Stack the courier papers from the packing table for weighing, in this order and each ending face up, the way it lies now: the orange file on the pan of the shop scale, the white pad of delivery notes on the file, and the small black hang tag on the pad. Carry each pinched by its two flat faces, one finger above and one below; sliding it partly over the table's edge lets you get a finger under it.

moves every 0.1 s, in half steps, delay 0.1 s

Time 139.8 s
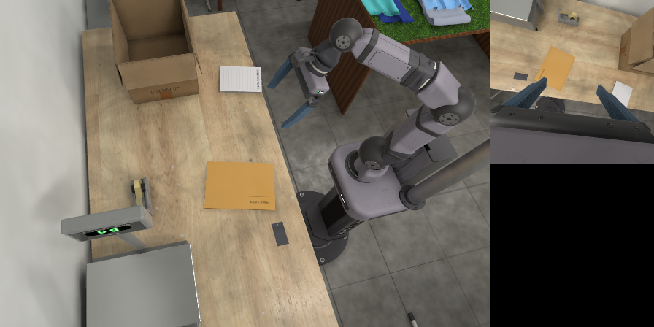C565 R531689388459591495475494596128e627644361

hold
R496508517509498501500
R486522544522494501500
R477530567534488500500
R470532580543482501500
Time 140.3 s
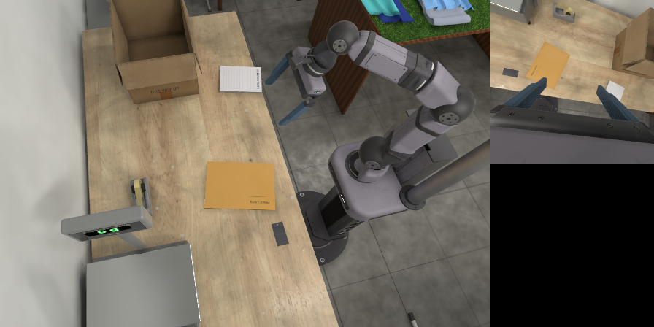C565 R528693397459591507470479593128e626644362

R468528580546478501500
R467520577547478499500
R464516570546476498500
R461512561544472497500
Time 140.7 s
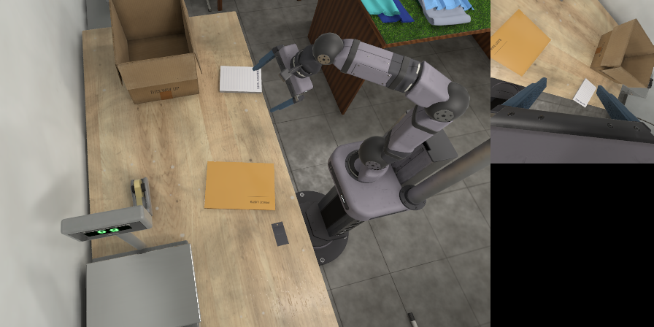C565 R521698414457585530454450574128e622644364

R457506553544470497500
R456504545544470497497
R454502536541470497500
R452500530540468496500
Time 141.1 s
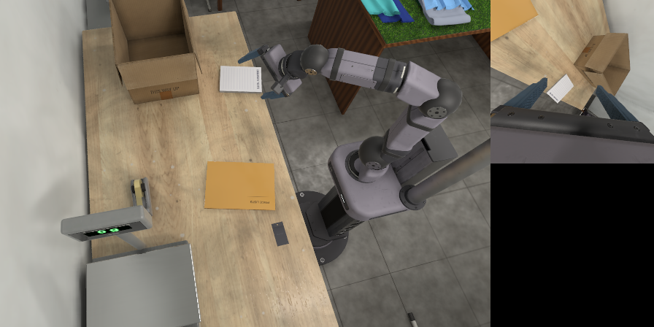C565 R511699424450574545438433542125e618643365

R450500521538466495500
R447502512538464495500
R446502503538464495500
R445502495536464494500
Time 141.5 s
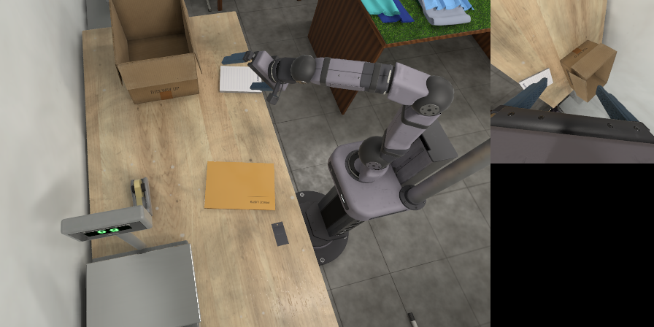C565 R500699427440563550429430503125e614643367

R442504488533462494500
R444508482532462493500
R445510473532460493500
R446512466531460495500
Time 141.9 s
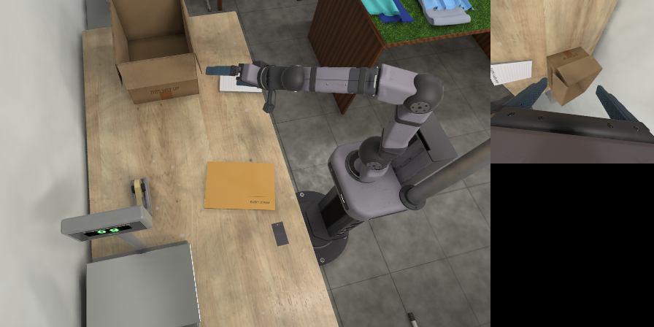C565 R487701423429554545430438464125e608643369

R447514460530460496500
R449518454529458494500
R451522448529456494500
R452524444528456495500
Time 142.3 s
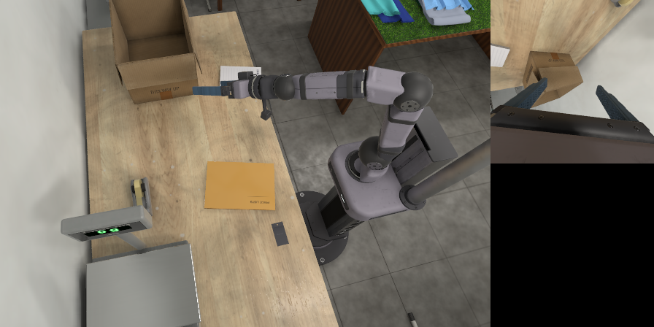C565 R475705413419549532445453431125e602644370

R459530437525456496500
R464530433523456495500
R469534426523456495500
R473538424522454496500
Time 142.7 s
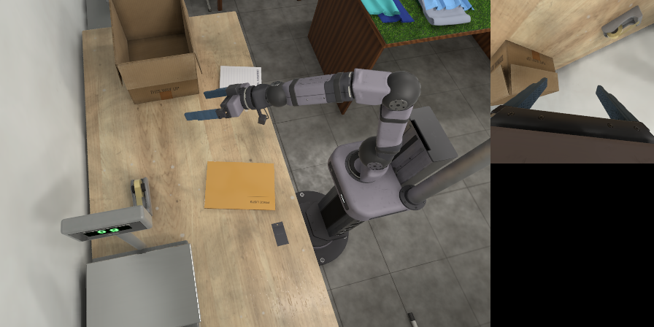C565 R467712398413548512471471409125e596646371

R481542423522454496500
R487544422521454495500
R493546417518452496500
R500548417517452497500
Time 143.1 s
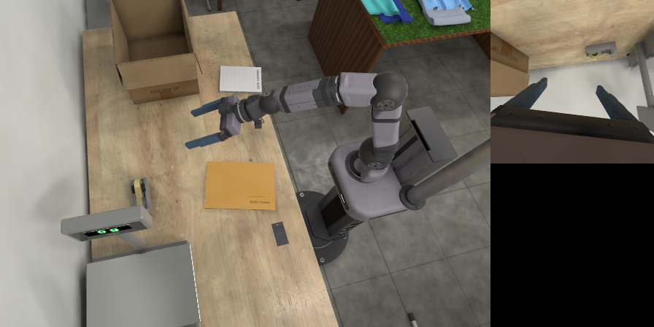C565 R464722380415551489505487401125e589648372

R508550417517452497500
R514550419517450497500
R521550419515450496500
R530552420512450497500
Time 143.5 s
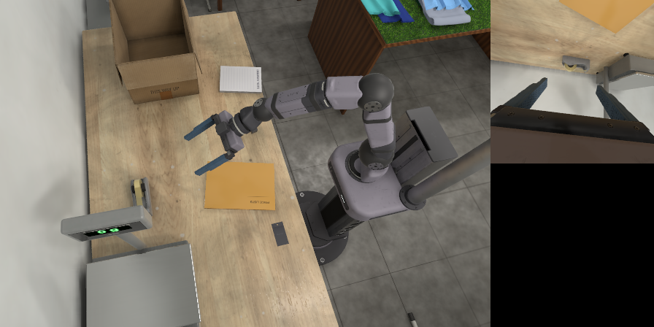C565 R467733362425556465541499409125e583651373

R537552423511450495500
R542550427510450497500
R549550432510448497500
R555550436508448496500
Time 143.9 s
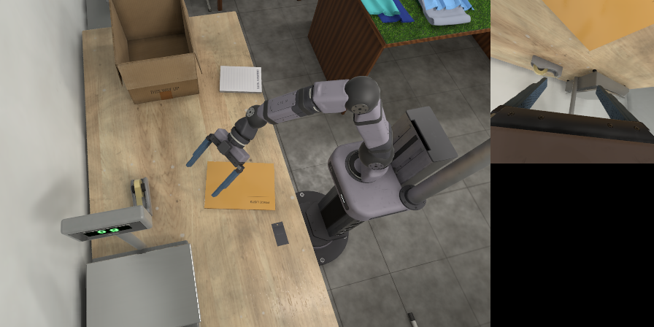C565 R476744345444561444573504432125e576655374

R563548442505450496500
R567546447505450496500
R574546452503448495500
R576542459501448496500
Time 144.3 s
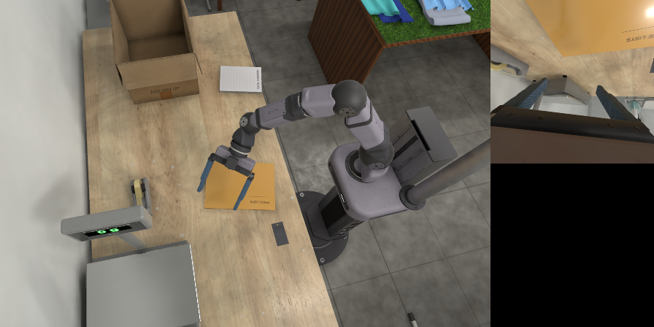C565 R493756332475565428595503470125e569659374

R571536469501454496500
R561528480501462496500
R545518488500472497500
R529512494500482497500
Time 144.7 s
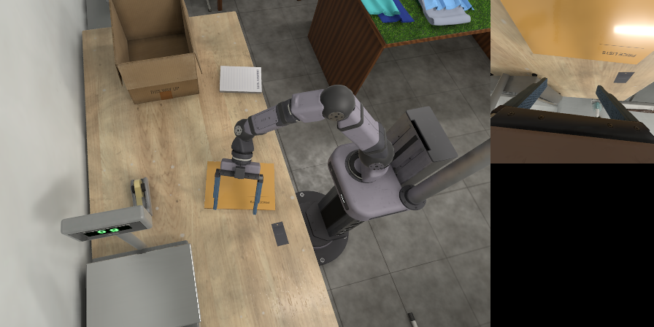C565 R505761328495566425600501494125e564663373

R514506498500490497500
hold
R501500498
hold
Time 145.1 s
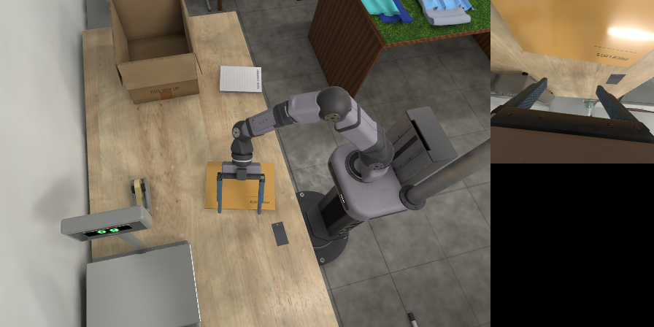C565 R506762328499565424600500499125e563664373

hold
R500522500
R502554501500502500500
R503566502
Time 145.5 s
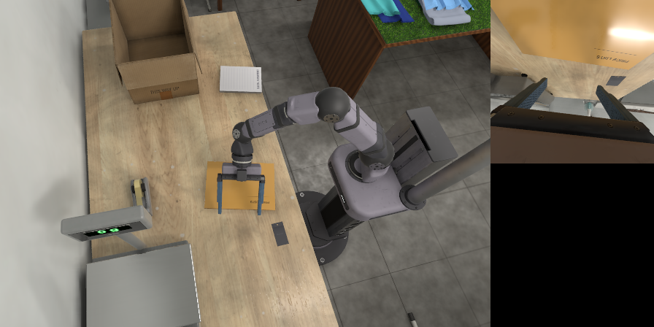C565 R507767328499565424600500498125e561667374

R502556504
R502538511
R502522518
R504510532
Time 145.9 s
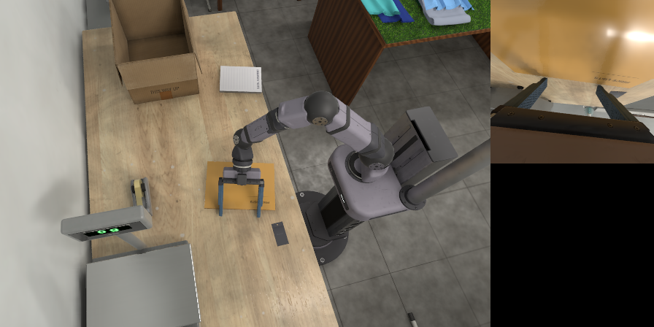C565 R507775329498565424600500498125e557671375

R508510557504500501500
R515510579
R520512593
R523512592
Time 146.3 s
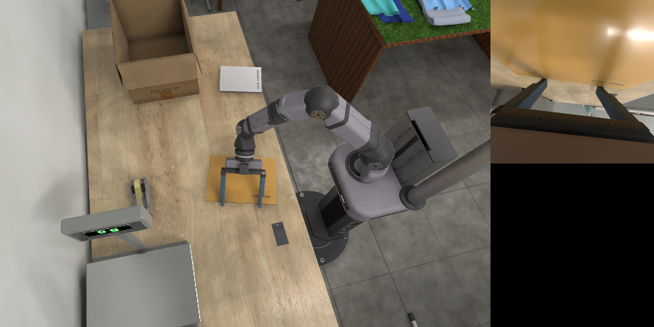C565 R510775343497563422600500496125e558672383

R521512591512496501500
R521512591
R520512593
R521512588
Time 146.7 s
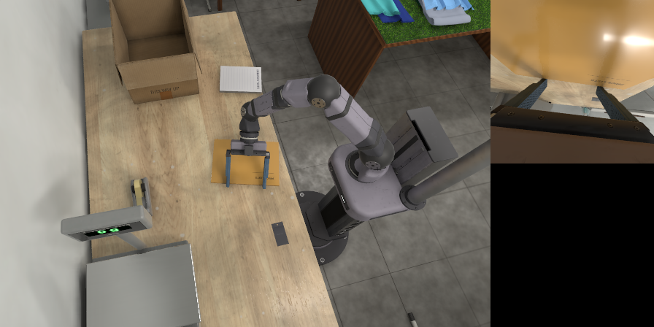C565 R514775361498565424600500497125e561672392

R519512587
R521512594
R520512596
R518512592504498501500
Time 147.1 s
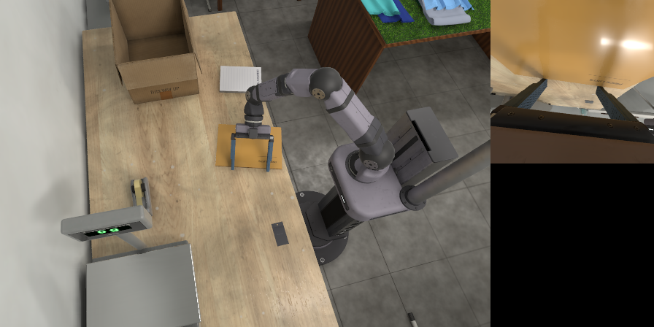C565 R518775379498565424600500497125e564676401

R519512587
R517512576
R514512566
R509512543
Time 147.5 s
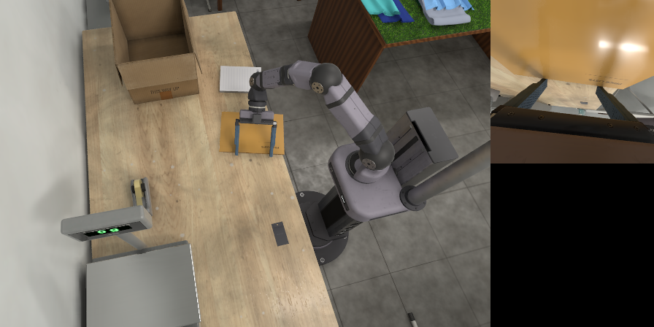C565 R521775392498565424600500496125e566680408

R505512523
hold
hold
R502480514506500512500
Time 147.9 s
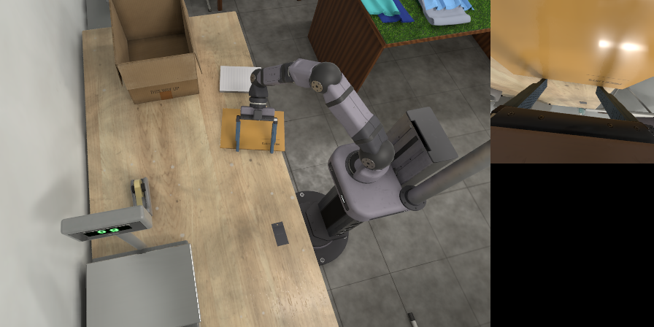C565 R522775394497565424600500496125e567680409

R504450515505504523494
R517436517504510535500
R533446526506514543492
R546460543509514546500
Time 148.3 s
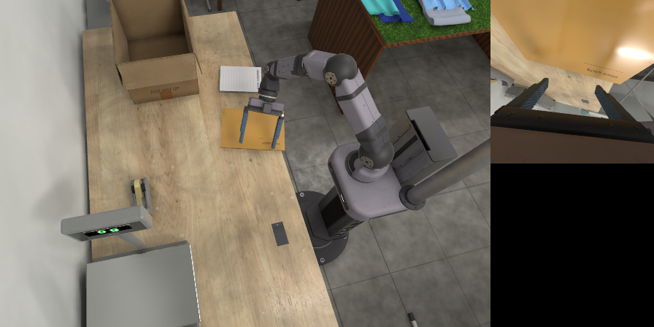C565 R526764398475564427596525489111e579667407

R554472551512516545493
R554484551517516544500
R552494547523516541491
R550500548528516537500
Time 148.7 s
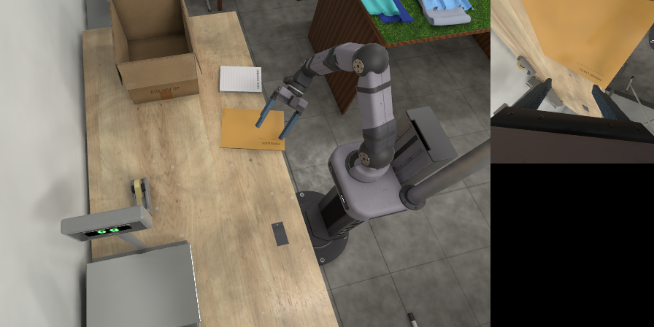C565 R537760409445559441580557483095e596658408

R548504546530516534494
R546506543534518532500
R542510537535518530500
R535518523536516528500
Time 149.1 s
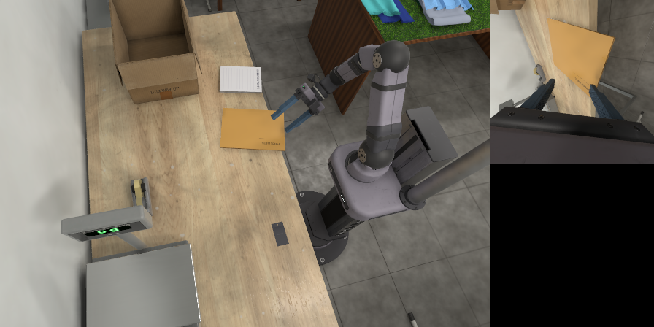C565 R547761418424554464561579490089e608656407

R527526510535516530500
R520540500530516534500
R512550497522518538483
R498548499511520540500
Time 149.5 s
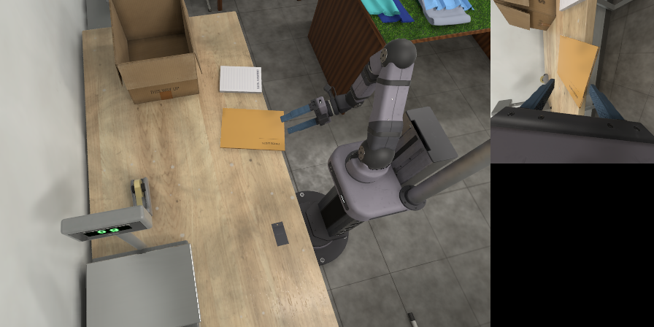C565 R552769419408537487537593502089e617667421

R487538501503522541460
R479530502501520540500
R473524503502516536492
R476516503500512527500
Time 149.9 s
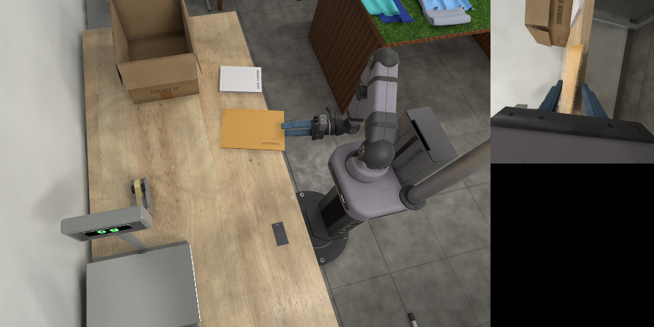C565 R548776420400508501508600500040e619696438

R484508501500508517500
hold
hold
hold
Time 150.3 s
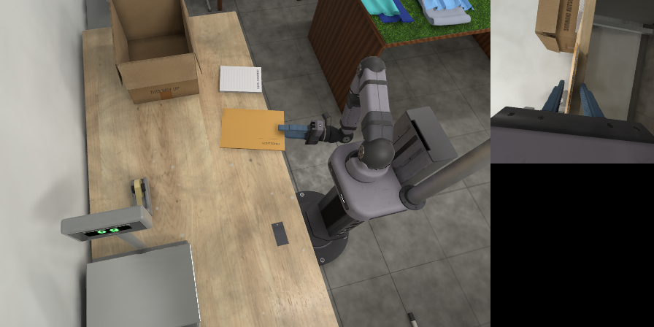C565 R546777420400500505500600500040e617704440

R500502500500500500460
hold
hold
R498502499498500499500
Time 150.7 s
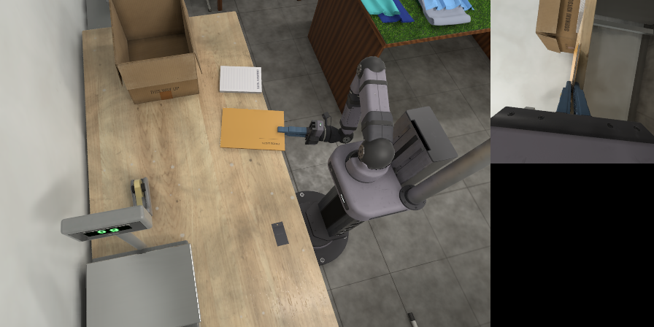C565 R546776420400499505499600500005e617704440

hold
R498488499
R498468499
R494450498
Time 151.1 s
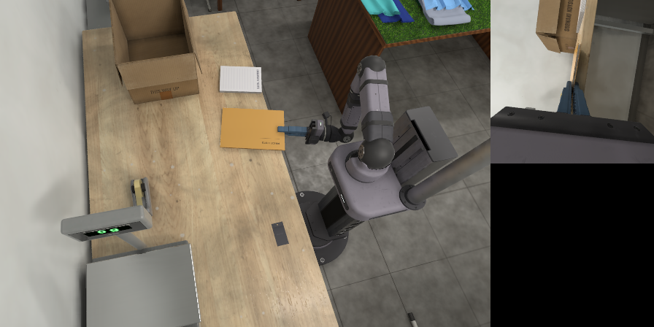C565 R546773420400501505501600500005e617700439

R488444496
R482452494
R479466495
R485480497
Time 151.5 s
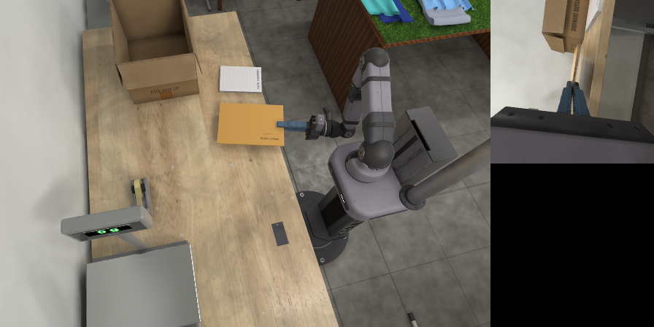C565 R542764419400501505501600500005e612689435

hold
hold
hold
R470484486500490503500
R439466469500480503500
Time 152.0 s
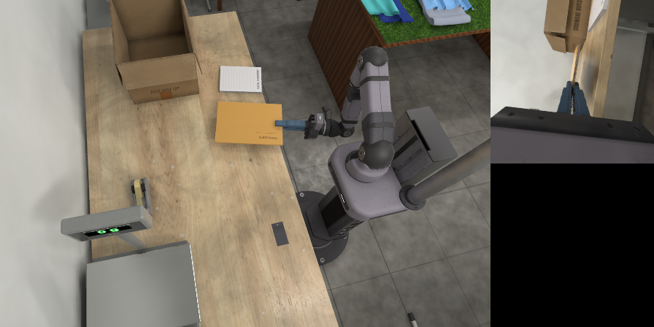C565 R541762419400500504500600500005e608687434

R417454448500474500500
R410446433500468500500
R413448418500464503500
R420454406500464503500
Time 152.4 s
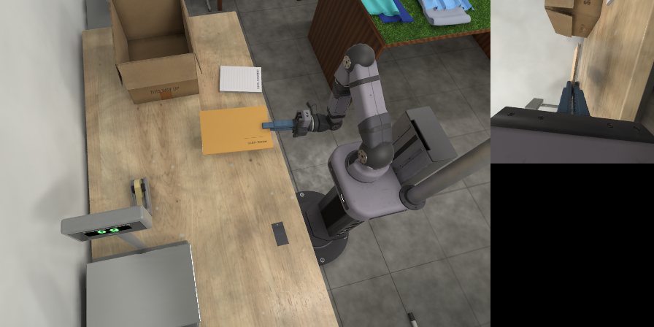C565 R522752406402501481500600500005e588674421

R435462392499462502500
R451468379499460502500
R469474372499464502500
R478480369500468500500
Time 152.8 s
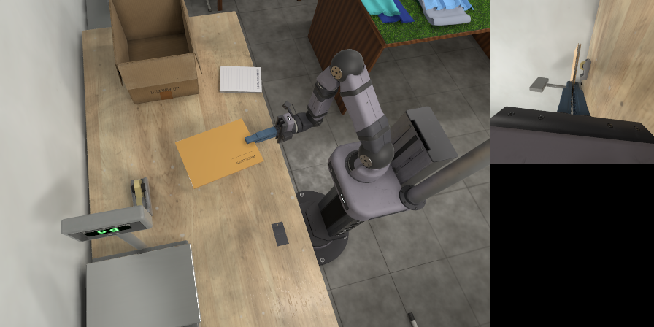C565 R509744382411500454500600500005e576668406

R484484368502472501500
R486488367499476502500
R487492370499484502500
R486496372499492502500
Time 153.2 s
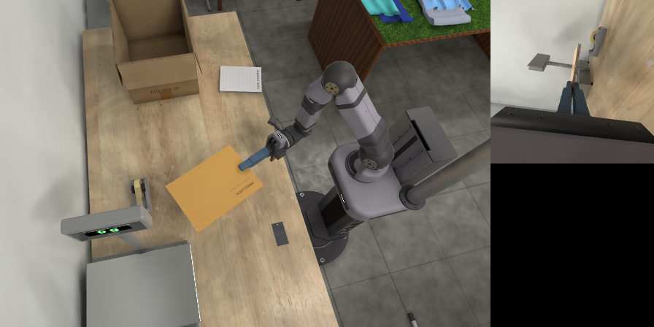C565 R504741349422500437500600500005e567665390

R488498371
R490500373
R489500374
R487500373
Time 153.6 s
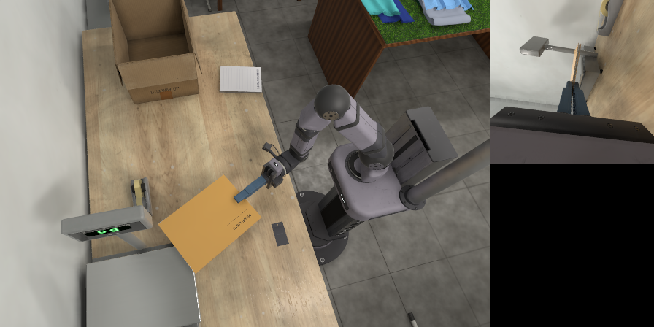C565 R502741324423500436500600500005e562665366

R486500375500506500500
R484500378500514500500
R480500387500522500500
R475500397500530500500
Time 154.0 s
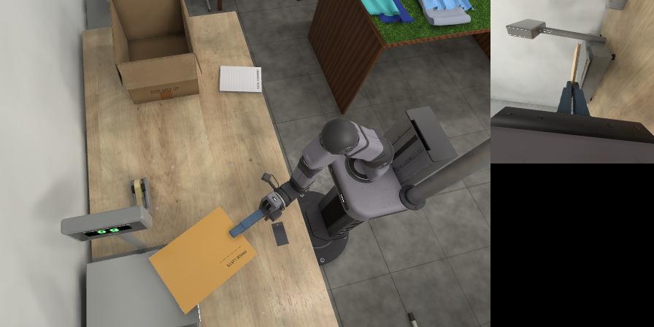C565 R498741297418500442500600500005e569665340

R471502413499536502500
R469506429499540502500
R462512446500538500500
R455518456500532497500
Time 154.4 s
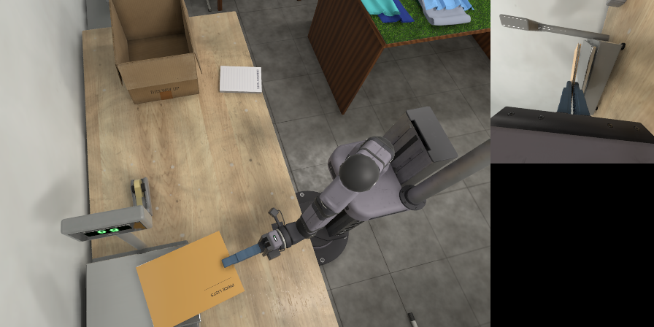C565 R491741279405499467499600500005e577672321

R449522471500520500500
R448524483
R451524492
R458520497500500500500
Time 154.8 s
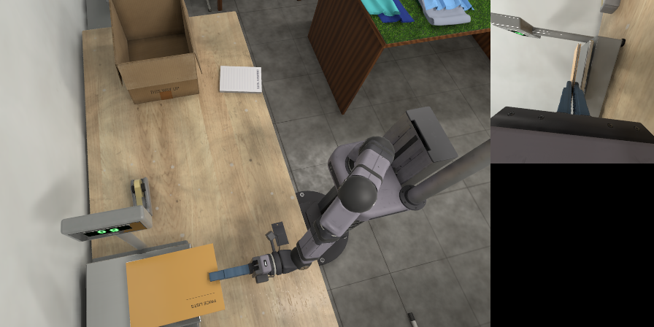C565 R479746273402499479499600500005e574681316

R474514499
hold
R499500502
hold
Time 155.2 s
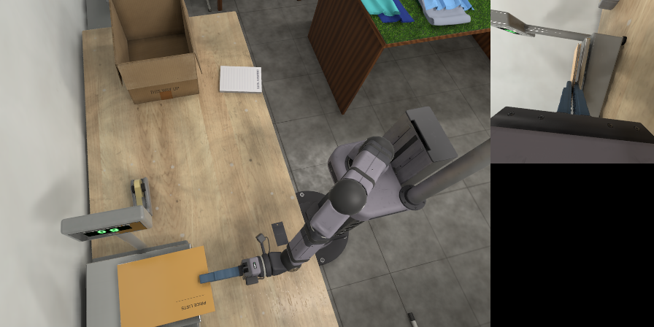C565 R476748272402500479500600500005e572683316

hold
R493504503
R487512505
R489516505
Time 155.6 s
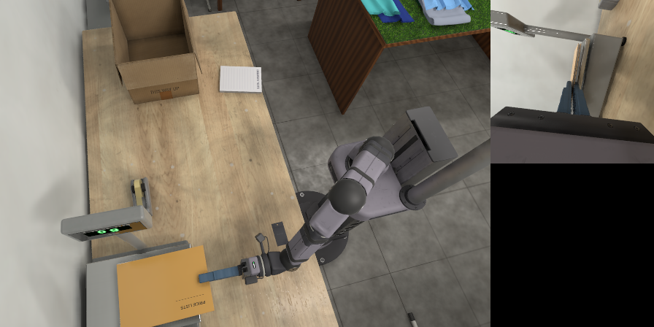C565 R474749273402500479500600500005e571684317

R496514502
R500506500
R500504500
hold
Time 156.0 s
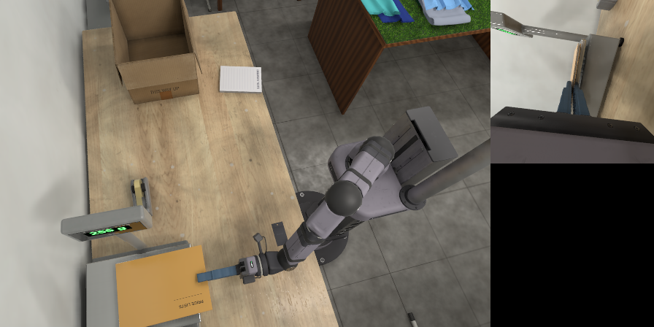C565 R474751273402499479499600500005e570686316

hold
R500504500500500497512
R504502501
R521500505
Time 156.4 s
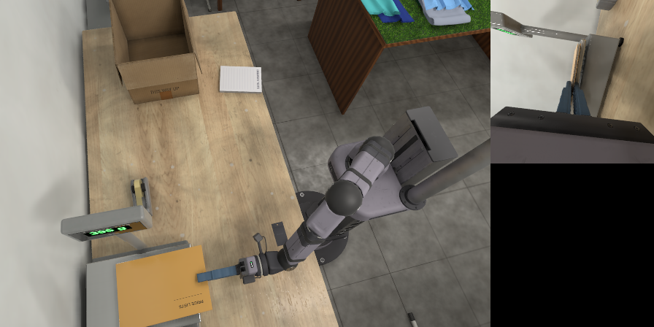C565 R475751273402500479500600500017e570685316

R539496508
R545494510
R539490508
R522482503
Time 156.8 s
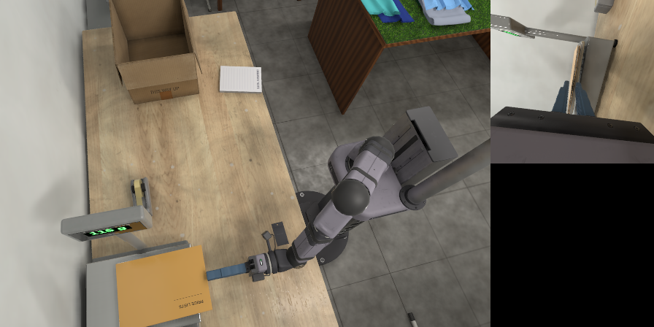C565 R483750275402500479500600500017e574681316

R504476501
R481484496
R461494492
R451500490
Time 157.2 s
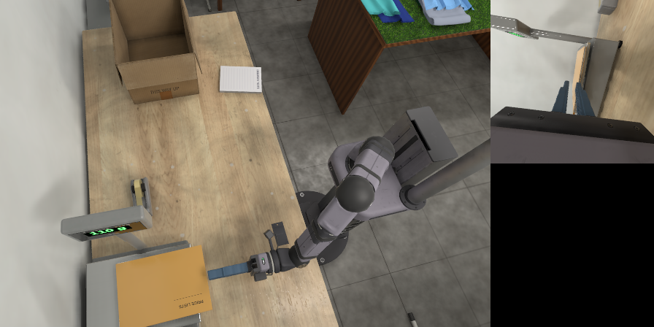C565 R480746274402500480500600500017e574680317

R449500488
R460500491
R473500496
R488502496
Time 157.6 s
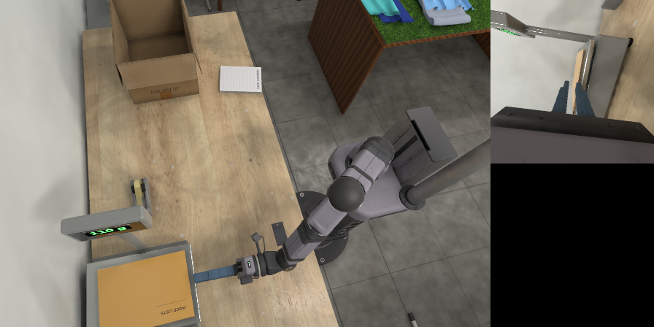C565 R470746272402500480500600500017e570683318

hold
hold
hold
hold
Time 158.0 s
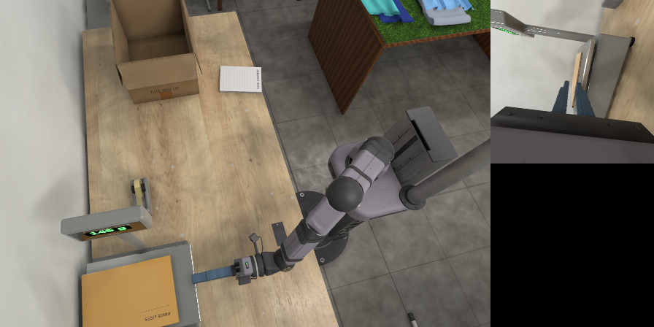C565 R470746272402500480500600500017e570683318

R488488496501500491500
R474478491503500482500
R462482488505500476500
R453494484508500471500
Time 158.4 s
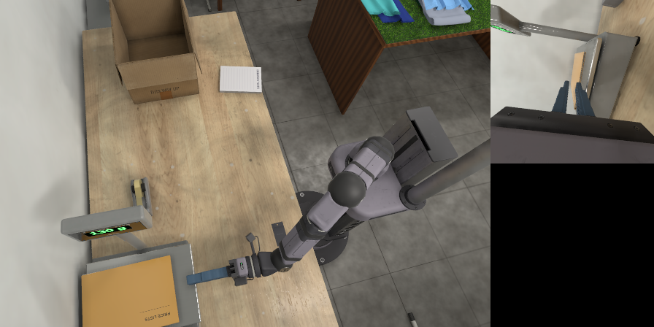C565 R465743271403511480511599502017e571679321

R448498480506498470500
R451502482505498472500
R465504487505500476500
R478506489503500482500
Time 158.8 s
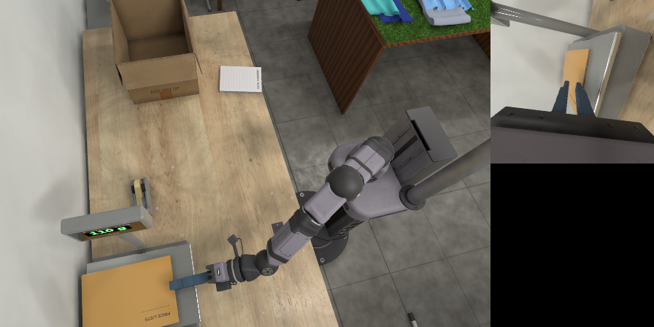C565 R455744267407532481531595506017e568679323

R487512494503498490500
R497516498502498494500
R517512504
R536506508
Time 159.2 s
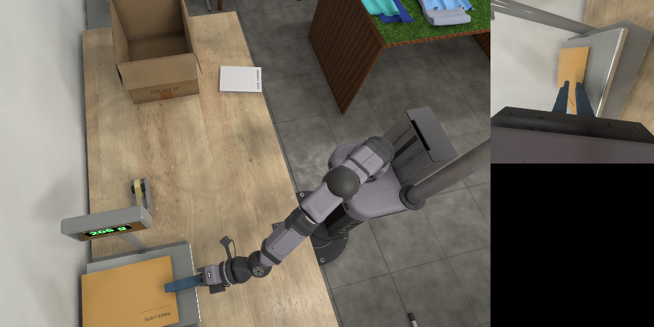C565 R456746267409537481536593508017e568679324

R542506510
R542508510
R535508510
R527508507
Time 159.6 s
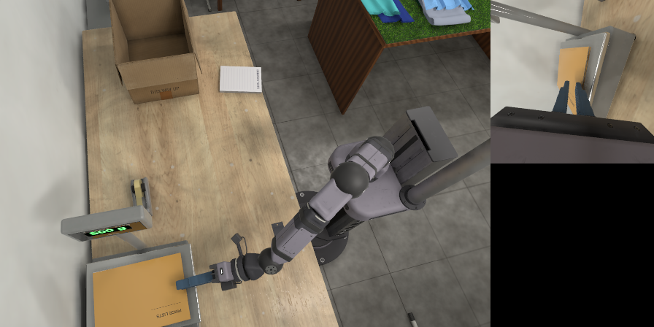C565 R463746269409536480536593508016e572674325

R515508503
hold
hold
R509508501
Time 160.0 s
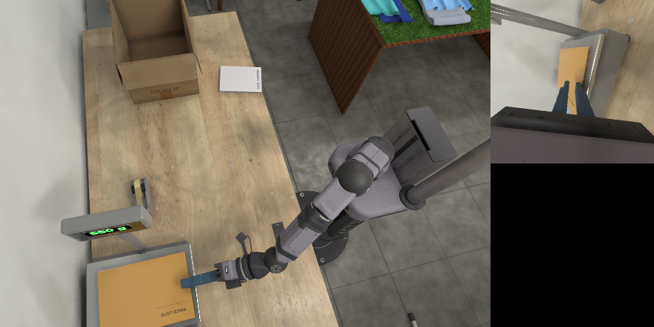C565 R464746269409536480536593508016e573673325

R515508503
R517508504
R517502504
R523480506500500500500
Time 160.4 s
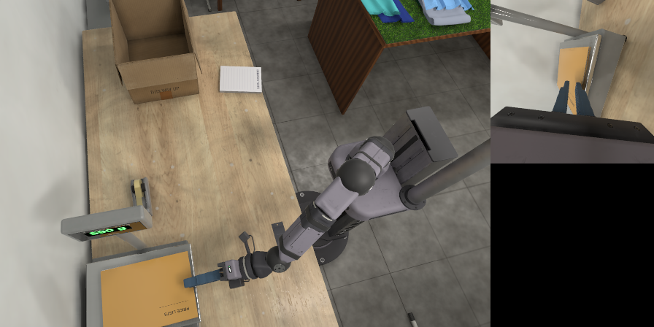C565 R467745270409537480536593508017e574671325

R533456512499500504504
R554450531500498514500
R569464559505496521510
R550482592514490518500
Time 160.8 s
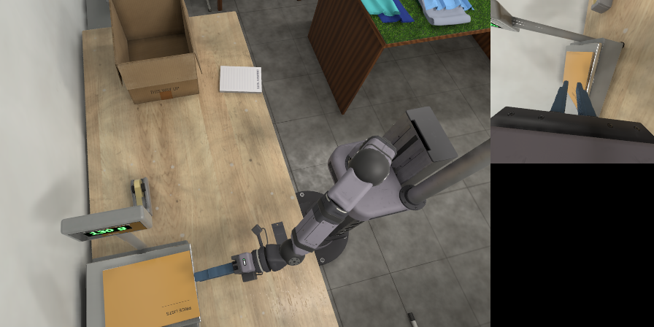C565 R479737277406529479527596510030e582661330

R520494617523486512508
R500502630526484509500
R496504633526486509509
R499504632527488507500
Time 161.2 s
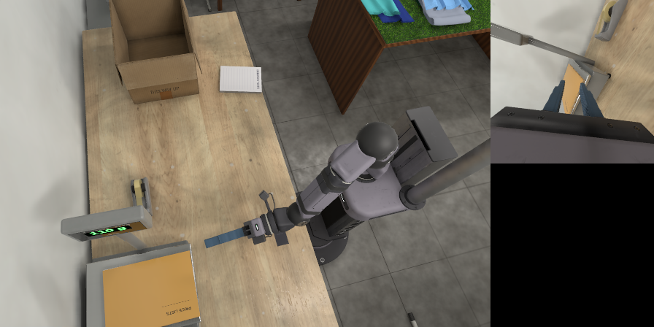C565 R481736304407526473517594530047e583654345

R502502632527490507508
R504506633527492507500
R505510631525494506510
R506516629525494503500
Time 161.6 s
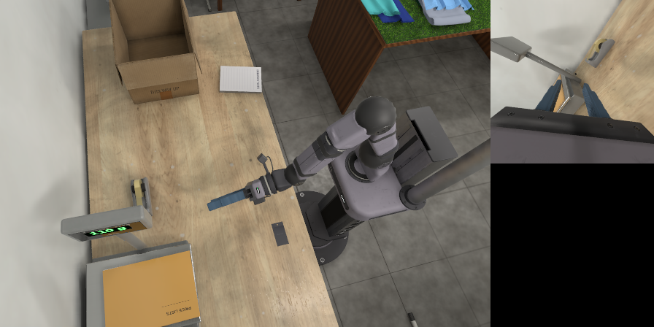C565 R482738333408527472510586549065e583651360

R506518629524494500508
R506522629524494497500
R506524629525494496508
R503526630525494496500
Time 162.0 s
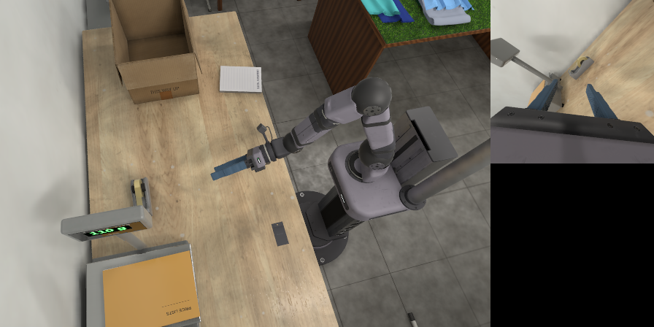C565 R484742362410533473508576565081e583651374

R500526630525492496506
R502526632526492494500
R502526632526492494504
R500524630528492495500
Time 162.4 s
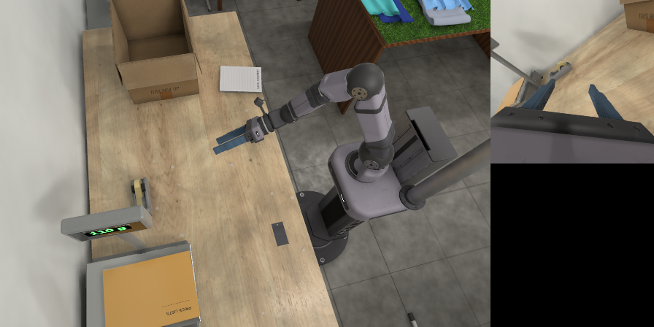C565 R485749395413542474505559580091e582654387

R500524630528492495504
R500522630529492494500
R502522632530492492503
R501522633532494493500
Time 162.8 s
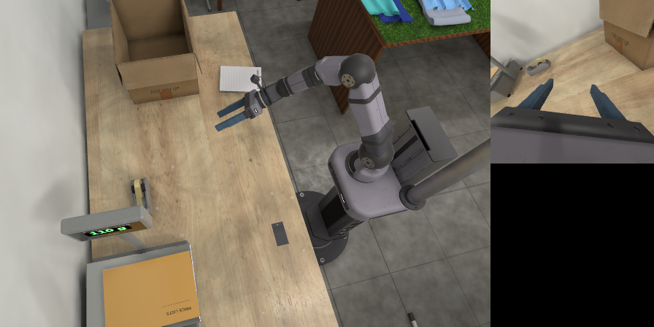C565 R485753420417551478502543590098e581660400

R499522632532496493500
R494522633530498492500
R489522632529500494500
R482520632527498497500
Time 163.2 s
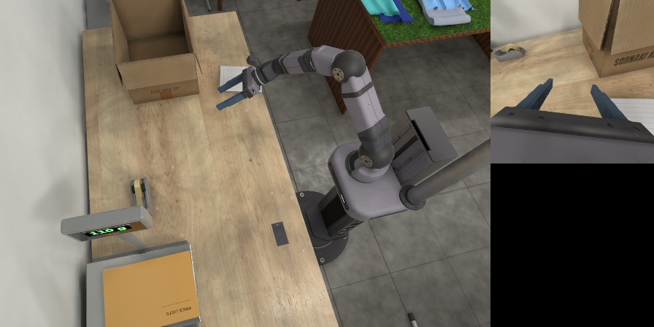C565 R484758450420559488500521598098e579670411

R474518629524498500503
R472516622522500501500
R470512611519502501500
R477508584515504503500
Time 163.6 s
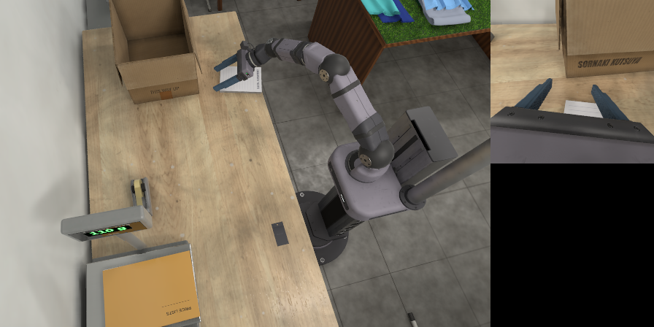C565 R479762477421561496499505600101e575688422

R484506553510502503500
R491500523
R495500507502502501500
hold
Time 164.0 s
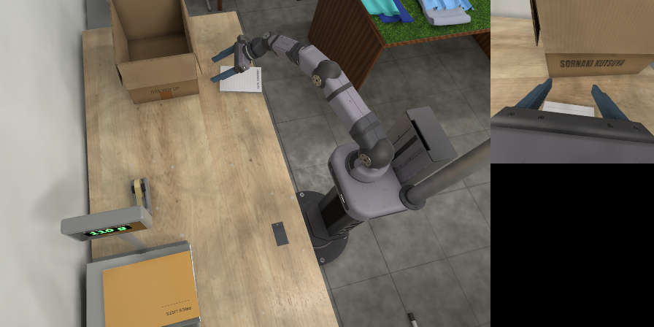C565 R477763485420560500500500600101e574695425

hold
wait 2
R498498499
hold
hold
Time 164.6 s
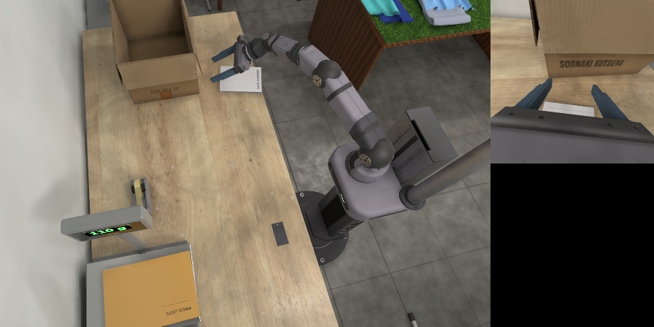C565 R477763485420560500500500600101e574695425

hold
R497526500
R496552499
R496554499
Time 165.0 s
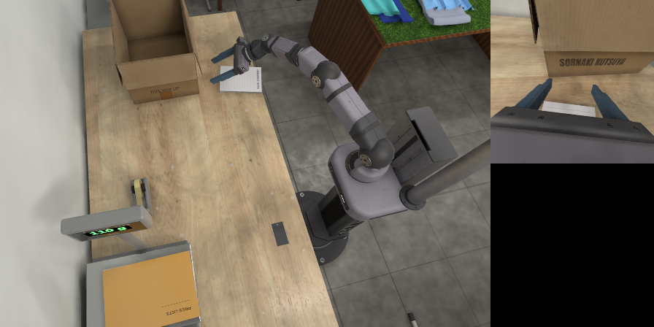C565 R476768484420560500500500600101e573698425

R500540500
R510524500
R523510502
R537502507500506500500
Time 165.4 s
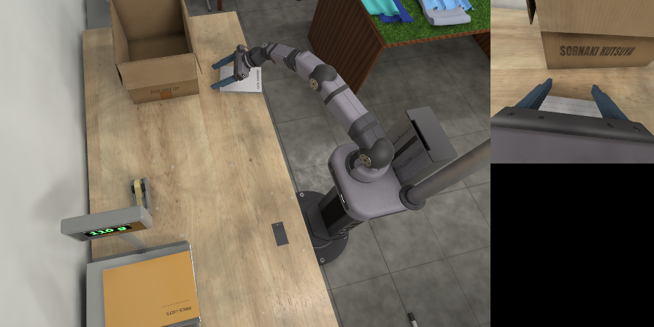C565 R478774484420560500500500600101e574700426

R546500511500512500500
R546500508500510500500
R537502504
R520502502498502499500
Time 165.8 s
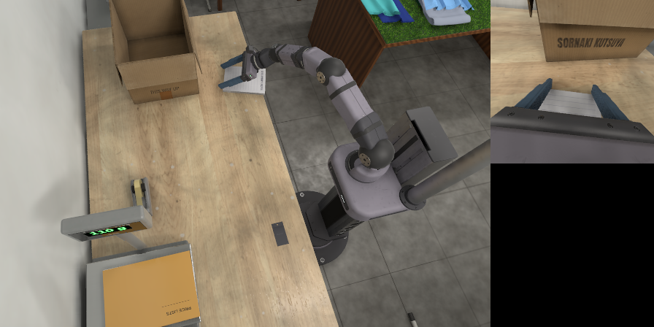C565 R487774486420560506506499600101e578692426

hold
hold
hold
R501476498490508500500
R504450498478516504500
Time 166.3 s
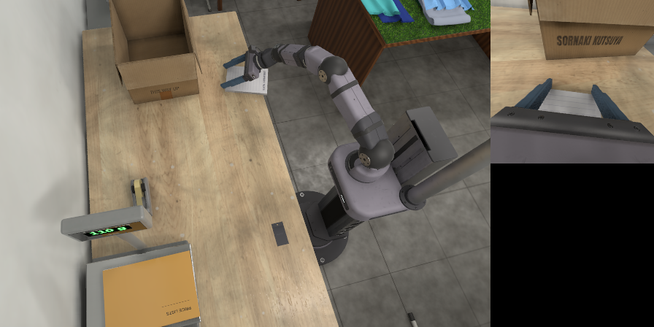C565 R488774486420560506508501600101e579690426

R517442497469522505500
R538456495462526505496
R555466495461528507500
R569474493460528508497
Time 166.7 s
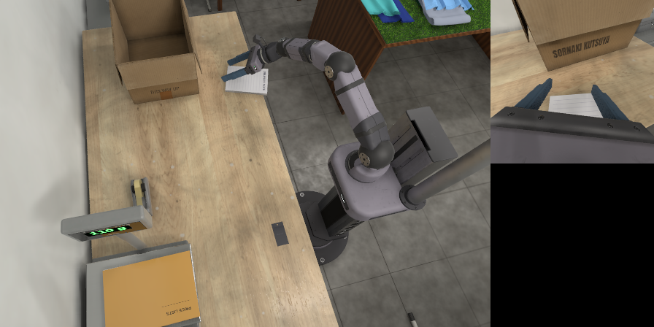C565 R496762485419558506528529592097e584680423

R576480490458526507500
R576488490459526505500
R572494492459526505500
R570500491459526505495
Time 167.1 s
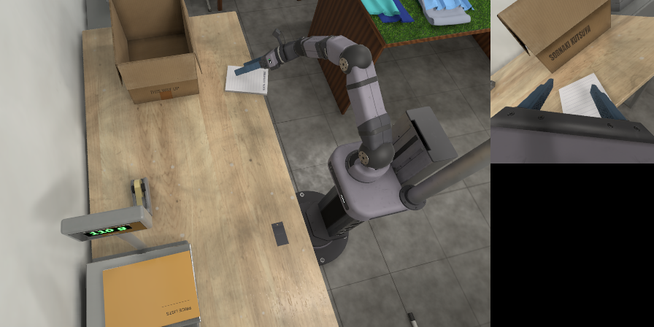C565 R510759483417556506541554574095e593673422

R570502491459526505500
R570504491459526505500
R567504492459526505500
R559506493458524507500
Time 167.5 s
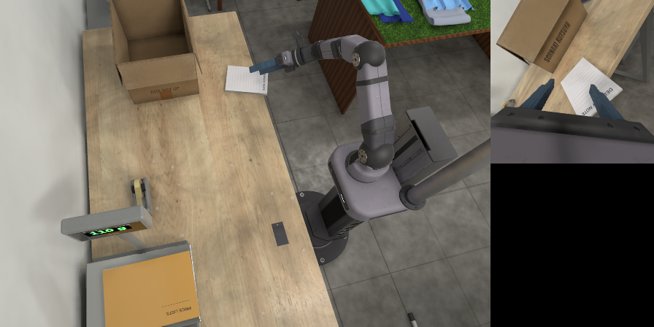C565 R526759481416553506551575543090e601670422

R547514499459522510500
R533526506461522514500
R520546510464518523500
R509560511471514534484
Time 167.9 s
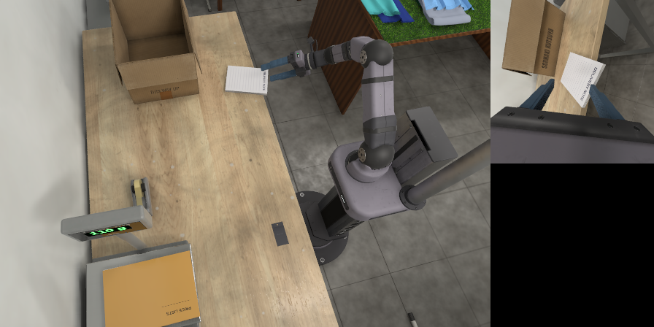C565 R535763481412547506547588509090e606676428

R498556513485506541500
R487542508499502543465
R479528502503502541500
R477518501503502537493
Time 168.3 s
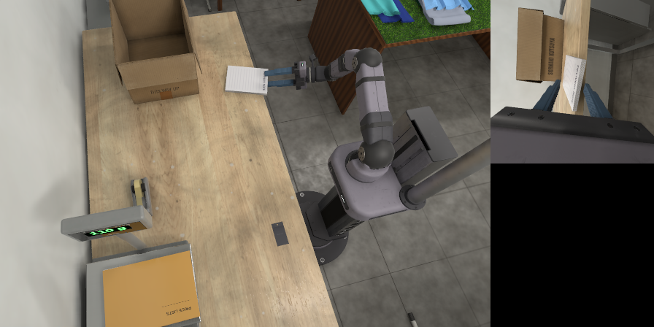C565 R533775483401514506514599498054e607700439

R481510499503500527500
R487506498503500517500
R494502498501500508500
hold
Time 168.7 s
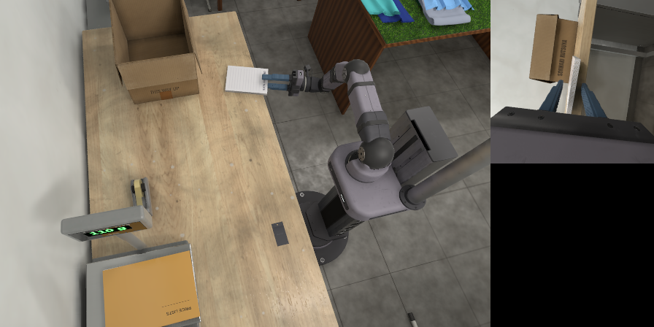C565 R530776483400500506500600500046e605711440

hold
hold
hold
R500500500500500500460
R500500500500500500460
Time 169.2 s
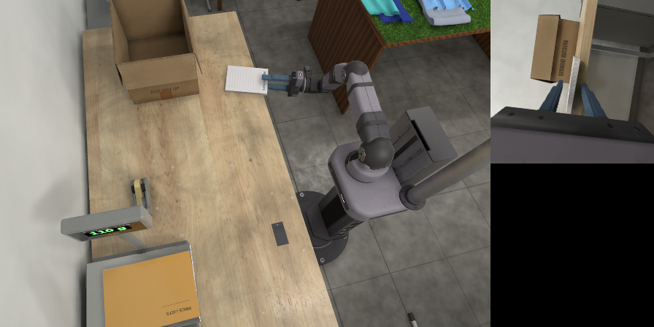C565 R530776483400500506500600500039e605710440

R500500500500500500461
hold
R500496500
R500482500
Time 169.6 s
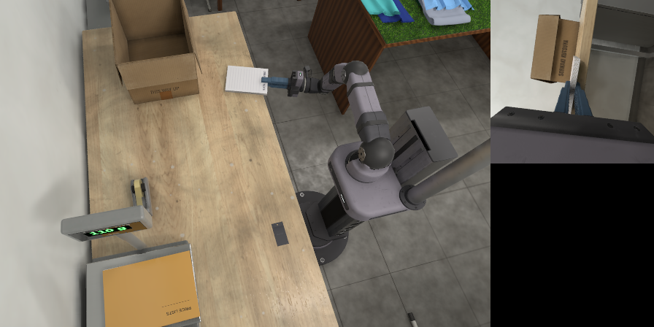C565 R530776483400500506500600500012e606710440

R497462500
R494448498
R488442496
R481452496
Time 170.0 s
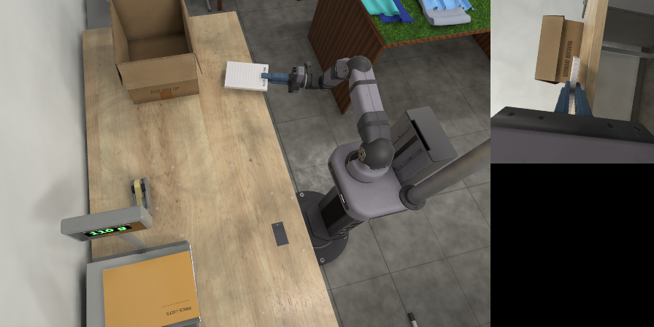C565 R529766483400500507500600500012e605701439

R477468494
R486484495
R496494499
hold
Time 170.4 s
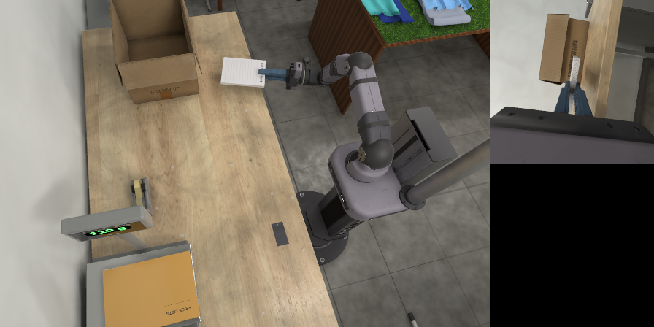C565 R526762482400500506500600500012e603697437

hold
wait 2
R503500500
hold
hold
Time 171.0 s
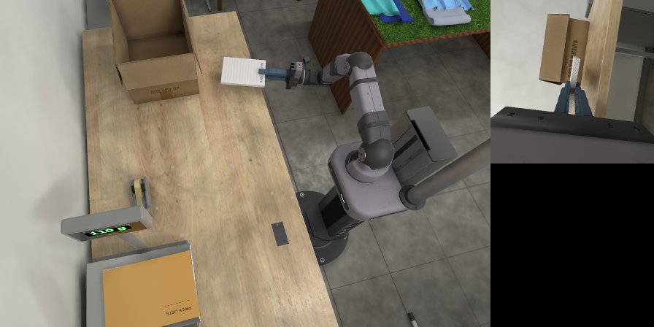C565 R526762482400500506500600500012e603697437

hold
R497490466
R493482431
R485476404
R480474390499496502500
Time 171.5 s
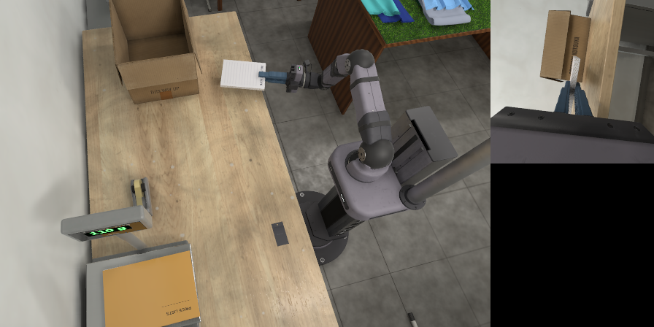C565 R525759472400500507500600500012e601689434

R476472385
R472472384500494503500
R468472384
R463472383502494501500
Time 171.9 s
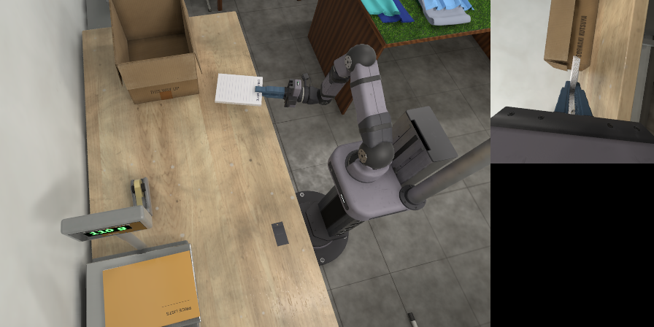C565 R519754447400500505500600500012e594678426

R459472385500494500500
R458474387499494502500
R454472389500494503500
R447472391500492503500
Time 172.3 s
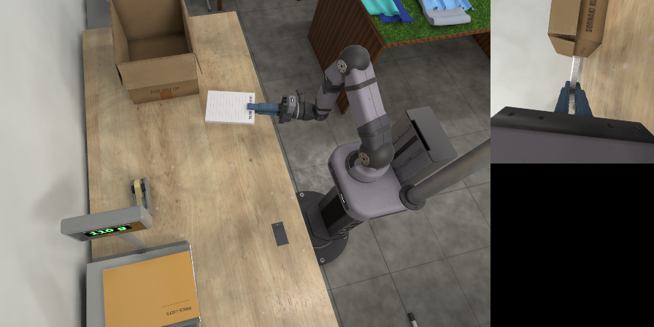C565 R510748421400500502500600500012e582670414

R438472397499492502500
R432470402499492502500
R430472401499492502500
R434476399502492501500
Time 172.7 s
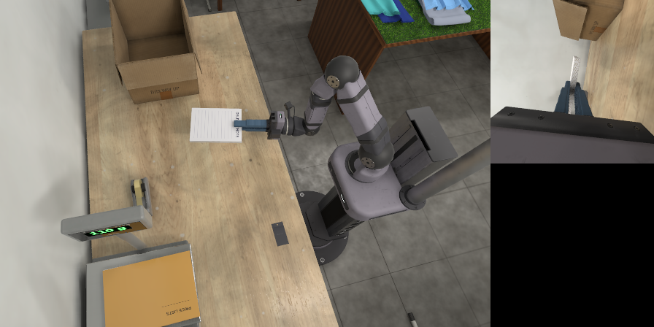C565 R496741399400500497500600500012e571665395

R447482391502492501500
R463490383499492502500
R478496379499492502500
R488498376499492502500
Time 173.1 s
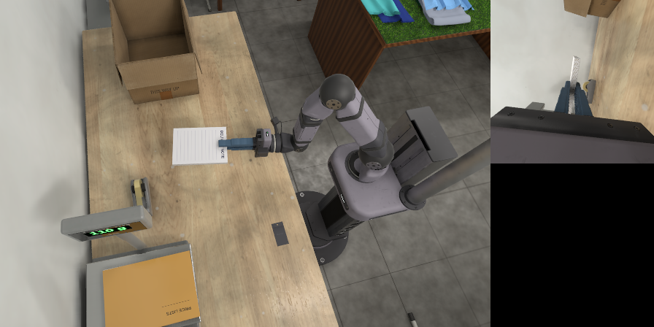C565 R485739375400500492500600500012e565663375

R496498374499492502500
R503498375500492500500
R505498376502492501500
R508498375500490503500
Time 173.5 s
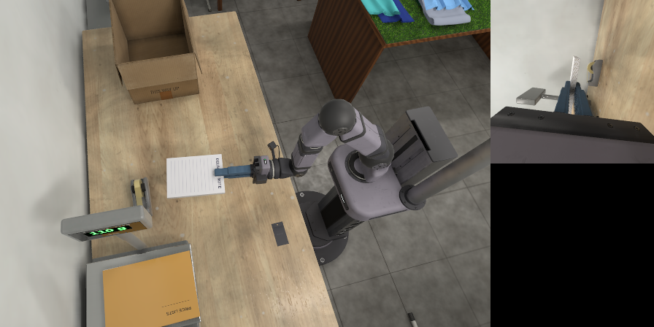C565 R485738347401500487500600500012e566663355

R511500375499490502500
R512500376500492500500
R514500377500494500500
R514500377500494500500
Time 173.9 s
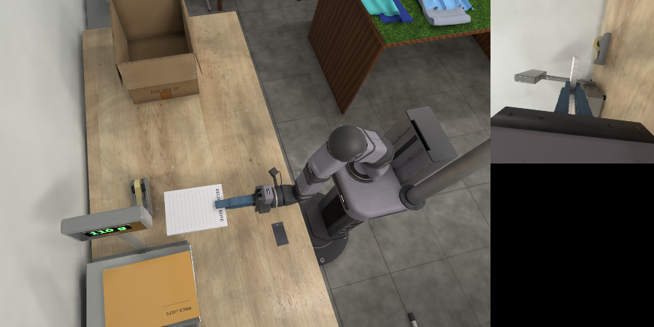C565 R487739320402500482500600500012e571664338

R511500378500494500500
R507500377499494502500
R504504377499494502500
R499506381
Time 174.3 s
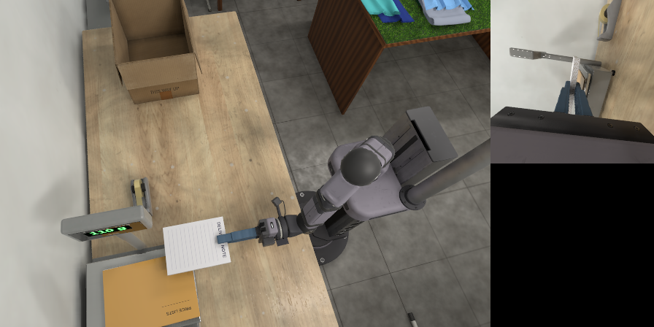C565 R488739292402500479500600500012e577668325

R483510407500496500500
R468514435
R455518463
R454522482
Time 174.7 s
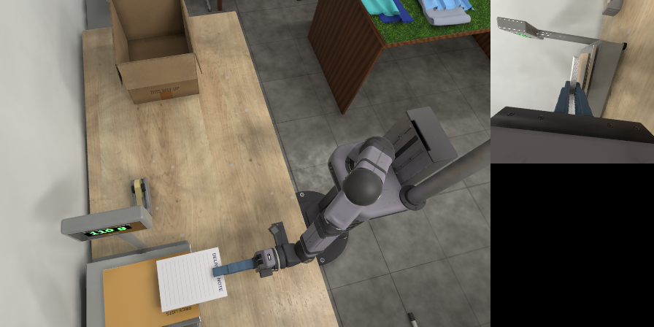C565 R483742274403500477500600500012e576676318

R459524493
R468522497
R483520500
R494516501
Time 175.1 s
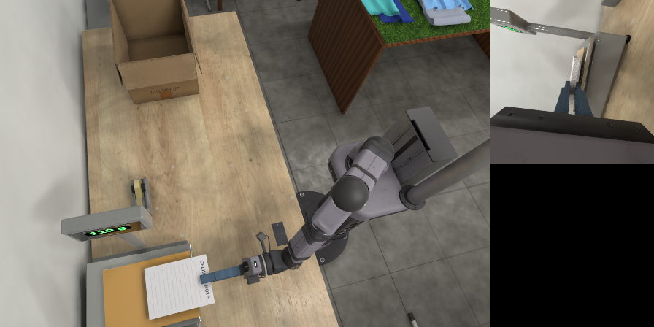C565 R476747271403500477500600500012e571682317

R499508502
hold
hold
R500502500500500497513
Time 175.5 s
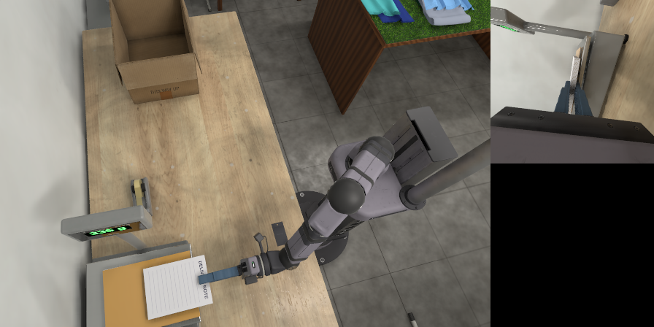C565 R475748272403499477499600500012e571683317

R503500502
R521498505
R540496509
R543494511
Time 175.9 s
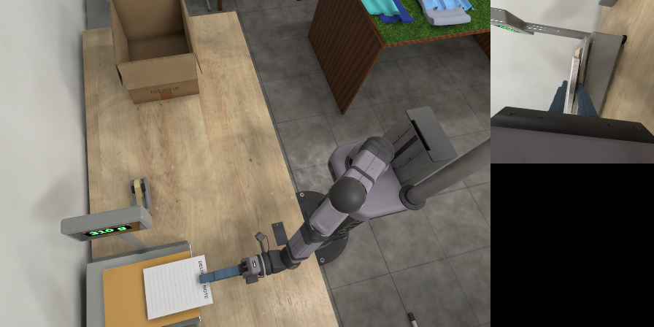C565 R478748272403500476500600500025e573681317

R533488509
R518480506
R504474501
R483484496
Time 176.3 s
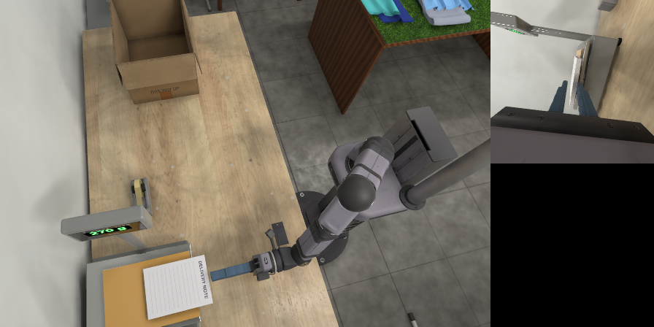C565 R485745274403500476500600500025e576676318

R463494491
R451500490
R449500488
R463500491
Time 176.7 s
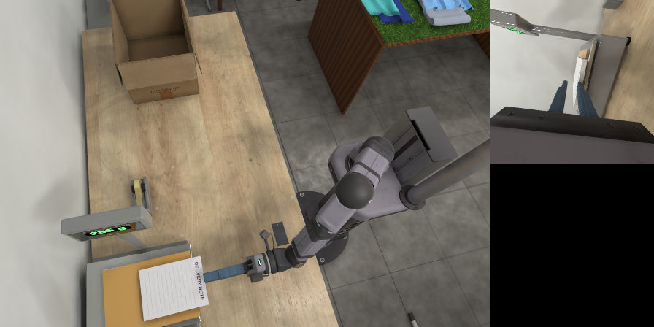C565 R475743272403500477500600500025e572679319

R476500495
R490500497
hold
hold
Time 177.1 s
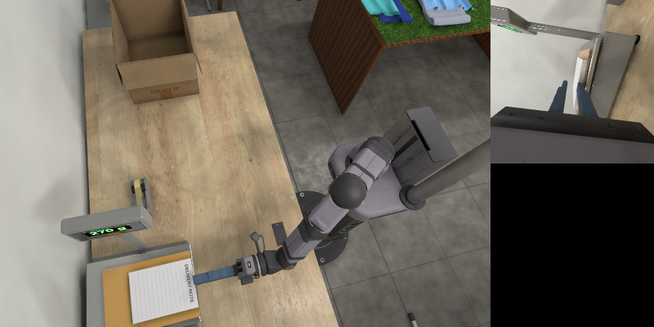C565 R472744271403500477500600500025e571680319

hold
R530488506
R556476518497504500509
R540468536481514499500
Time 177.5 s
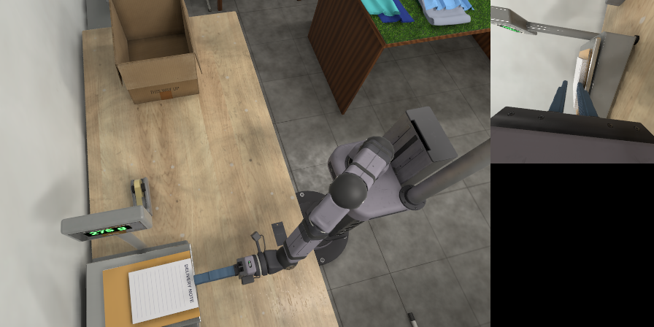C565 R476742272403500477500600500025e574676319

R509472553466524496517
R494484564463530493500
R497496569461532492511
R502502570461532492500
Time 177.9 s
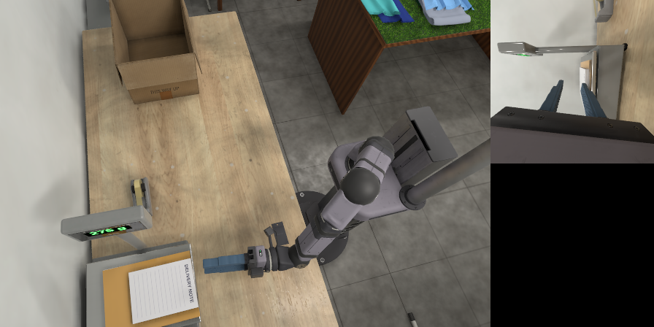C565 R479737284400501495502597476056e577673320

R506508568461532492511
R508514567461532492500
R512516565462534495508
R518518564463534496500
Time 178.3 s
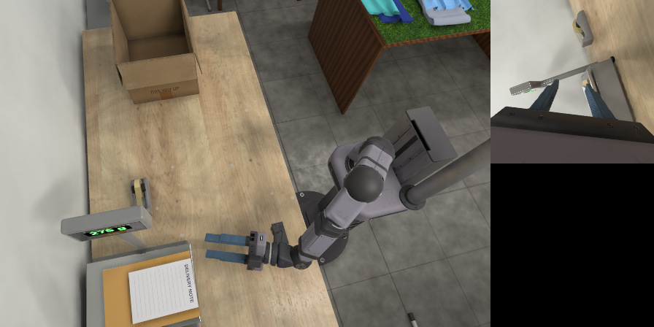C565 R480739299402508518498585448076e578671321

R523522561463534496507
R527522559462534498500
R531522556464534499500
R536524553464536499500
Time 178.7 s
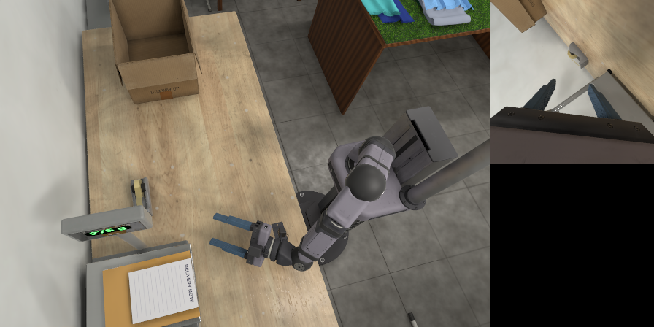C565 R486744313409518538483568428082e579670321

R540524548466536500500
R545524544467536501500
R549524542467538501500
R552526537466538503500
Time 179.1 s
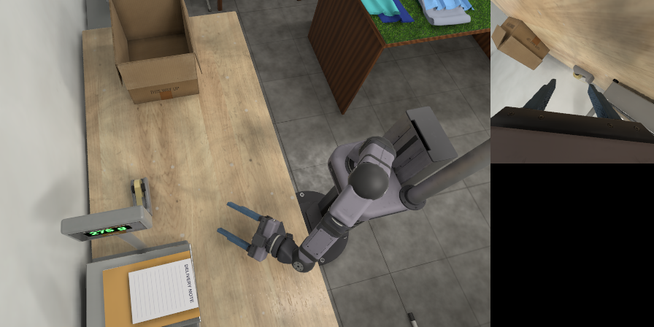C565 R495749323422530555461547420082e581669322

R553526533466538503500
R558526529469540502500
R560526523470540504500
R564528516470540504500
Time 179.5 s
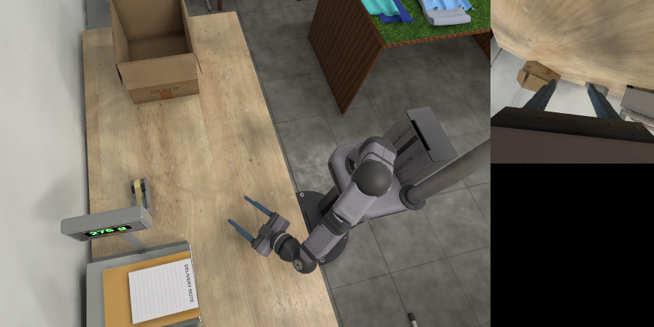C565 R508755330439543567437526426082e582667323

R567528513473542503500
R570526508473542503500
R570526501473542503500
R571524497476542503500
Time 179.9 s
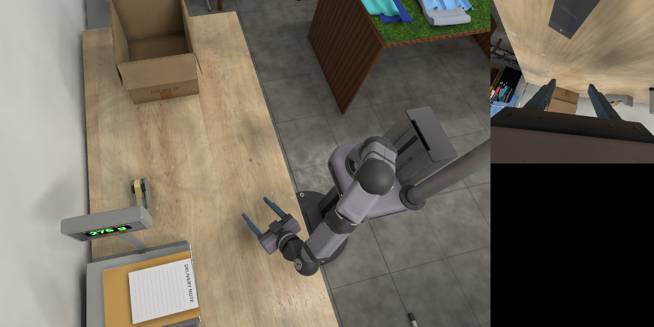C565 R523761333459556572416509446082e584665323

R569522493479542502500
R555516492483534500500
R536510494488522499500
R525506496493516500500
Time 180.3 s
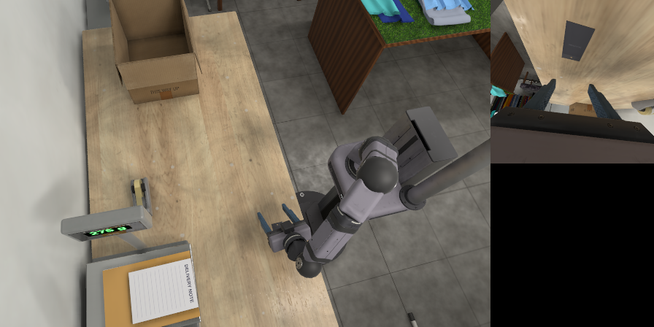C565 R536765331478566572405501470082e584665324

R518504496494510501500
R510502497497506500500
hold
hold
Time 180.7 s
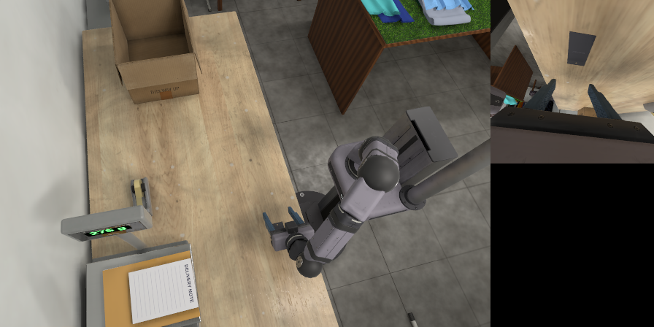C565 R539766330483568571403500477082e584664324

hold
hold
R498528503500500500460
R497554505500500500460
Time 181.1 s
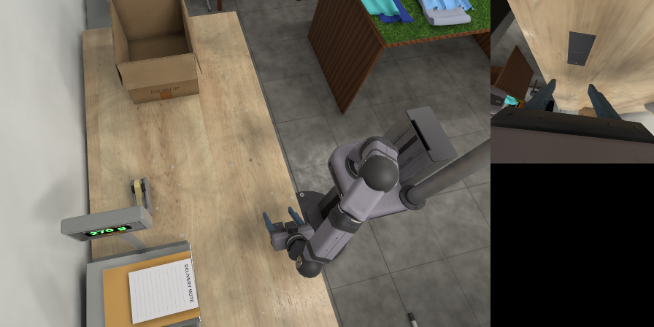C565 R539768331483568571403500477069e584665323

R497550500500500500460
R501532491500500500476
R506516482
R508508471498498499500
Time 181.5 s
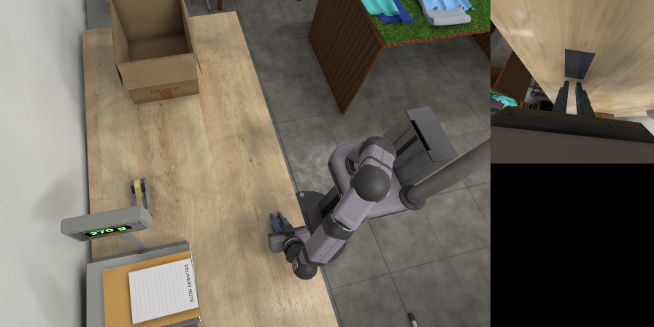C565 R539775330483567572403500477017e581670319

R507508459497492500500
R507508446497484500500
R508508434496474499500
R509508425496466499500
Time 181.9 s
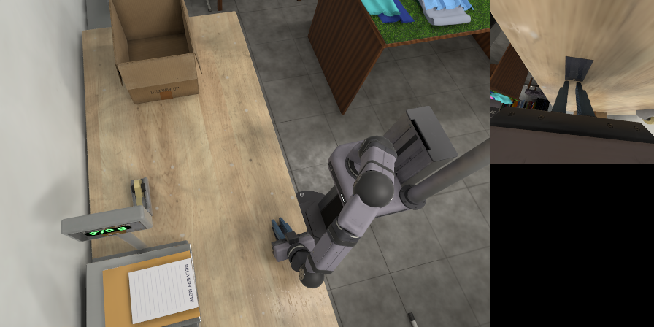C565 R540775322475567570406500466018e585671316

R515508420498462499500
R521508419498462499500
R525508420497462500500
R530508423500464500500
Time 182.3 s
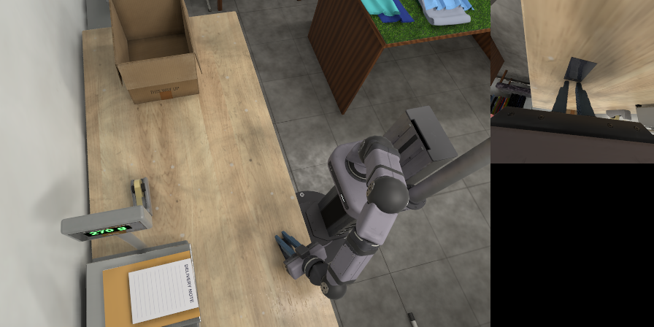C565 R543775308456566561419500441018e594672311

R537508428495462497500
R544508428493462495500
R549508432498464499500
R551508438498466499500
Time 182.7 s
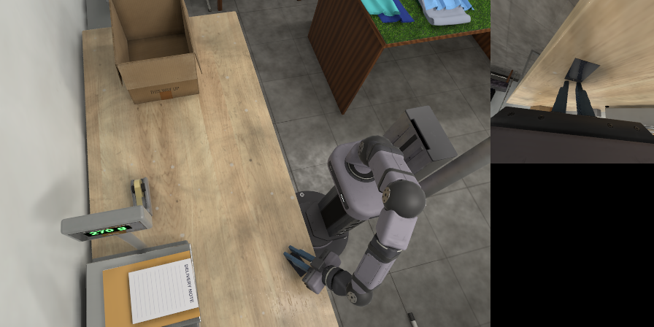C565 R550775295441566546438500421018e603670310

R557508445498476499500
R563508449498488499500
R555508461
R541508473
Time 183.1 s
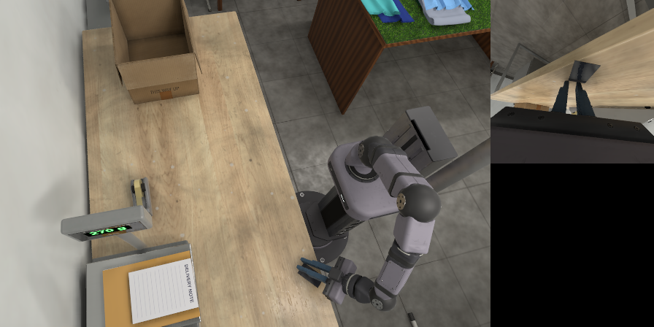C565 R561775286435565540448500415018e611672308

R522502486
R506496495498500496540
R497482500498500496540
R495472504498500499540
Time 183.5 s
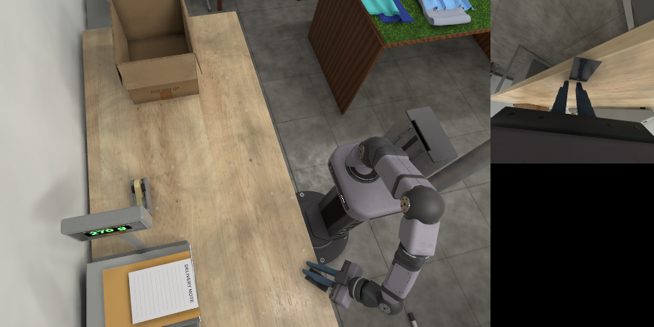C565 R563773285436567539448500415050e612670309

R498480503498500499526
hold
hold
hold
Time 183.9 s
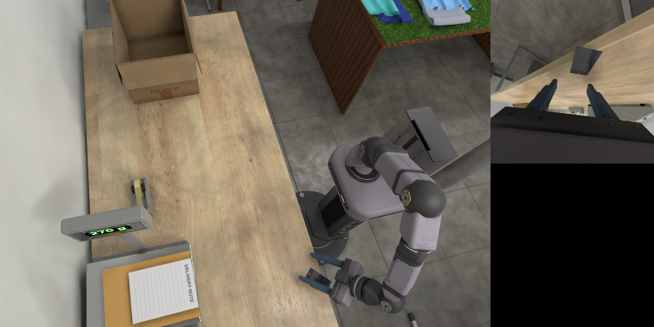C565 R562771285437567538448500415076e611668311

hold
hold
R501494498489504509500
R504484498477508518496
R519476491468508524500
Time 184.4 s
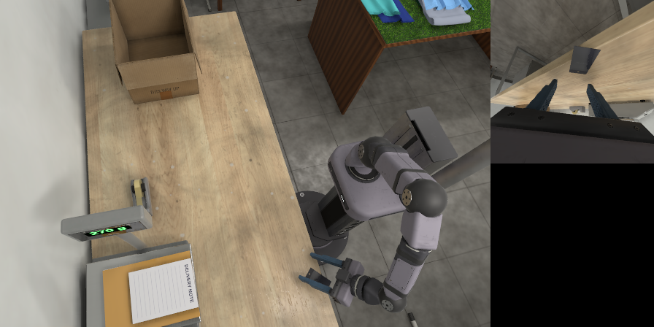C565 R562769285433566535446489417072e613667312

R532474483461508527495
R541478477455508525500
R546482474455508522495
R546490474453508518500
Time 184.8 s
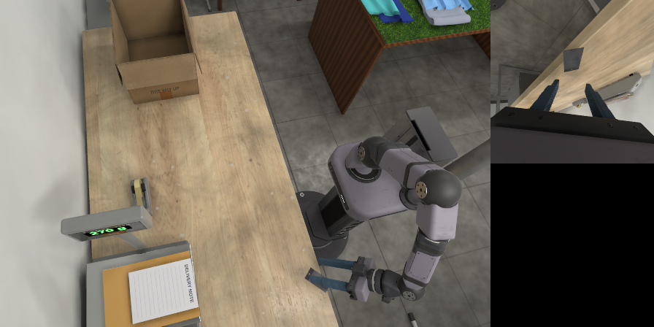C565 R571764280423561518447453429062e621663316

R542500476450508516496
R539506476449506513500
R539508476450504508500
R534512483448504507500
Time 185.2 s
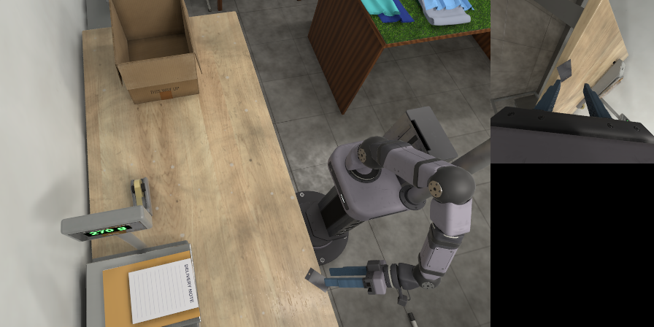C565 R580765274417556499450426455058e628663318

R527518493449504510500
R518532503452502515500
R510546507457498523492
R502544504467496536500
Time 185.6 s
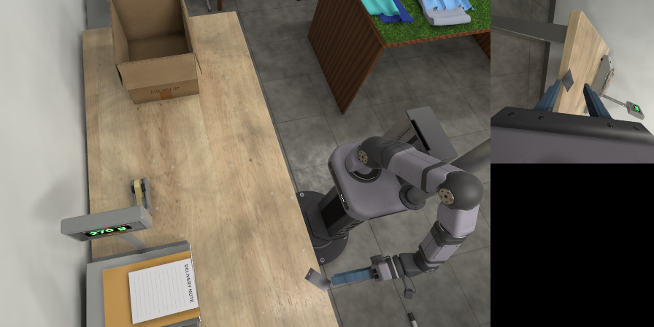C565 R584772274411541481461409486051e638671313

R493534500479498544487
R485524497486500544500
R480514498489500539496
R482506497492500529500
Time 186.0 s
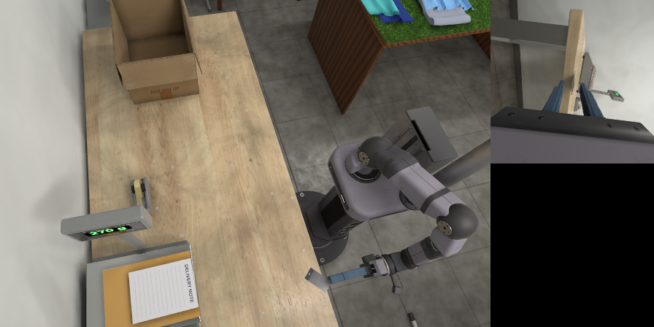C565 R582777274403508477492400498034e646696302

R490504497496500517500
R496502499499498509500
hold
hold
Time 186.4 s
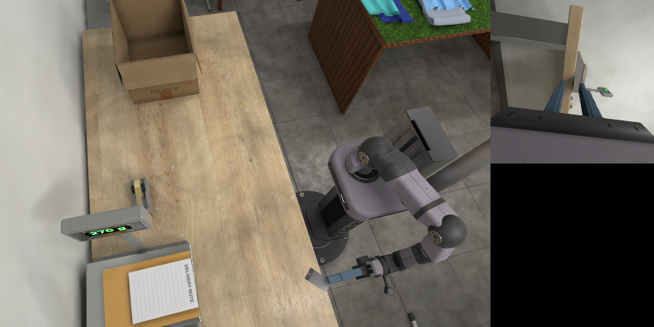C565 R580778273403499476501400500034e646703300

hold
R500498500
R498496499501502498466
hold
R500500500500500500500
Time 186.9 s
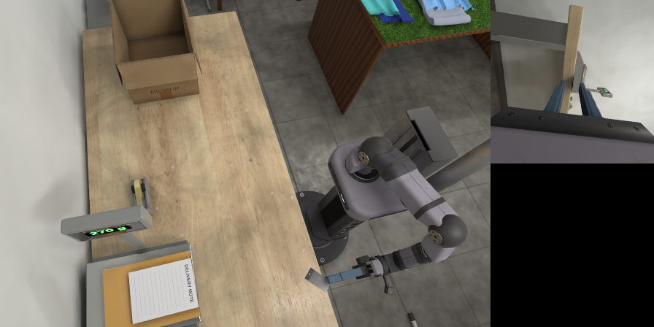C565 R580777273403500476500400500009e645701300

hold
R500498500
R500482500
R500464500
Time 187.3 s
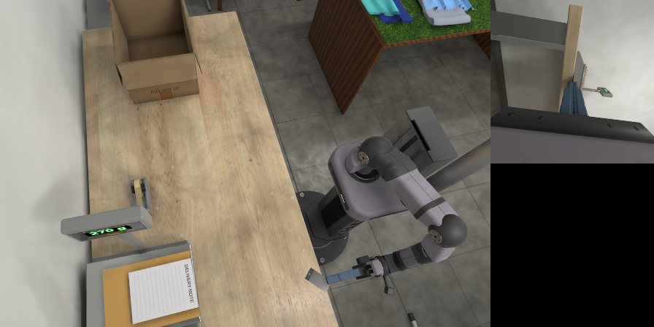C565 R580777273403500476500400500000e645700301

R494450498
R485444497
R481454496
R479468495
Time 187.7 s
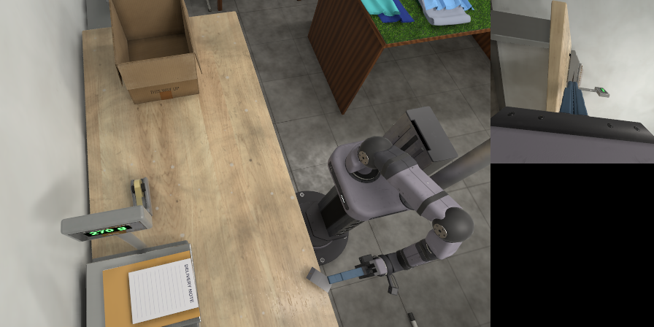C565 R578766273403500476500400500000e642690303

R488484496
R496496499
hold
R500500500
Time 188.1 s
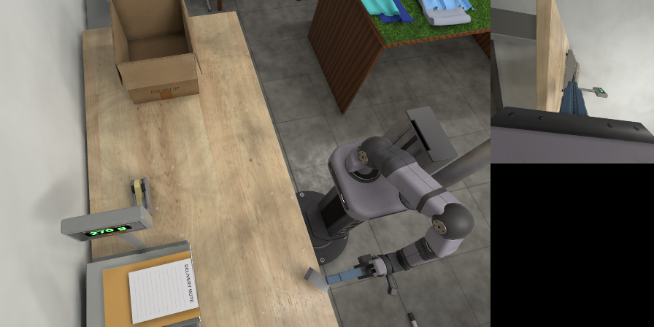C565 R576763272403500476500400500000e640688303

R497496498
R480472490
R457446484500498500500
R433432480500496500500
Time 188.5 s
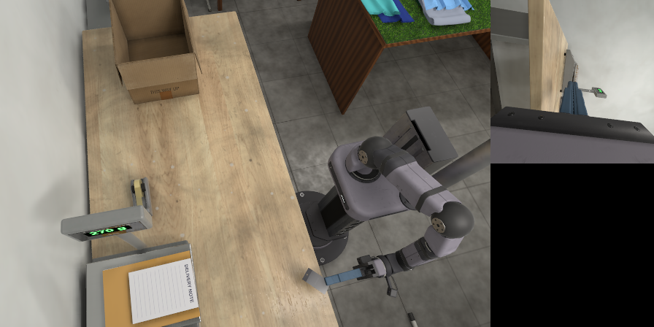C565 R571757270403500476500400500000e636682304

R414424476500494500500
R403430478499492502500
R396440480499492502500
R388456484500492500500
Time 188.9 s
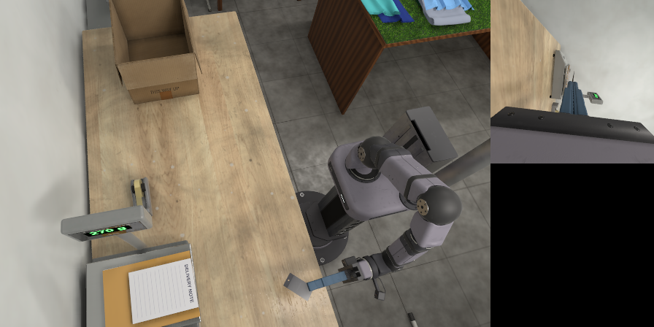C565 R550742266404500471500400500000e618669310

R382468487500492500500
R377484493500492500500
R378496499500492500500
R378500506499490502500
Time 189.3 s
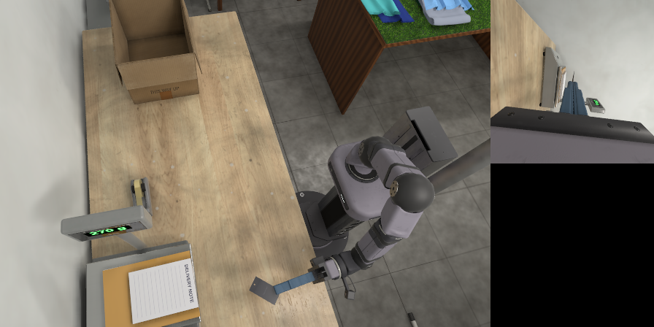C565 R523737264406500466500400500000e599666315

R378502516500490500500
R380504530500490500500
R387506542500492500500
R393510539500492500500
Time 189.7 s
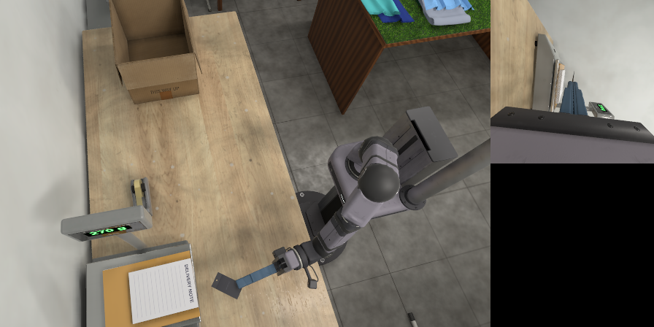C565 R497738271408500460501400500000e581668322

R401514528500494500500
R423520509
R443524491
R461524482
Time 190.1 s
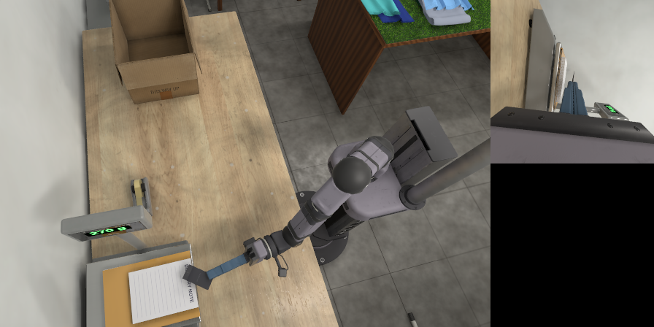C565 R479741273409499458501400500000e570674326

R473522483
R485514490
hold
hold
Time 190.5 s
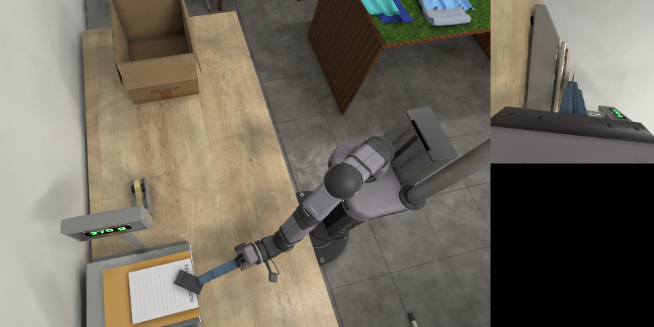C565 R476744271409499458501400500000e568678325

hold
R497508498
R492516497
R491516496
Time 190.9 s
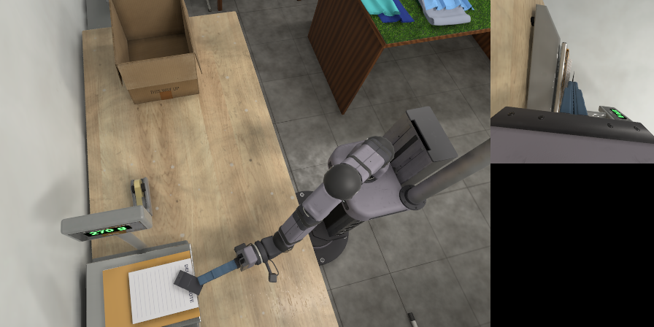C565 R475746270409500458500400500000e567679324

R492510497500498500515
R497502498
hold
hold
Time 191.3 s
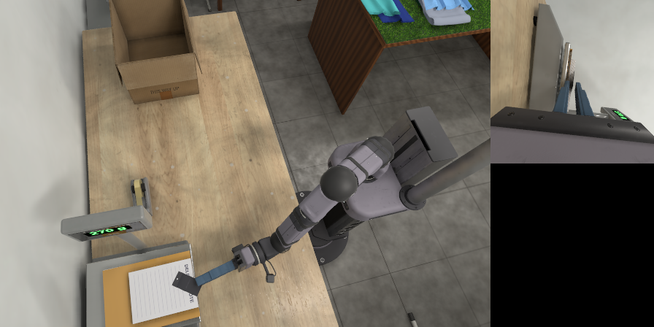C565 R474747270410499457501400500015e566680324

R503500500
R521500505
R539498511500502500500
R532492510500512500500
R514490508500522500500
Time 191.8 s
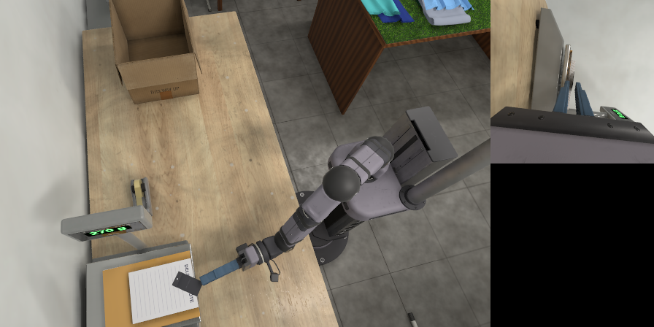C565 R479747272409500459500400500015e570678323

R504490505500524500500
R499492504500520500500
R499492504500516500500
R498494503500510500500
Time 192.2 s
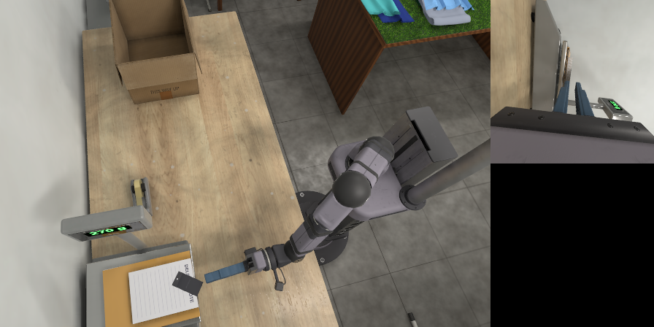C565 R480745273404500473500400500015e574678319

R488498499500506500500
R476500495
R469500492
R469500492
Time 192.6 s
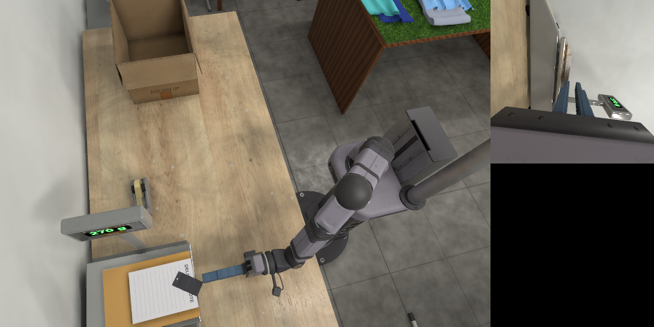C565 R477744272403500477500400500015e573680318

R477500494
R488500496
hold
hold
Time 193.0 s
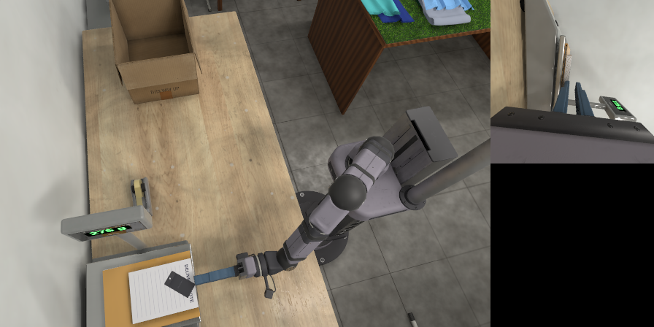C565 R472744271403500477500400500015e571681318

R500500500
hold
R504498501500500500528
R530486506
R560472516500500497540
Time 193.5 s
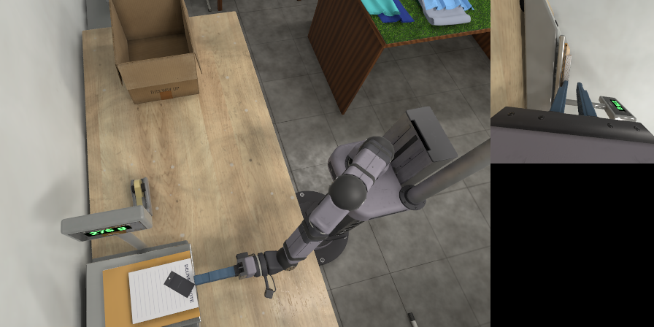C565 R475743272403500477500400500043e573679319

R579454520503500485540
R582442519506500470540
R568442519510502458527
R553450516512502452522
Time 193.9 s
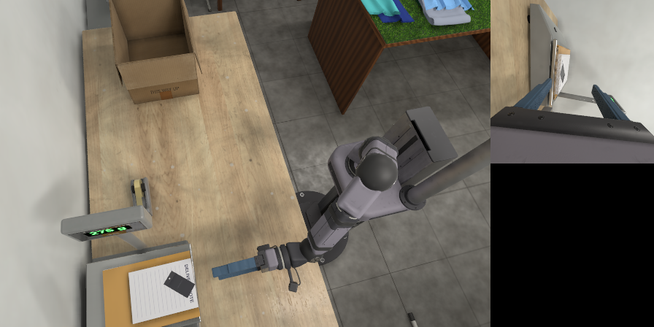C565 R491731276404520478481402495111e588658330

R537462507510500458500
R523472502506498467504
R513480499503498478500
R507486500502500487500
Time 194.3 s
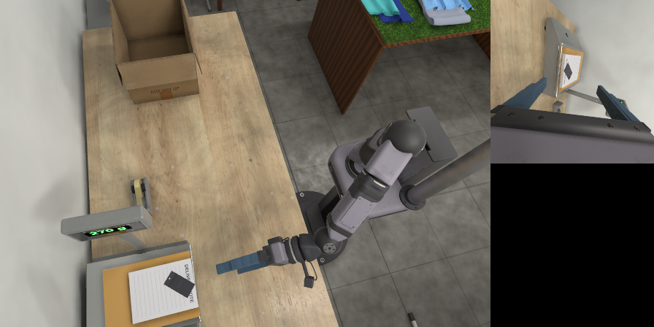C565 R497725277413544479457410490128e597650342

R503494500502500494500
hold
hold
hold
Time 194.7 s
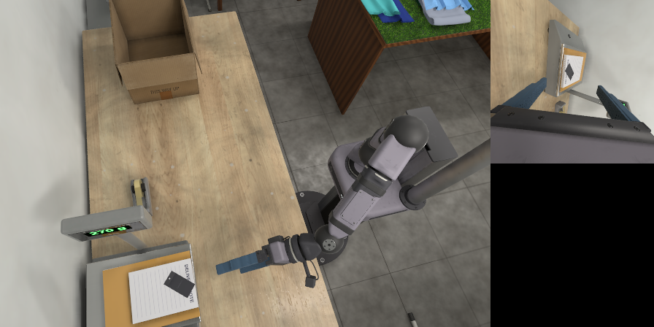C565 R498724277414547480454412489128e597649343

hold
hold
hold
hold
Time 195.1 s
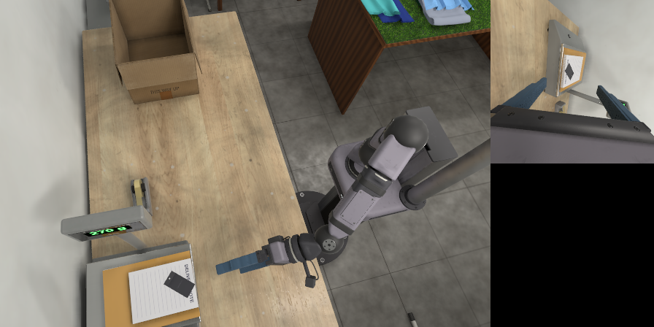C565 R498724277414547480454412489128e597649343

hold
hold
hold
hold
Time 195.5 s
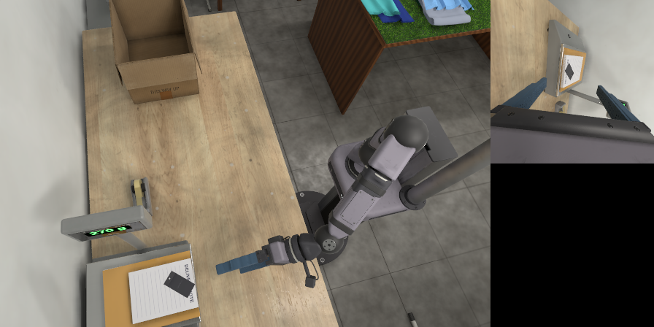C565 R498724277414547480454412489128e597649343

done
